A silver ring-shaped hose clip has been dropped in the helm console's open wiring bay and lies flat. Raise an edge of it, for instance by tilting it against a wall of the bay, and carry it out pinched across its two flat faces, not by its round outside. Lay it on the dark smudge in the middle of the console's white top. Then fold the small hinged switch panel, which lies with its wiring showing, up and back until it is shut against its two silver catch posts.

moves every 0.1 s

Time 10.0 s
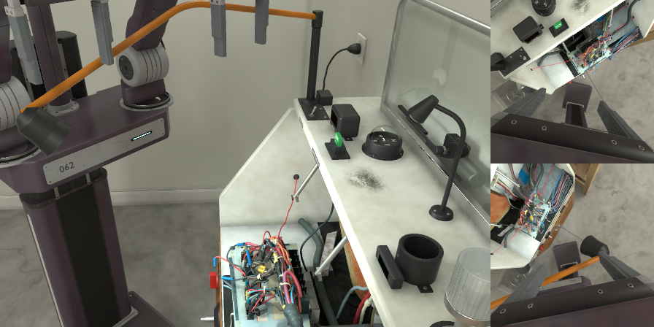C531 R435553410500600500434500425110e391519442 L499559466500600500434500425110e459524503

R499499501 L499499501
R500497500499501499500 L504491506496500498500
R502493497498501496500 L513479514489500494484
R503489497498502495500 L518470522484501492500
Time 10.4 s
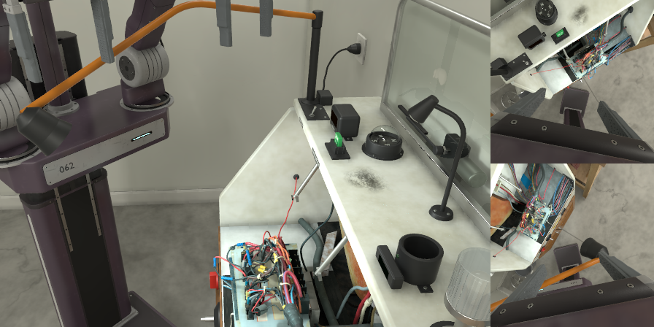C531 R435551409503600499433501425110e391519442 L503554469505599490434495425110e458522507

R503488498498502495500 L518467528483501490460
R504488497497502495500 L516468533484501490464
R504489495497502495500 L514471536485500490460
R503488496497502494500 L510477541486500490463
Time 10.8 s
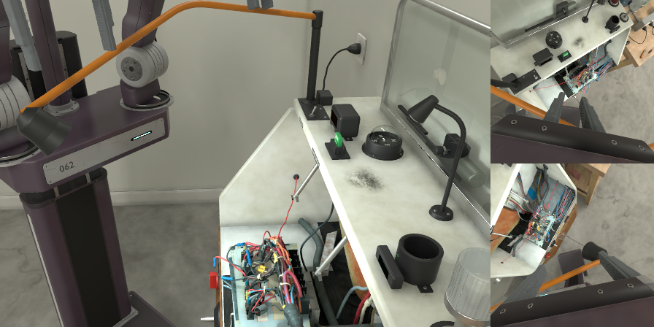C531 R437547407510599495431503428110e392519441 L510541484518592466432487428025e451517521

R502488497497501494500 L505485546486499490468
R499487500497501495500 L499496548487499490500
R497487504498501496500 L495508548489498491500
R495488508498501497500 L493523540491498492500
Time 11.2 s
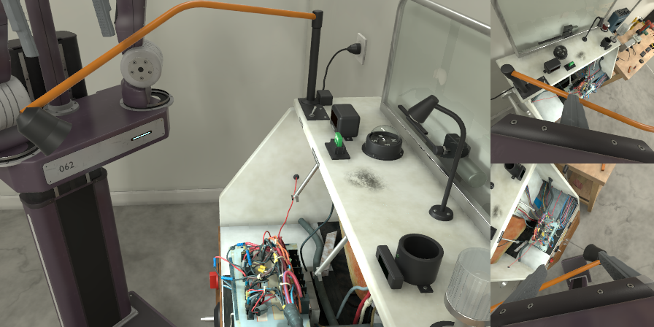C531 R437541408517598491430506428110e390519442 L510542503531581450431483430000e435514528

R493490510499501498500 L494537529492499493500
R491492512499500498500 L497546513493501494500
R491495513 L501549499495501494500
R490496513 L503550487496501494500
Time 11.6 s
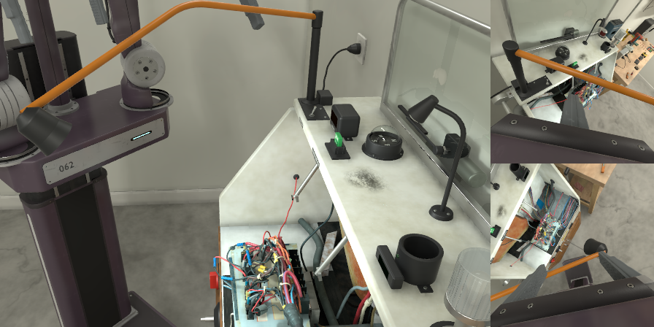C531 R434538413519598489430506429110e385516447 L509561507538571441428482432000e425515525

R489496513 L505549479497501494500
R489496513 L505546472498501495500
R489497513501499500500 L505543468499500495500
R489497513 L506538463501500494500
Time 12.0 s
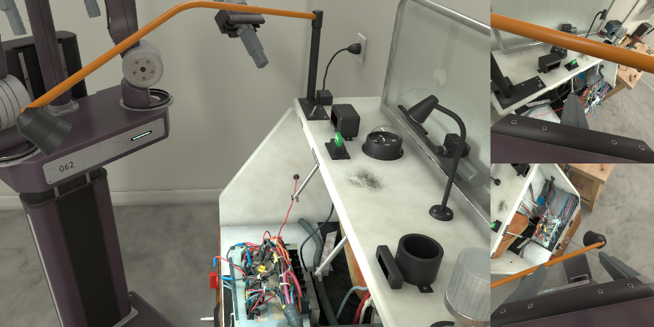C531 R429537419519598490431506428110e380515451 L512580495543566438427486433000e423515525

R489496513 L506533458502500493500
R489495513500500499500 L504526456502500494500
R489496512 L502520456503499494500
R489496512499500498500 L499516458503499495500
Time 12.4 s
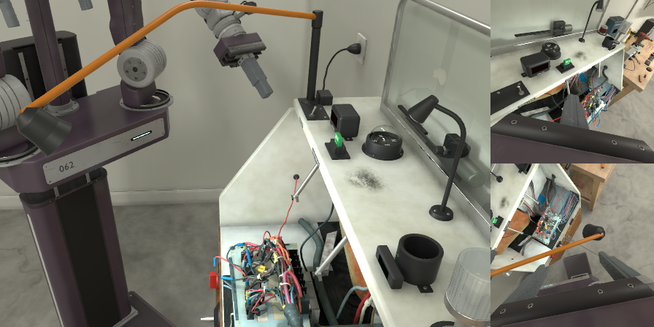C531 R425535425521597490431507428110e374514455 L514591478550564442427496432000e426515529

R489495512 L497512460503500496500
R491496509500500499500 L496507470503500497500
L497502484
L499500494
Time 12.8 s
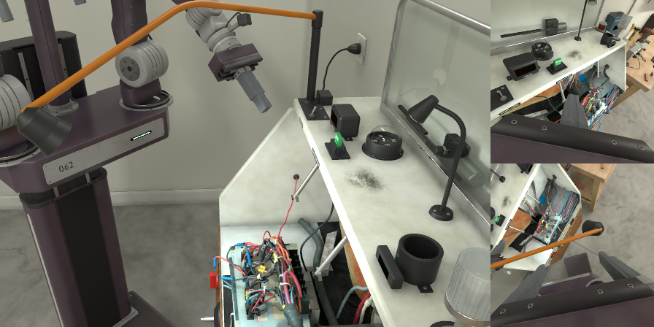C531 R422534427522597489431508428110e370514458 L513594468553565445427501431000e430515529

R501500500
hold
hold
hold
hold
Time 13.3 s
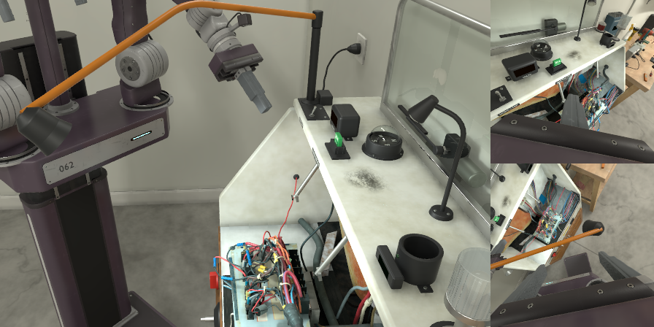C531 R422534428522597489431508428110e370514458 L513594468552564444427500432000e430515529

L499498499
hold
hold
hold
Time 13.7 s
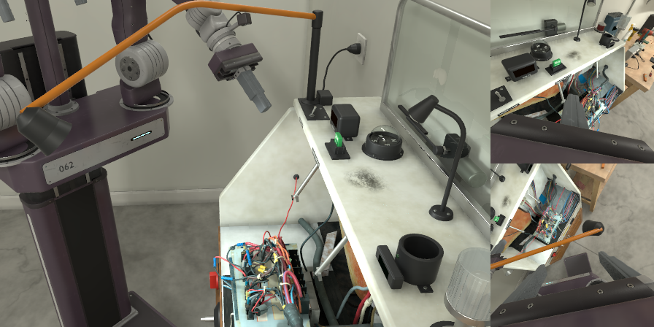C531 R422534428522597489431508428110e370514458 L513593468552564444427500432000e430515529

R499501500 L500502500
R499505500e499505501 L500505500e501505499
R500510500e500511500 L500510500e500511500
R500515500e501517500 L500516499e500518500
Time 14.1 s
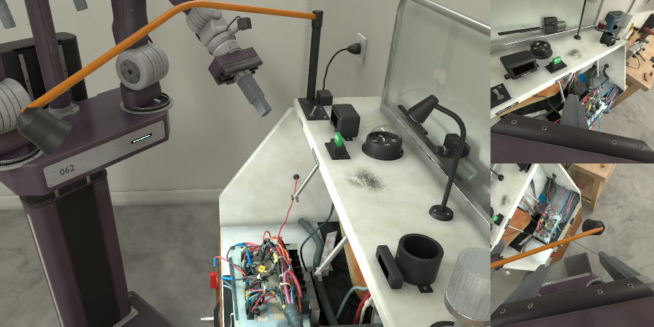C531 R422537428522597489431508428110e370516458 L513597468552564444427500432000e430517529

R500520499e499520501 L500521499e501520499
R500525499e496521503 L500525500e503521498
R500524500e496521503 L500524500e503521499
R500522500e497521502 L500523500e502521499
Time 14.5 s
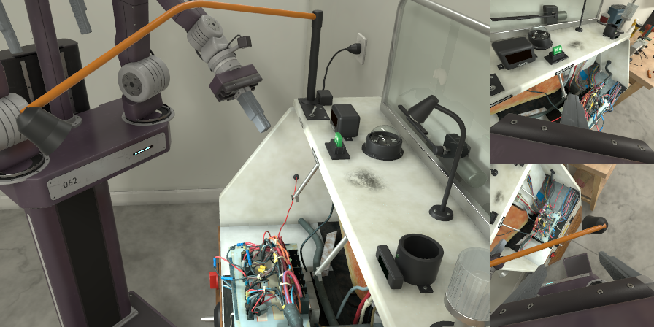C531 R422546427522597489431508428110e369525459 L513606468552564444427500432000e431525529

R500520500e500521500 L500520500e500521500
R500519500e500521500 L500519500e500521500
R500520500e499521501 L500520500e500520500
R500520500e499520501 L500520500e500520500
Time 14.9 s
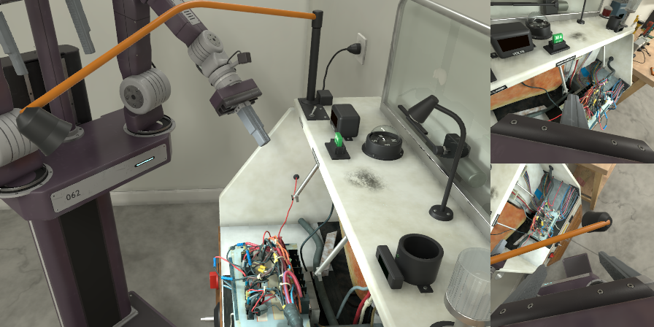C531 R422556428522597489431508428110e369534459 L513616468552564444427500432000e431534529

R500519500e500520500 L500519500e500520500
R500518500e501520500 L500518499e500520500
R500520500e499520501 L500520499e501520500
R500520500e499520501 L500520500e500520500
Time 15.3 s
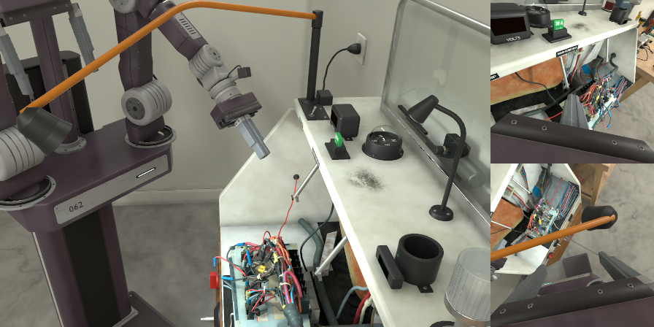C531 R422565428522597489431508428110e368542459 L513624468552564444427500432000e431542529

R500519500e500520500 L500519500e499520500
R500519499e500520500 L500519500e500520500
R500519499e500520500 L500519500e500520500
R500519500e500520500 L500519500e500520500
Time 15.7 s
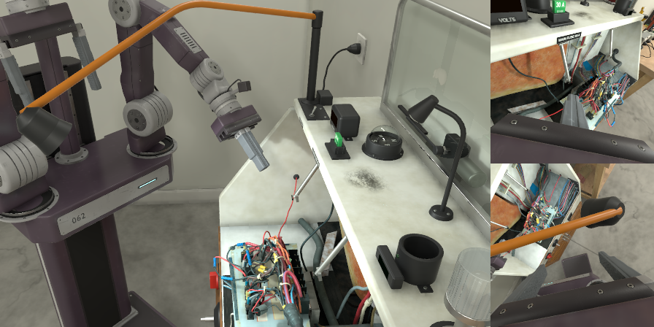C531 R422572427522597489431508428110e369550459 L513631468552564444427500432000e431550529

R500518500e500520500 L500519500e499520500
R500519500e499520500 L500519500e500520500
R500519500e499520500 L500519500e500520500
R500519500e500520500 L500519500e500520500
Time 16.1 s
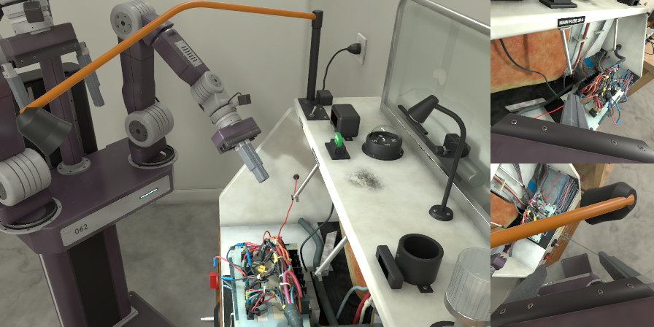C531 R422580428522597489431508428110e369559459 L513639468552564444427500432000e431559529

R500519500e500520500 L500519500e500520500
R500517500e501520499 L500517500e498520501
R500512500e505519497 L500512499e496520502
R500507499e504513498 L500507500e497513501
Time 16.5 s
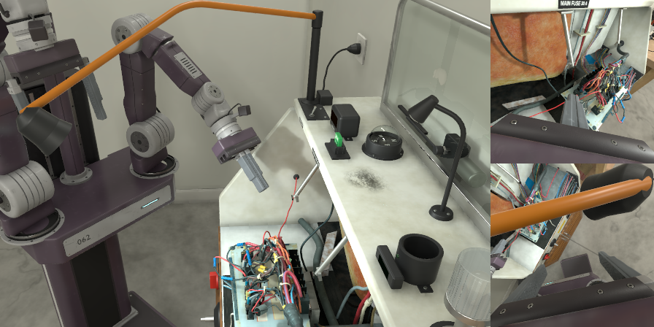C531 R422587428522597489431508428110e370567458 L513647468552564444427500432000e430567529

hold
hold
hold
hold
hold
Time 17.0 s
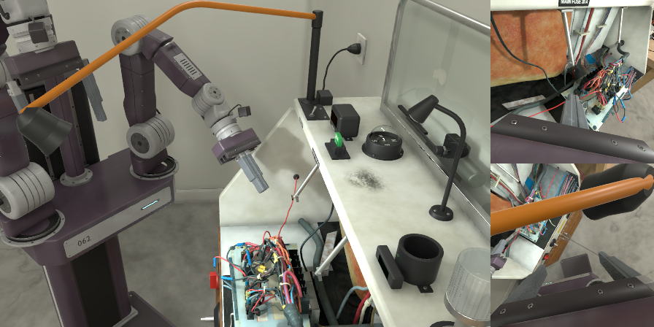C531 R422588427522597489431508428110e370568458 L513647468552564444427500432000e430568529

R500502500 L499502499
R500507500e499507501 L499507499e500507500
R500512500e500514500 L500512500e500514500
R499517500e500519500 L501518500e500519500
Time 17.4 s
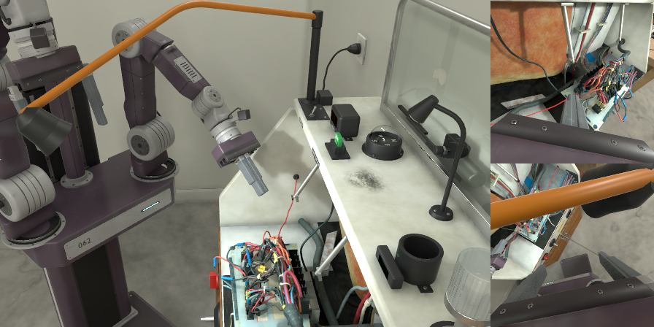C531 R422591427522597489431508428110e370571458 L513650468552564444427500432000e430571529

R500522500e498521502 L500522500e502520499
R500526500e494521504 L500526500e504521498
R500524500e496521503 L500524500e503520499
R500520500e499521501 L500521500e501520500
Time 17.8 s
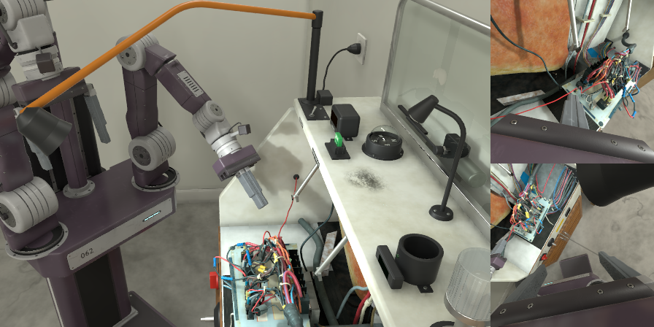C531 R422601428522597489431508428110e368579459 L513660468552564444427500432000e431579529

R500519500e500521500 L500520500e500521500
R500521500e499521501 L500520500e500521500
R500520500e499521500 L500519500e500521500
R500519500e500521500 L500519500e499521500
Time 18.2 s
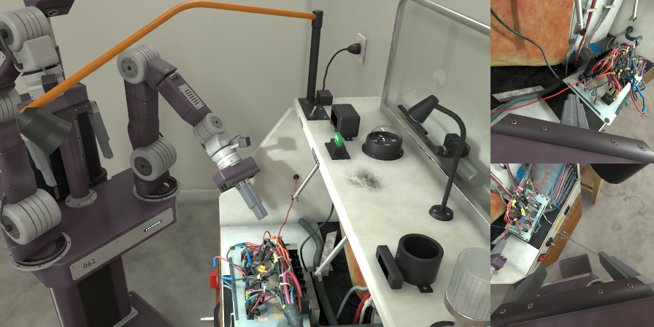C531 R422609428522597489431508428110e368588459 L513669468552564444427500432000e431588529

R500520500e500521500 L500520500e500521500
R500520499e500521500 L500520499e500521500
R500520499e499521501 L500521499e501521500
R500520500e500521500 L500520500e500521500
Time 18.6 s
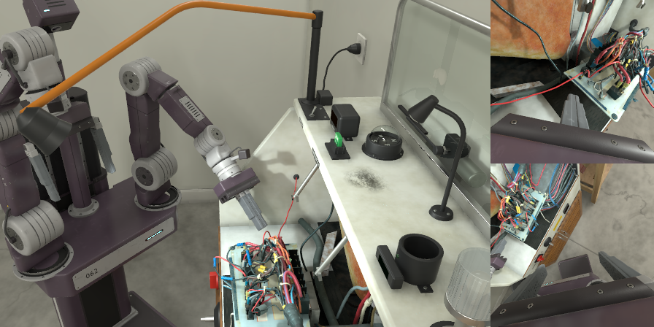C531 R422618427522597489431508428110e369597459 L513677468552564444427500432000e431597529

R500520500e499521501 L500520500e500521500
R500520500e499521501 L500520500e500521500
R500521500e499521501 L500521500e500521500
R500520500e500521500 L499520500e500521500
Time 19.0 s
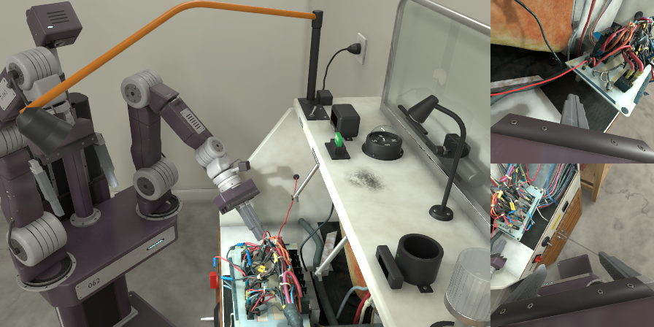C531 R422627428522597489431508428110e368606459 L513686468552564444427500432000e431605529

R500520500e499521500 L500520500e500520500
R500519500e500520500 L500520500e500520500
R500519500e500521500 L500520500e500520500
R500519500e500521500 L500519500e499521500
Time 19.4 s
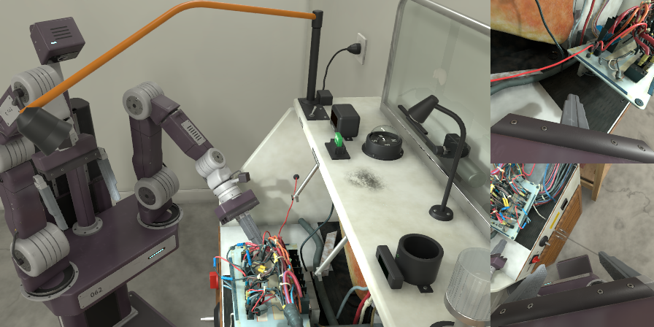C531 R422635428522597489431508428110e369614459 L513695468552564444427500432000e431614529

R500518500e502521499 L500517500e498521501
R500514500e505520497 L500513500e496521502
R500508499e504514498 L500508500e497514501
Re501506500 L500504500e499506500
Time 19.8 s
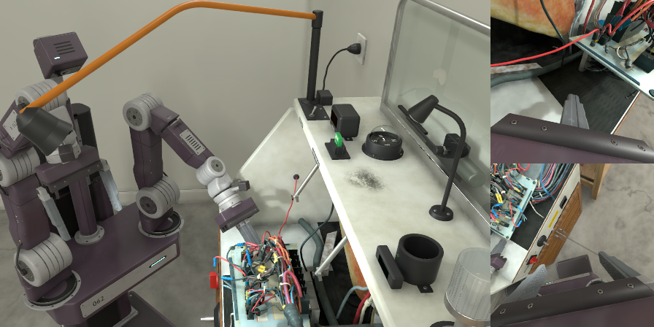C531 R422641428522597489431508428110e370622458 L513701468552564444427500432000e430622529

R500501500 Le501500500
hold
hold
L502501499
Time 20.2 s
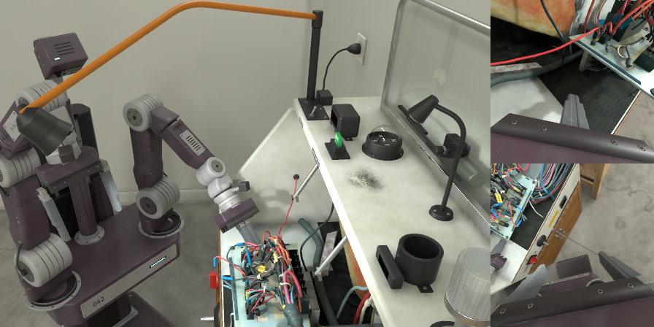C531 R422641428522597489431508428110e370622458 L513701468552564444427500432000e430622529

L513506496499500500500
L525511493497499500500
L531513492496498499500
L531512493496497497500
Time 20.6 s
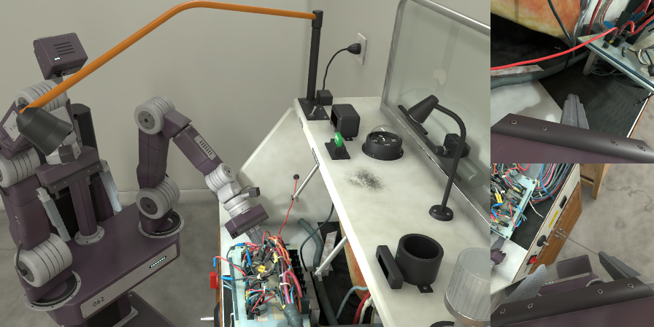C531 R422642428522597489431508428110e370622458 L522705465553562442428498431000e440622524

L530510493495497496500
L529509493493496496500
L528507495491495496500
L527505496490494495500
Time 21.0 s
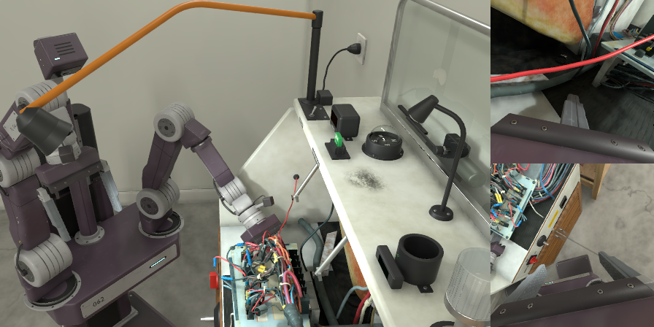C531 R422642428522597489431508428110e370622458 L534709462559554440431494428000e454625519

L526501495490494494500
L525496494491494493500
L526491492492496492500
L527489491495498493500
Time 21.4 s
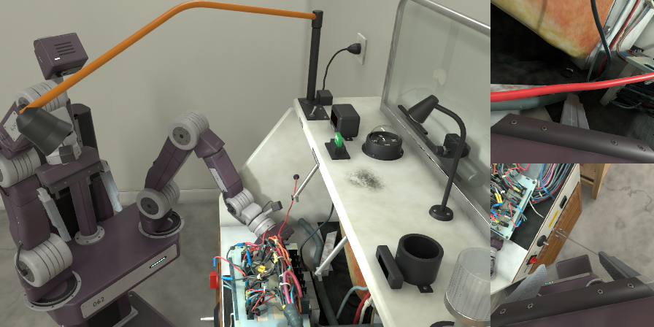C531 R422642428522597489431508428110e370622458 L545708460568541438436491424000e464630516

L529491492498500494500
L531494493501502496500
L532499495504504498500
L531503495506504499500
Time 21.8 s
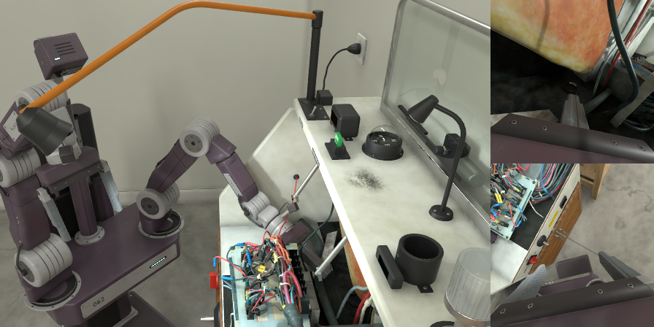C531 R422642428522597489431508428110e370622458 L558706456568537437433495426000e471634514

L530506494506504501500
L527506492506504502500
L517504495
hold
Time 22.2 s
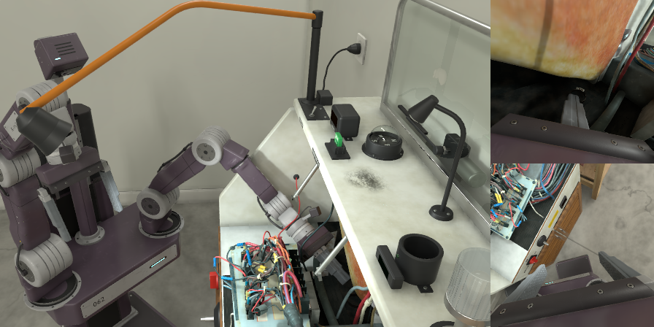C531 R422642428522597489431508428110e370622458 L569709454564543436430499429000e478640513

hold
hold
hold
hold
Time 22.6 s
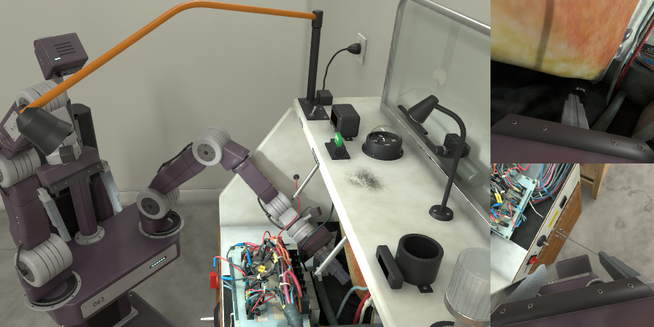C531 R422642428522597489431508428110e370622458 L569709454564543436430500429000e478640513

L501500492501502500500
L503501484501504500500
L504502481501504501500
L505501481500504501500
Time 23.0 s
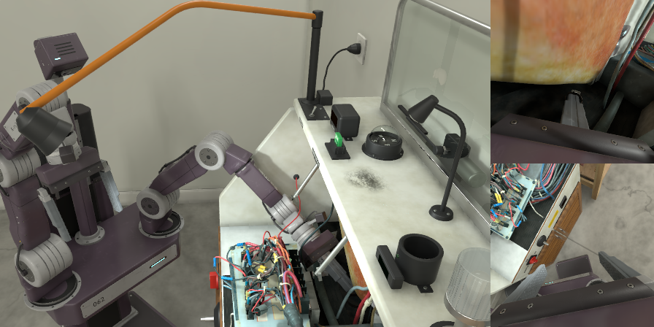C531 R422642428522597489431508428110e370622458 L570710447561544434426500432000e480642511

L506503485501503501500
L507506488501502501500
L505506492502502502500
L503505495502501502524
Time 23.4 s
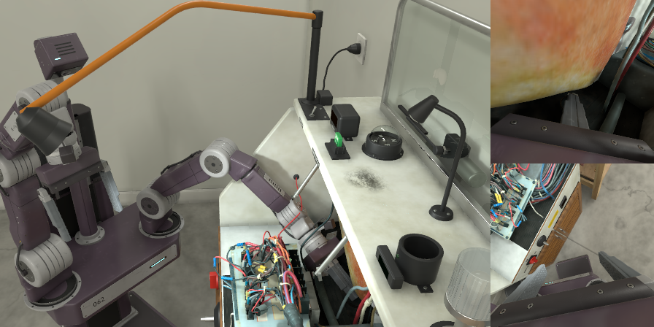C531 R422642427522597489431508428110e370622458 L573712443557548433424500435000e483646508

L502502498
hold
L500500500
hold
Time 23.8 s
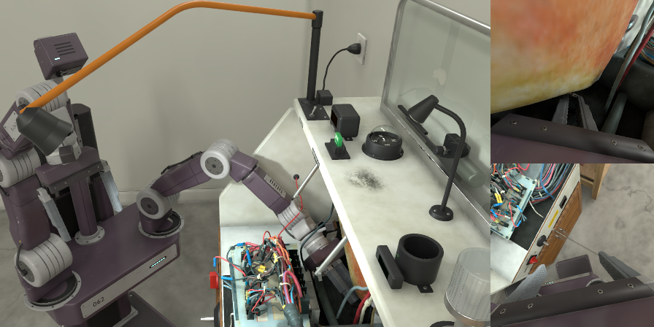C531 R422642428522597489431508428110e370622458 L574713442557548433424499435016e484647508

hold
hold
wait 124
L497498507500499499500
L495496513499498498500
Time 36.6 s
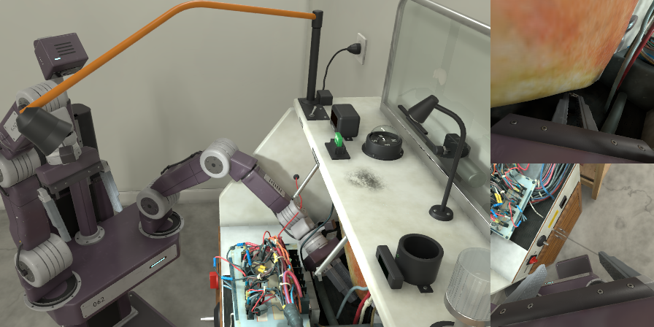C531 R422642427522597489431508428110e370622458 L573713444558547434425500434016e484647508

L494494516498498498500
L493493516498498498500
L489491519497497498500
L485489521497495497500
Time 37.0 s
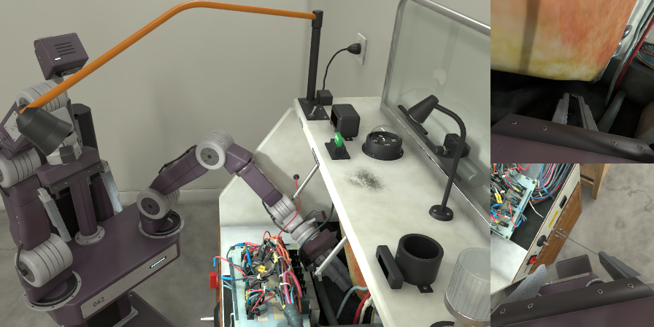C531 R422642428522597489431508428110e370622458 L569710452562543434428499431016e480642512

L481488519496495496500
L477489516496495496500
L474491513496495497500
L472493509497495497500
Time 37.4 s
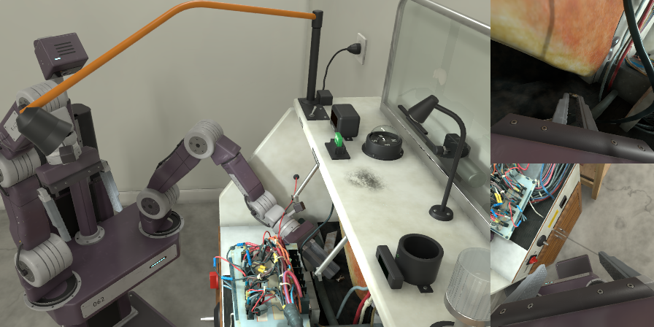C531 R422642428522597489431508428110e370622458 L560706458569536437433499425016e473635514

L471496507497496499500
L470500506
L470503506500501502500
L471505506502502505500
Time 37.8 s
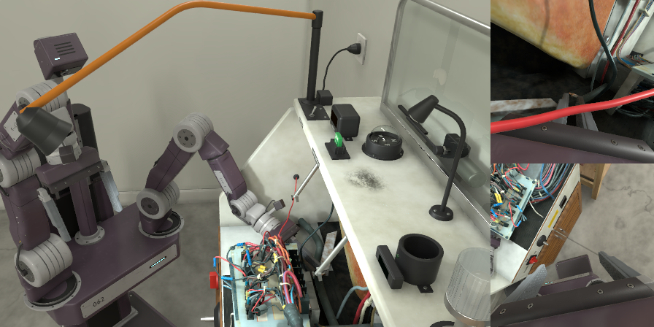C531 R422642428522597489431508428110e370622458 L547706461570536439435498424016e465631516

L471506504505504508500
L471507502508507511500
L473507502511507512500
L478506503511506511500
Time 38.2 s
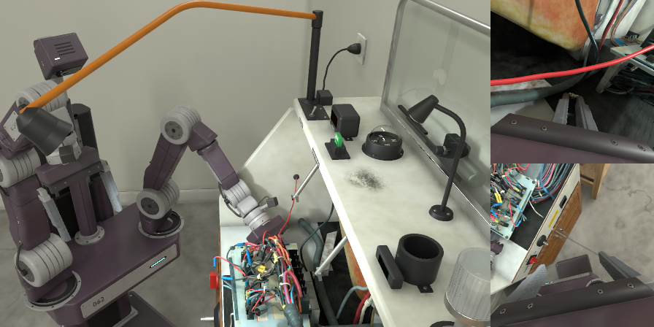C531 R422642428522597489431508428110e370622458 L536709463559553439430496429016e457626519

L488503503508504507500
L496501502
hold
hold
hold
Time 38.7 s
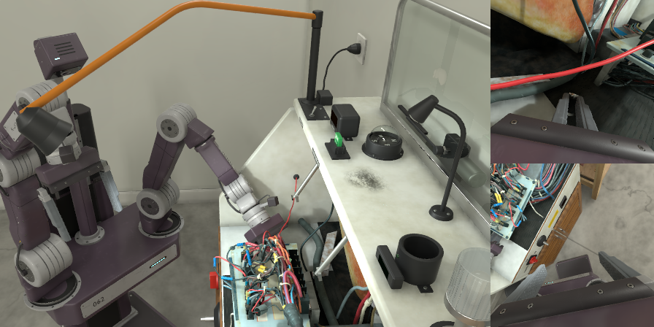C531 R422642428522597489431508428110e370622458 L534710463555558440428497431016e454625520

hold
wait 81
L491501500504501503500
L484502501508502506500
L482501503509501507500
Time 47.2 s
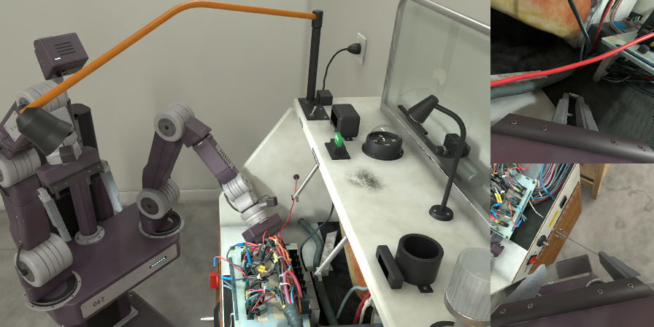C531 R422642428522597489431508428110e370622458 L532710463552562442427497431016e451625520

L484501504508500506500
L485501504506500505500
L485500505506499505500
L484501505506498505500
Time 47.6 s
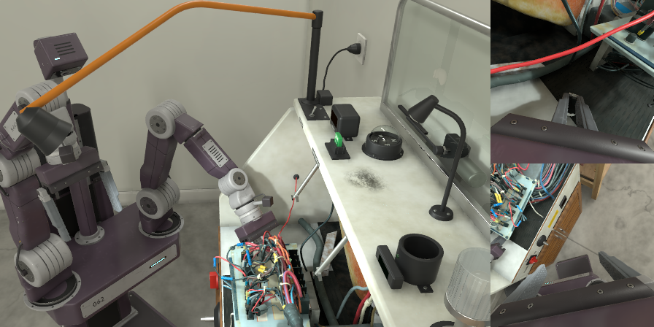C531 R422642428522597489431508428110e370622458 L524711465546573450427499431016e446623522

L486500505505497504500
L486500504504496504500
L487500504503496503500
L487500504503495503500
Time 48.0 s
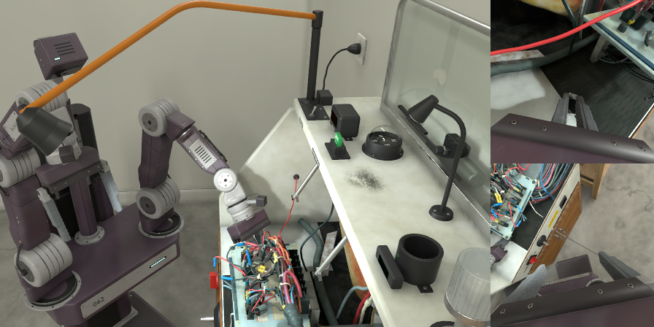C531 R422642428522597489431508428110e370622458 L518710467545578457431500428016e441622523

L487500503503494503500
L487499502502494502500
L488499502502494501500
L488500501501494501500
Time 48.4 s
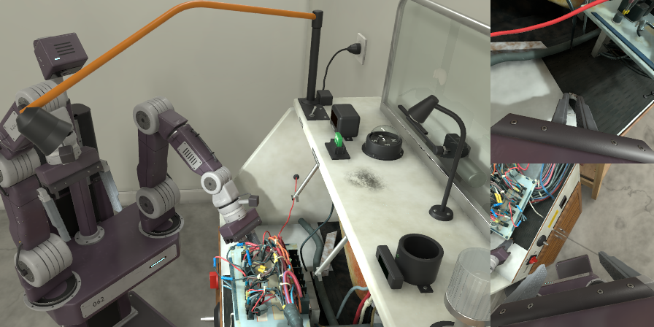C531 R422642428522597489431508428110e370622458 L513710468547580463437500422016e437622525

L489500500501493501500
L490500499500493500500
L490499498500493500500
L490500497500493500500
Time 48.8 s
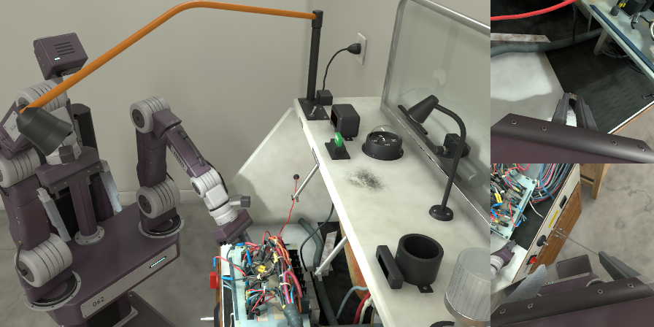C531 R422642428522597489431508428110e370622458 L509710468550581468445501416016e435622526

L490500497500493499500
L490501497499493498500
L491500496498492497500
L491500495498492496500
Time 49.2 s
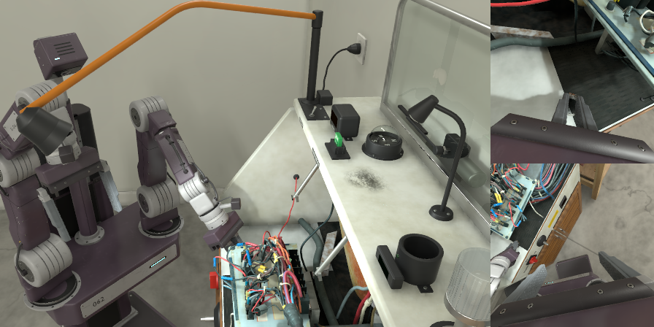C531 R422642428522597489431508428110e370622458 L505711466555579473455502411016e434622526

L491500494498492495500
L492501493497492494500
L492501492496492492500
L492502492496492490500
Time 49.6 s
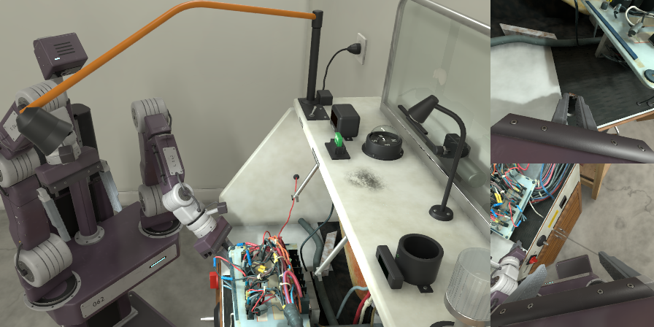C531 R422642428522597489431508428110e370622458 L501711464565572478465502406017e435622524

L491501492495491490500
L489500492493490494500
L486501493492490499500
L485502496495493498500
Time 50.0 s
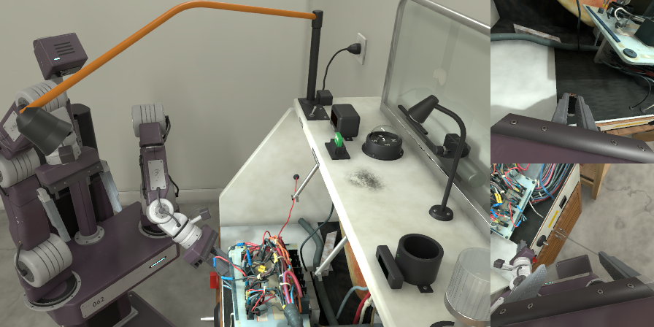C531 R422642427522597489431508428110e370622458 L497711461574564481477498403017e435623517

L485502498499497495500
L487501499500500494500
L490500499500500496500
L495500500
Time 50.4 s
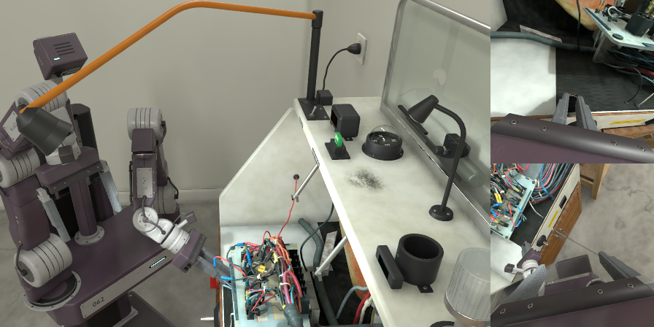C531 R422642427522597489431508428110e370622458 L490712460579558482481497402017e434623512

hold
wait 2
L500500500
L500501501
hold
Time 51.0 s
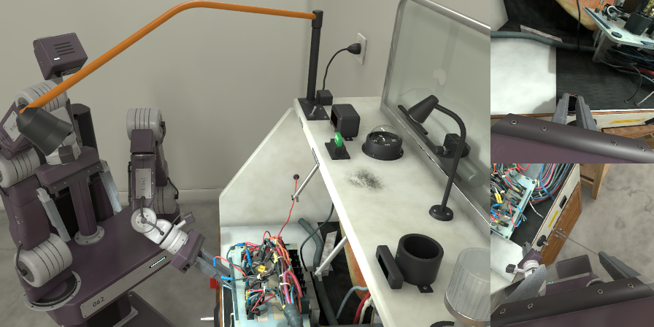C531 R422642427522597489431508428110e370622458 L490712460579558483481497402017e434624512

hold
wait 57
L499501500500500499500
L498503499500500498500
L498503499500500497500
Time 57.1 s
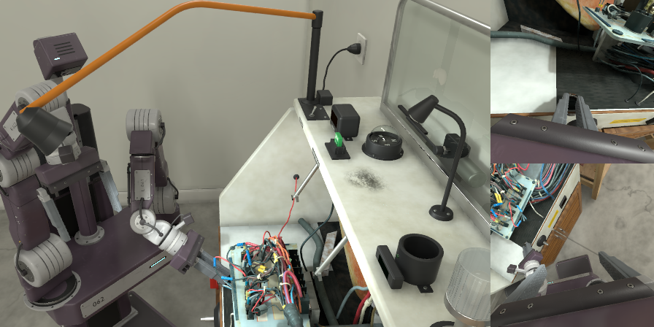C531 R422642428522597489431508428110e370622458 L490713460580557483481497402017e434624511

L499502500500500496497
L499502500501500497500
L500502500501500498500
L500499500500500499497
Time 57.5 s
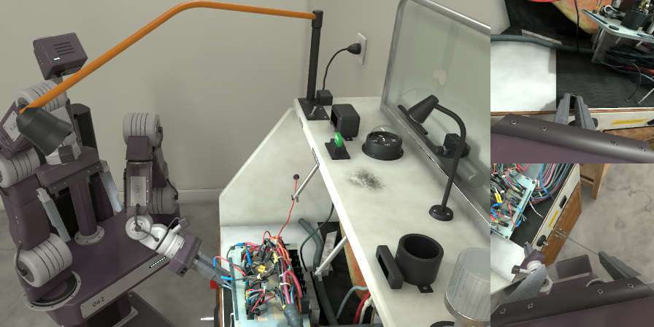C531 R422642428522597489431508428110e370622458 L489713460583553483481499402013e433625507

L500496501
L500490501500500501497
L499487501501500502500
L494490500503495500497
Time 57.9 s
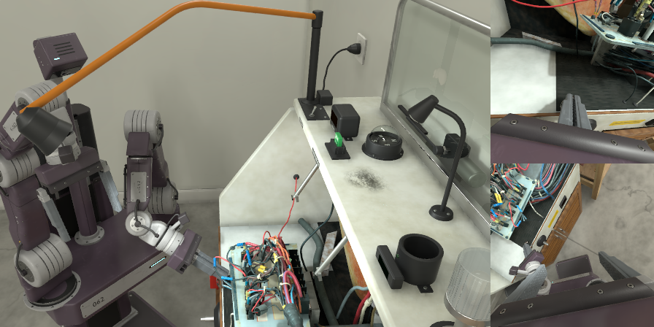C531 R422642427522597489431508428110e370622458 L489710460583554483481499402003e433624511

L487494499506489498500
L483497498508487496500
L484497499510489496500
L490498501520501498500
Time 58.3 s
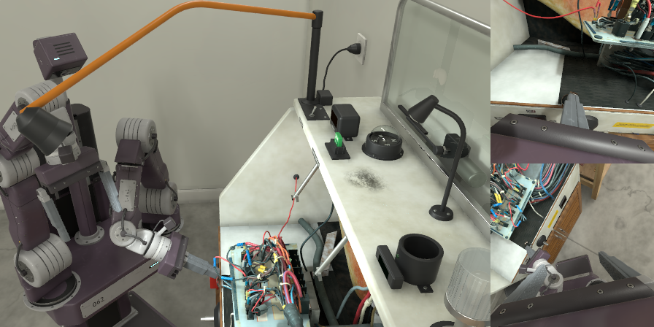C531 R422642427522597489431508428110e370622458 L484708459586551500495508400000e430627501

L496499501532514501510
L500500501538521502500
L501500500538523503519
L501500500538523503500
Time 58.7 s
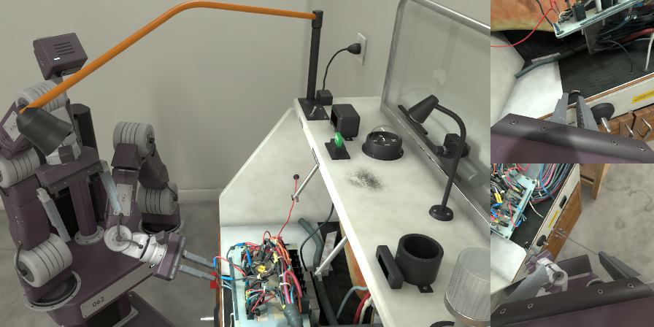C531 R422642427522597489431508428110e370622458 L482708459586550506473556422019e429628499

L500500501539522503509
L500500501539522502500
L500501500537522502500
L499506500529517502500
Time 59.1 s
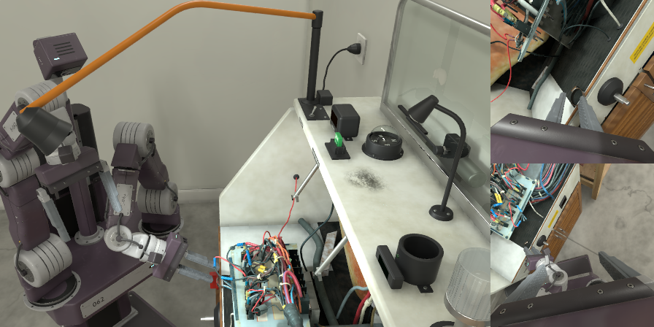C531 R422642427522597489431508428110e370622458 L482708459586550506453585475028e429628499

L497512500520512502500
L498515500511506501500
L501514500
L501509501
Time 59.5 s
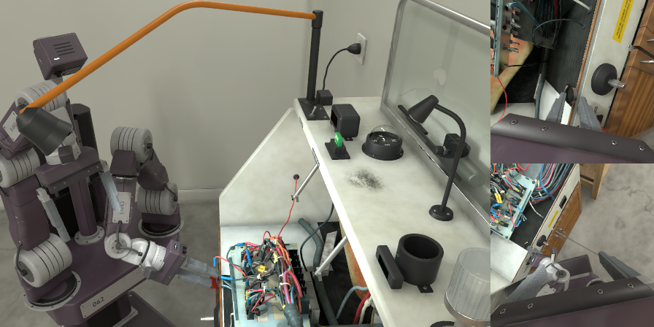C531 R422642427522597489431508428110e370622458 L481713459586550506450587497028e428630495

L501503501
hold
hold
L508502500
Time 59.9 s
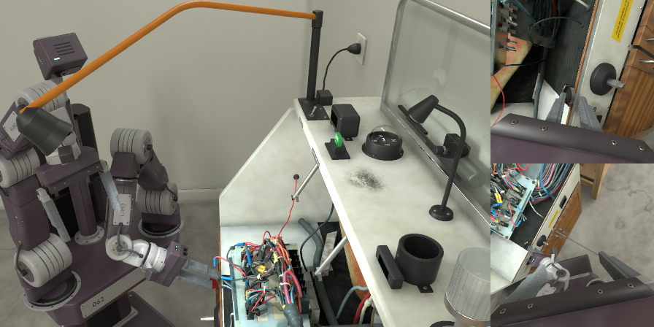C531 R422642427522597489431508428110e370622458 L482714459586550506450587497028e428630494

L515504501
L513499501
L506492501
L504488501
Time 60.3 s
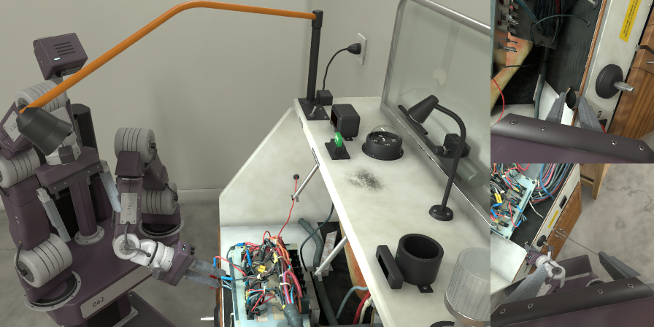C531 R422642427522597489431508428110e370622458 L486714460586550506450586497028e430630495

L505488501
L504492501
L502497501
hold
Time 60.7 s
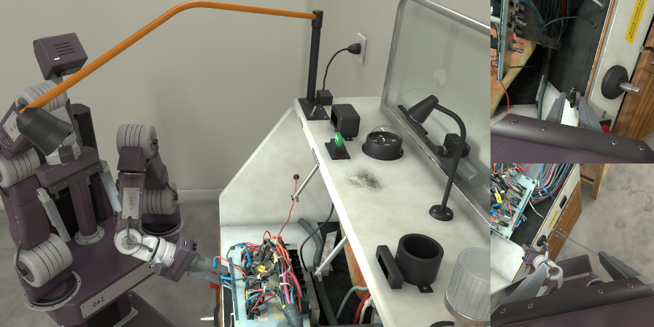C531 R422642427522597489431508428110e370622458 L487711460586550506450586497028e431629498

L500500500500500500495
hold
hold
L500499500500500500495
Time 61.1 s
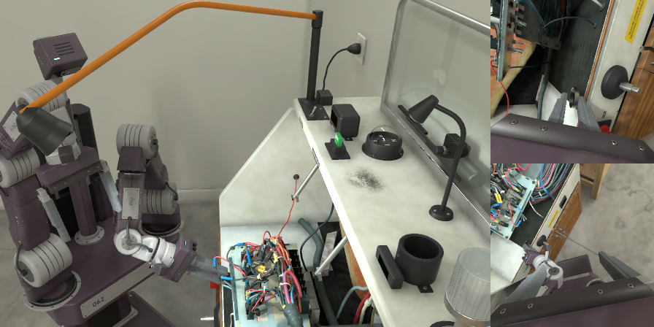C531 R422642427522597489431508428110e370622458 L487711460586550506450586497018e431629497

hold
L500500500500500500495
hold
L501500500499500500496
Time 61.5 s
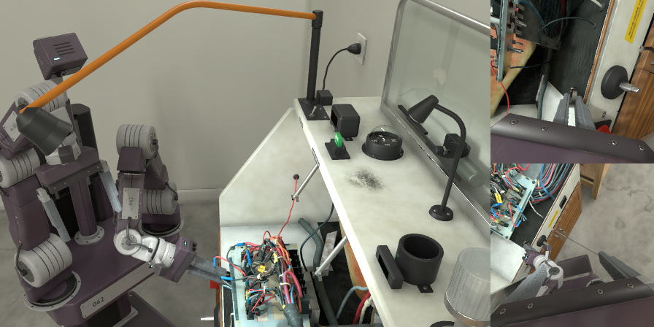C531 R422642427522597489431508428110e370622458 L487711460586550506450586497013e431629497

hold
L500499501500500500497
hold
hold
hold
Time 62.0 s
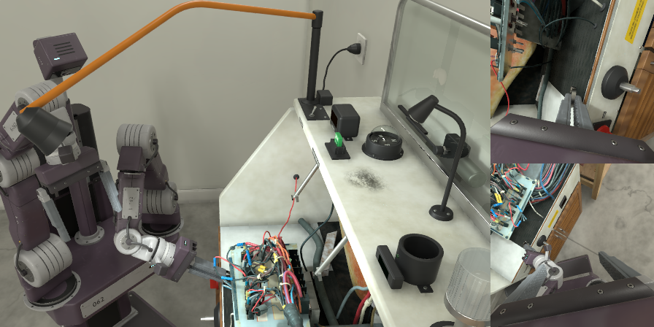C531 R422642427522597489431508428110e370622458 L487710460586550506450586497008e431628498

L500496500
L500491500
L500484500
L501479501
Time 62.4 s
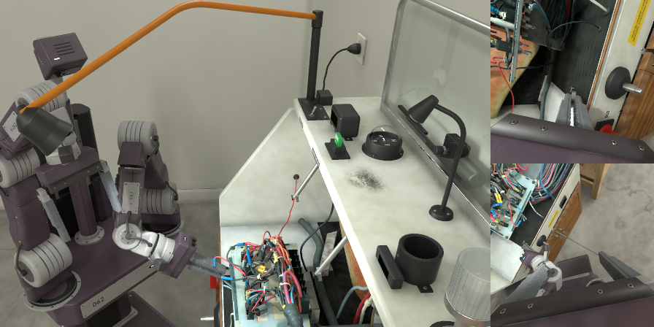C531 R422642427522597489431508428110e370622458 L487706460586550506450586497008e431627500

L501484501
hold
hold
hold
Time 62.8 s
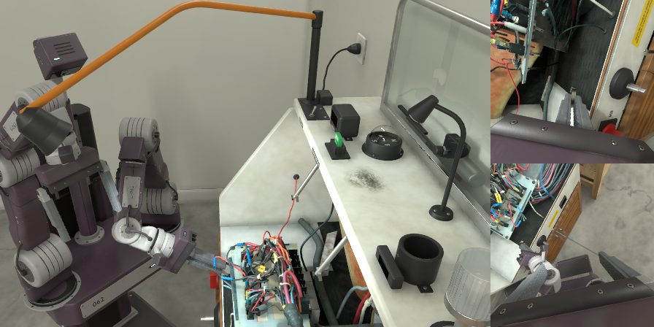C531 R422642427522597489431508428110e370622458 L487703460586550506450586496008e432626503

L493495494499502500500
L485490488499503500500
L482487485499503500500
L483487484499504501500
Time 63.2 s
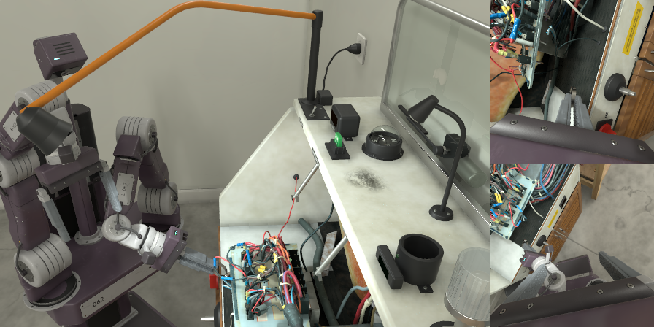C531 R422642427522597489431508428110e370622458 L481699455586551502449586497008e430626504

L484487484499504501500
L485488486499504500500
L490493491
hold
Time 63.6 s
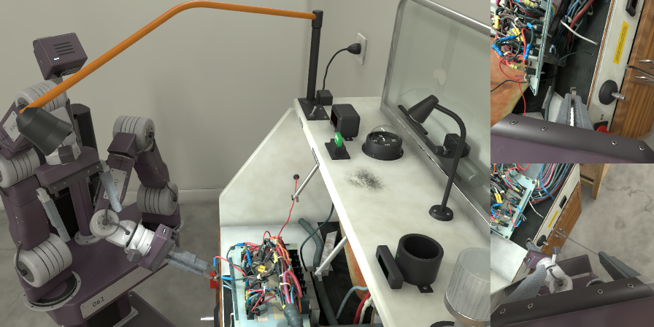C531 R422642427522597489431508428110e370622458 L476695450586551498449586499008e428626504

hold
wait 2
R500499500
R500497500 L500497501
R501493500e499494501 L500493500e501493502
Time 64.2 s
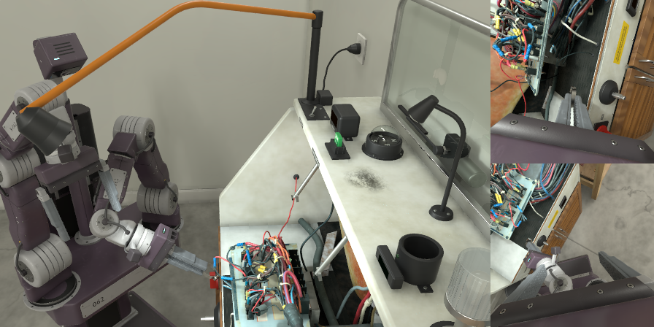C531 R422641427522597489431508428110e370622458 L476695450586551498449586499008e428626504

R501489501e498488501 L501488500e500488501
R500484501e497483502 L501484500e500483500
R500481501e498480501 L500481501e500480501
R501476500e500478500 L500477501e500478502
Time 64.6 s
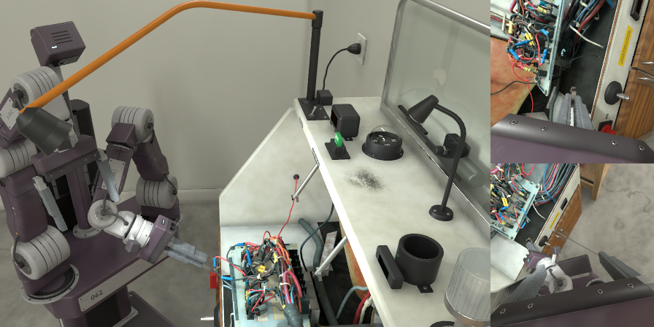C531 R422634427522597489431508428110e370615458 L476687450586551497449586499008e428619504

R501473500e502478499 L500473500e501477503
R500471500e500478500 L500471500e501476504
R500474501500500500500e499477501 L500475500e501477502
R500475501e499478501 L500477500e500477501
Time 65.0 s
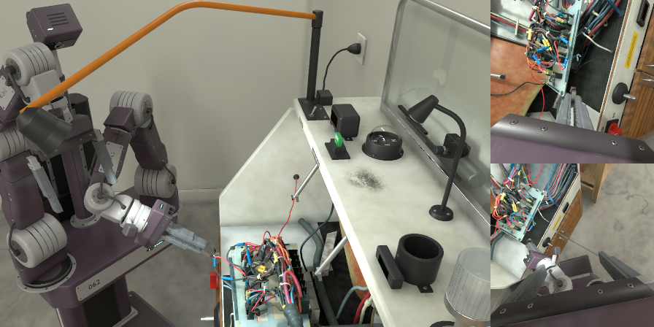C531 R422622427523597489431508428110e371605458 L476676450586551497449586499008e428609505

R501476500e500478500 L501477500e500477501
R501475500e499478500 L501476500e501477502
R500475501e499478501 L500476500e500477502
R500475501e499478501 L500476500e500477501
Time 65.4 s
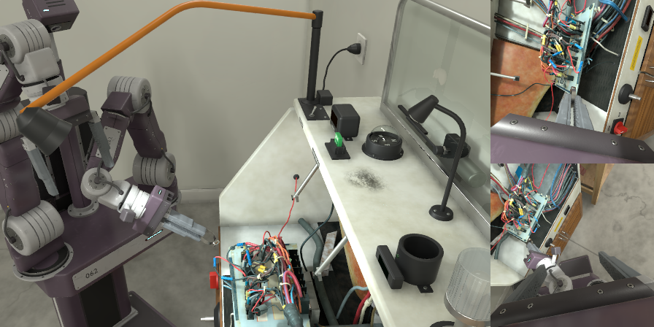C531 R422612427523597488431508428110e371595458 L476666450586551497449586499008e428599505

R500476500e500478500 L500477501e500477501
R501476500e500477500 L501477501e500477501
R501476501e500478500 L501477500e500477501
R500476501e499478500 L500477500e500477501
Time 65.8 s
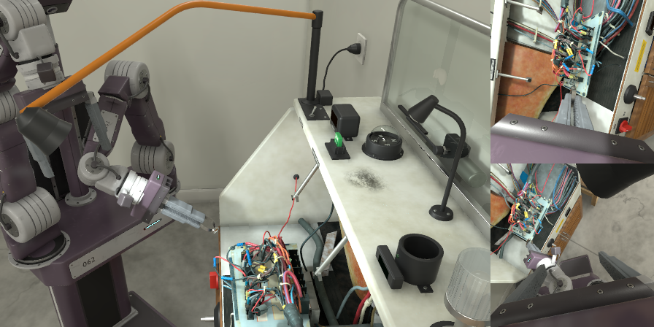C531 R422603427523597489431508428110e371585458 L476656450586551497449586499008e429589505

R500476500e499478500 L500477500e500477501
R500475500e500477500 L500476500e500477502
R501476501e500477500 L500476500e500477501
R501476501e500478500 L500477501e500477501
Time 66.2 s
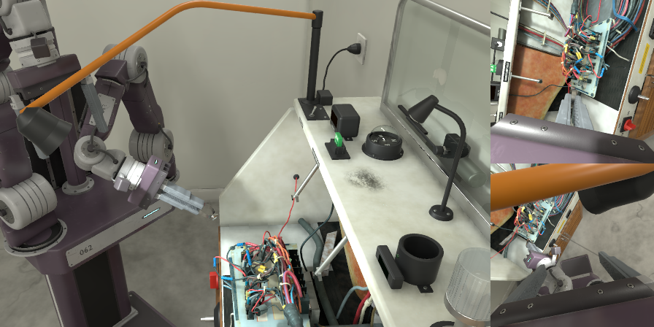C531 R422593427523597489431508428110e371575458 L476646450586551497449586499008e428579505

R500476500e500478500 L501477501e500477501
R500475500e499478500 L501476500e500477502
R500475501e499478500 L500475500e500477502
R501476501e500477500 L500477500e500477501
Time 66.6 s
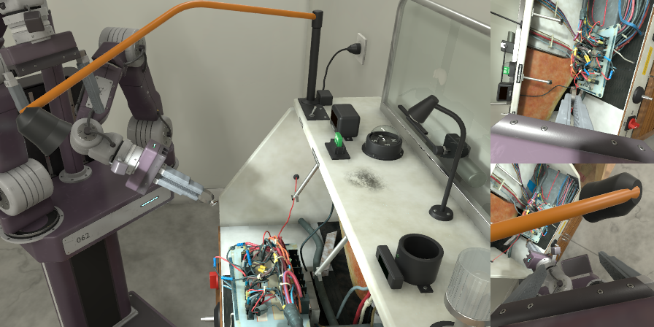C531 R421583427523597489431508428110e370565458 L476636450586551497449586499008e428569505

R501477501e500477500 L500478500e500477500
R501480500e499478501 L501481501e500478499
R500484500e497480502 L501485501e500481499
R500489500e498487502 L500490500e500487500
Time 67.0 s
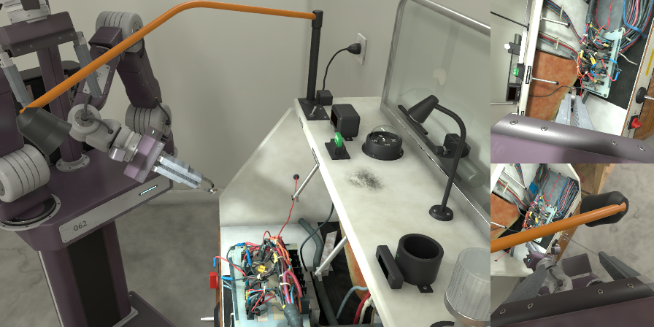C531 R422575427522597489431508428110e370556458 L476629450586551497449586499008e428560504

R500494501e499494500 L500494500e500494501
hold
hold
R501499500
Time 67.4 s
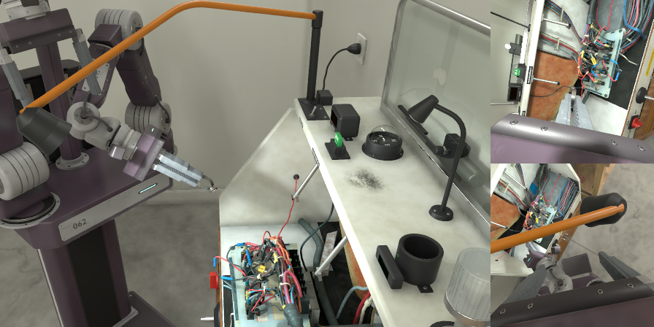C531 R421574427523597489431508428110e370555458 L476628450586551497449586499008e428559504

hold
hold
L513493485498504500500
L526488469496507500500
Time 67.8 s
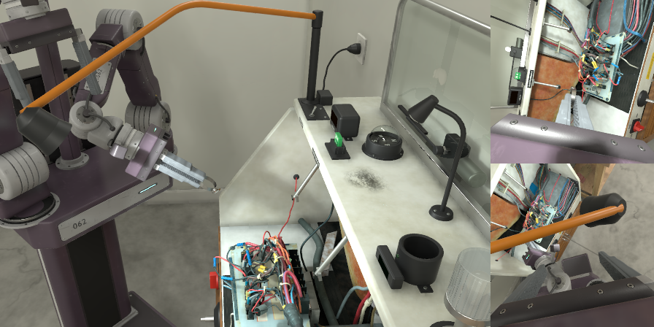C531 R421574427523597489431508428110e370555458 L480626446586551494449586499008e429559504

L533484463495507500500
L534482464496507498500
L536480467497508497500
L537478470497508496500
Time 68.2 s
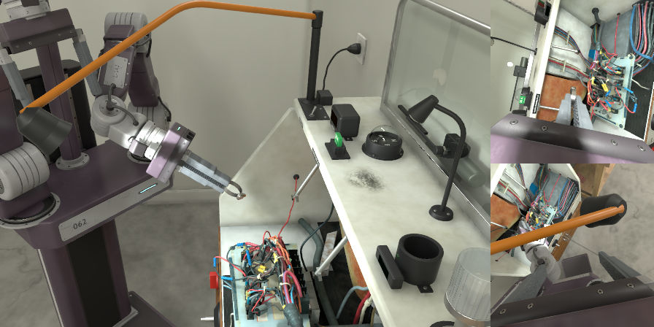C531 R422574427523597489431508428110e370555458 L494619431586549483450587500008e433560501

L539476474497507496500
L540475478498506495500
L542475482500506495500
L543475486501505494500
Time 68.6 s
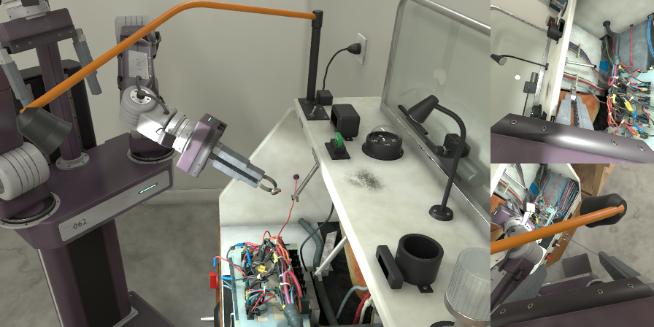C531 R422574427523597489431508428110e370555458 L511609422587544476456590503008e439561499

L545476491501504495500
L546476495502503496500
L547479500503501497500
L547482505504500498500
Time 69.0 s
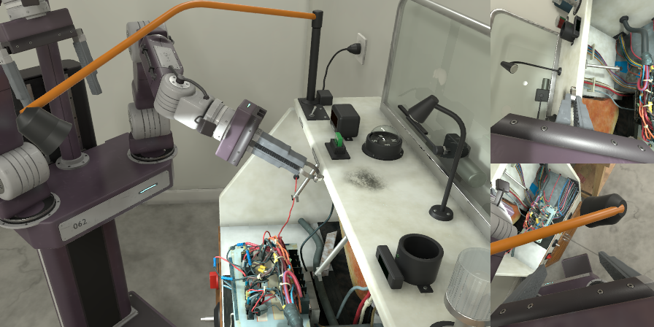C531 R422574427523597489431508428110e370555458 L531601420588541475460591508008e446563496

L548486509504499501500
L548490512504499504500
L546495512504501508500
L543500511503503510500
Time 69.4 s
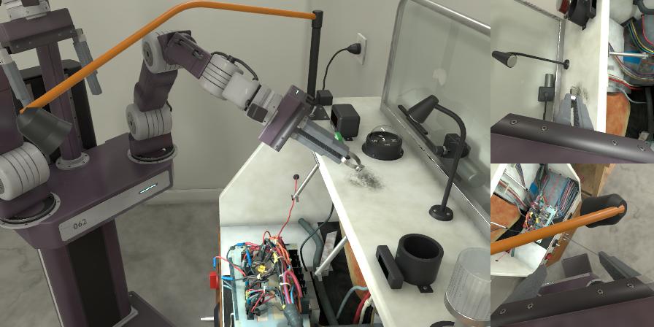C531 R422574427523597489431508428110e370555458 L550598425584550478452587513008e456568493

L533509505501503506500
L523516499
L515515497
L510510497500500500512
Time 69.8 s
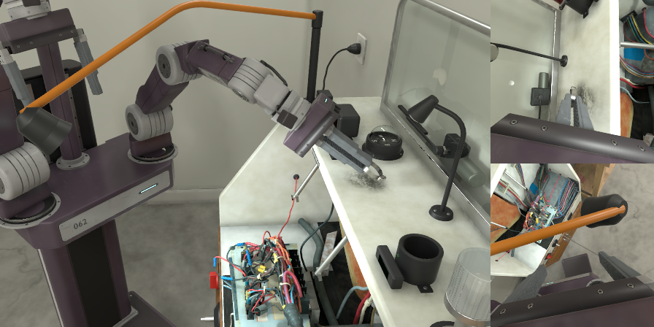C531 R422574427522597489431508428110e370555458 L560604424581553477449585515008e464574490

L505505499
hold
hold
L498498501
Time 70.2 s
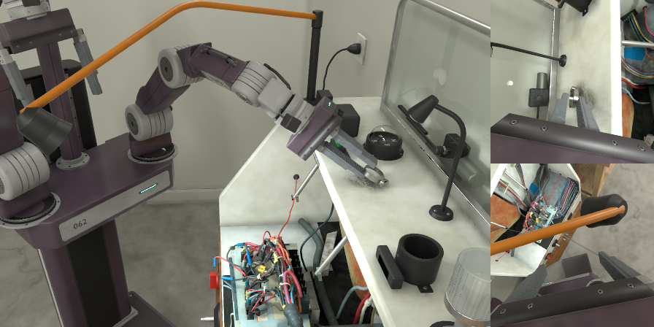C531 R422574427522597489431508428110e370555458 L561605424581554477449584515020e465575489

L493498502
L487498504
L482498506
L478495507
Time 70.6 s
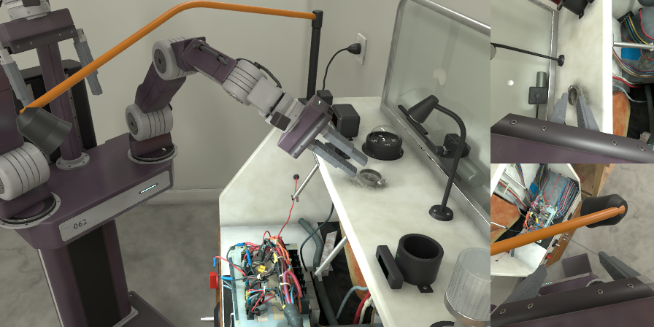C531 R422574427522597489431508428110e370555458 L555604426581553477449585515020e462571491

L475489508
L475484508500500500500
L484488505
hold
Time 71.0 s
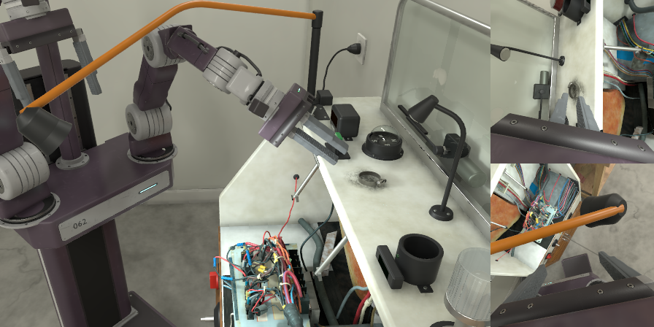C531 R422574427522597489431508428110e370555458 L547600428582553476449585515020e455566496

hold
L500500500
L498500497500500500497
L489499482498498499500
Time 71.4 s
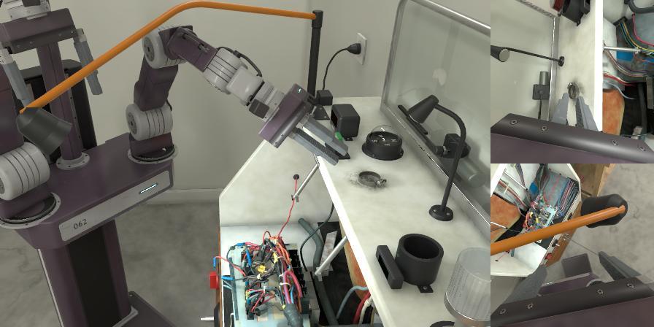C531 R422574427522597489431508428110e370555458 L547600427581553477449585515017e455566496

L479502466497496498495
L471510462498495499500
L466520468499495501497
L463529479499495503500
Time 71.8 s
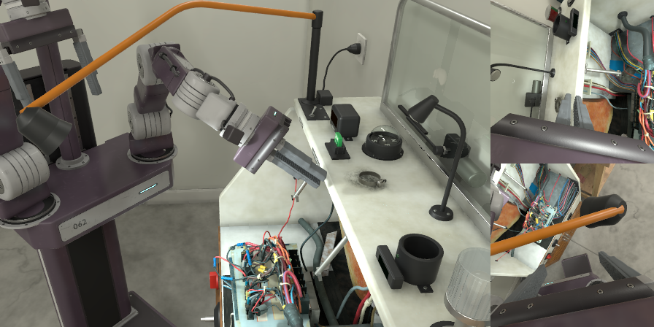C531 R422574427522597489431508428110e370555458 L534606412583553481448585508008e453572485

L461535488500495505497
L461539494501495506500
L462540496502495506500
L462541497502496506500
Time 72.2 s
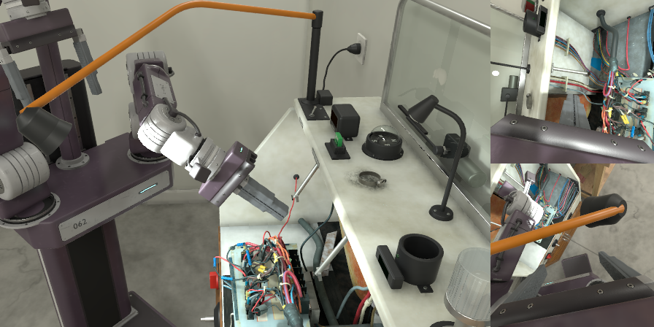C531 R422574427522597489431508428110e370555458 L518623409580559488441581506001e447576479

L462540497501496507500
L461539497501496507500
L460538497501497506500
L460538497500497506500
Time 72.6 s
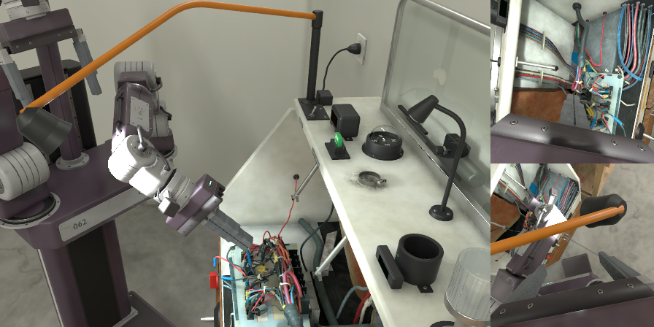C531 R422574427522597489431508428110e370555458 L501639407575565493435576503001e442579474

L460539498500497506500
L463540499500496506500
L466543500501496506500
L476546501501496506500
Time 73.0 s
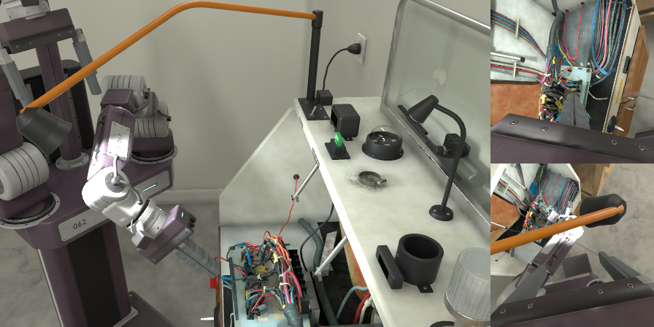C531 R422574427522597489431508428110e370555458 L486657407570571498429570500001e436586469

L486549503501496506500
L496548504500496505500
L502544506500496504500
L507540506501497504500
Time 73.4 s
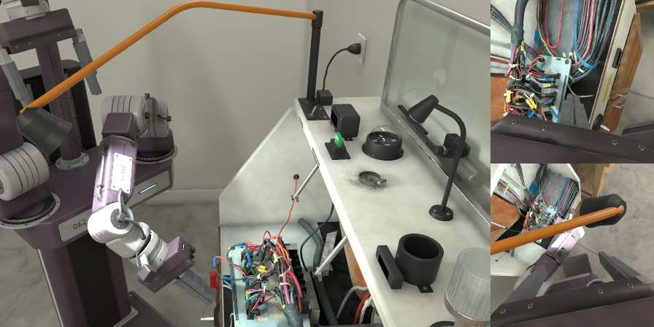C531 R422574427522597489431508428110e370555458 L485677408566575503425566496001e436595463

L508535506501497503500
L506521504
hold
hold
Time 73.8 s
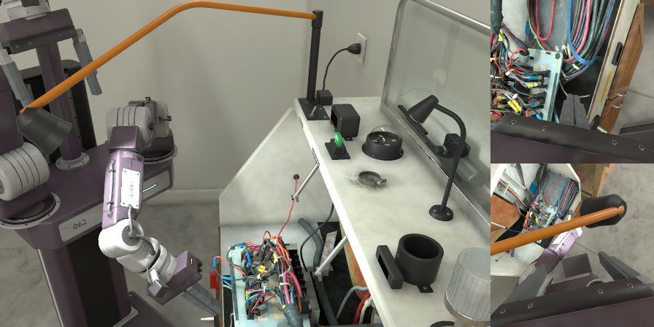C531 R422574427522597489431508428110e370555458 L487685409564576505424564495001e439601461

hold
L500499502
L503501502
L516508503
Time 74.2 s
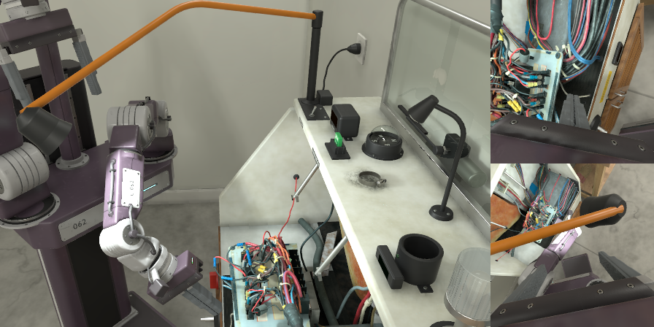C531 R422574427522597489431508428110e370555458 L488685409564577505424564495001e439600461

L527513504
L521502503
L509484502
L503470501
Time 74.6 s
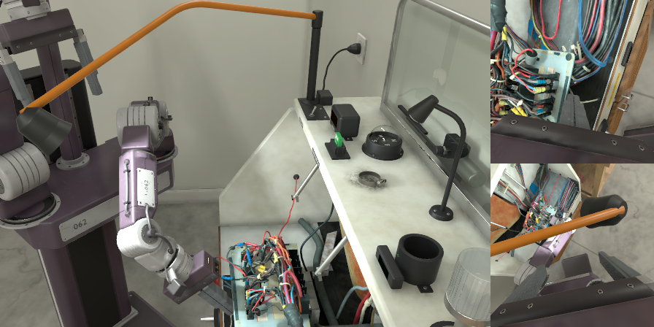C531 R422574427522597489431508428110e370555458 L495684410564577505423564495000e443601461

L504464502
L509457502
L514456502
L519457502
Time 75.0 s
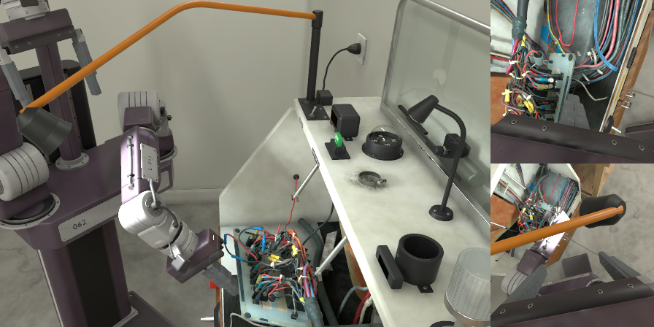C531 R422574427523597489431508428110e370555458 L499669410563577505423563495000e444593465

L523459503
L528462503
L531466503
L533471503
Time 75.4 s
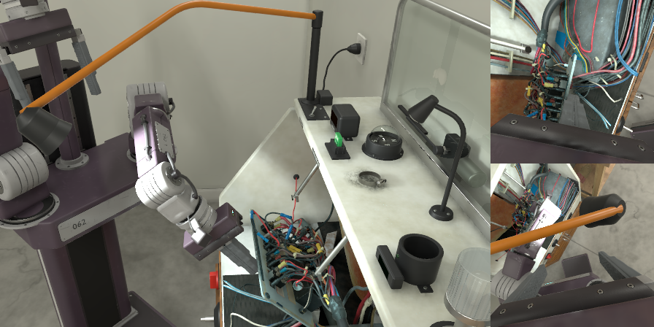C531 R421574427523597489431508428110e370555458 L509655411563577505423563495000e449590468

L534475503
L533480503
L531485503
L527489503
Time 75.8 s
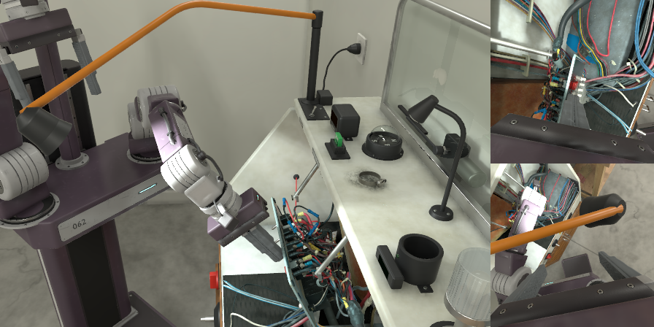C531 R421574427523597489431508428110e370555458 L520648412563577505423563495000e454592468

L524492503
L521494503
L518496502
L514497502
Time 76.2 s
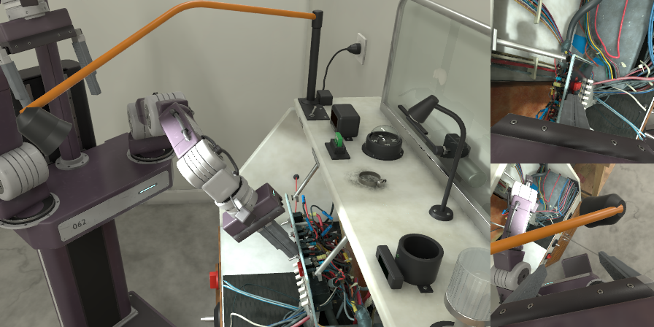C531 R421574427523597489431508428110e370555458 L526646412563577505423563495000e458596468

L511498502
hold
hold
hold
hold
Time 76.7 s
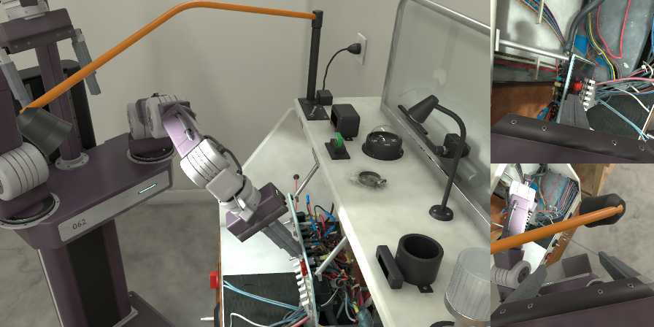C531 R421574427523597489431508428110e370555458 L528646412564577505423564495000e459597468

L500497501
L494495501
L489493500
L484492500500500500519
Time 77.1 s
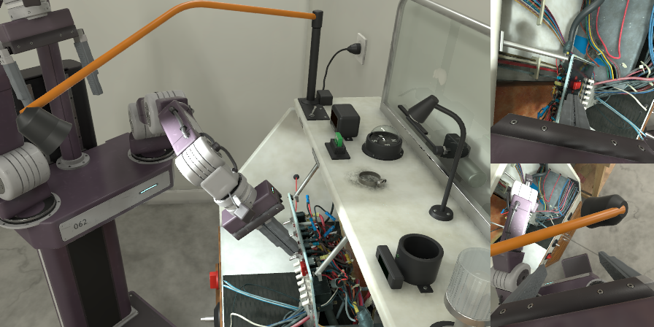C531 R422574427522597489431508428110e370555458 L525644412564577505423564495001e458594468

L475489499
L466485499500500500540
L462484499
L462485499500500500519
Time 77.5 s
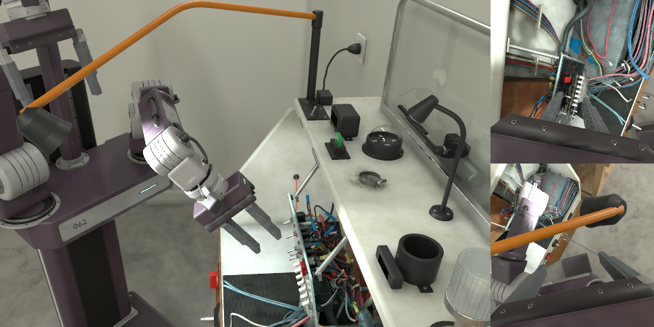C531 R422574427522597489431508428110e370555458 L511638411564576504424564495055e451588469

R500499502 L462486499
L464487499
L478492500
L492497501
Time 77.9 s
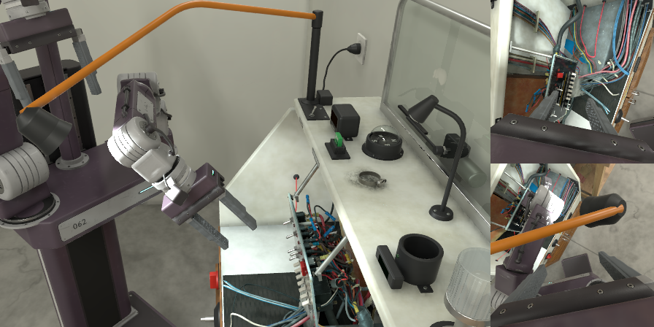C531 R421574427522597489431508428110e370555458 L499634410564576504424565495060e444585470

hold
hold
hold
hold
hold
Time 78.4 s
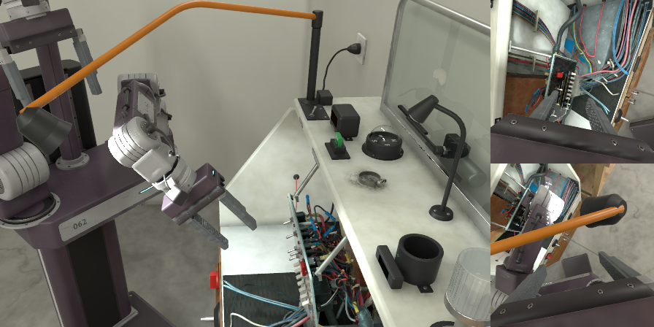C531 R422574427522597489431508428110e370555458 L499634410564577505424564495060e444585470

L500498502
hold
hold
hold
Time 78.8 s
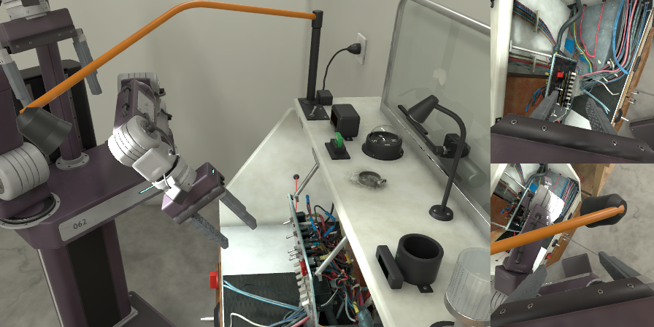C531 R422574427522597489431508428110e370555458 L499634411564577504424564495060e444585470

hold
hold
hold
hold
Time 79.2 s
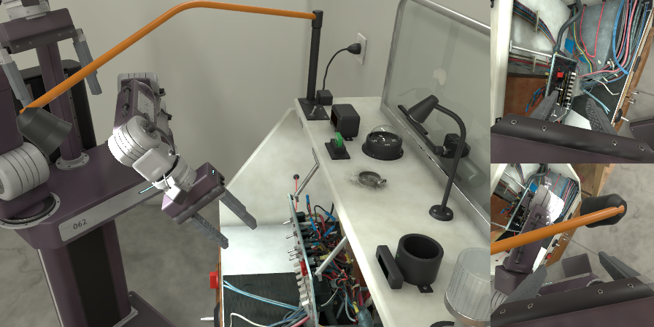C531 R422574427522597489431508428110e370555458 L499634411564577505424564495060e444585470

hold
hold
hold
hold
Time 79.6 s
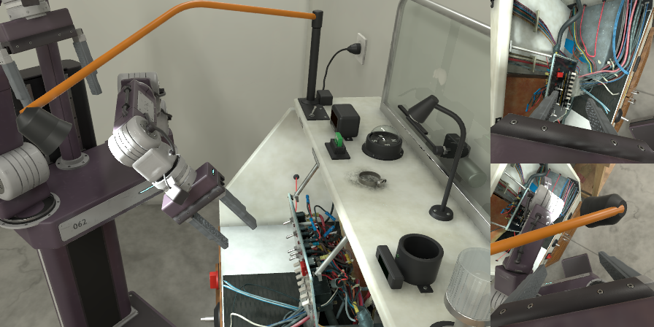C531 R422574427522597489431508428110e370555458 L499634411564577505424564495060e444585470

done
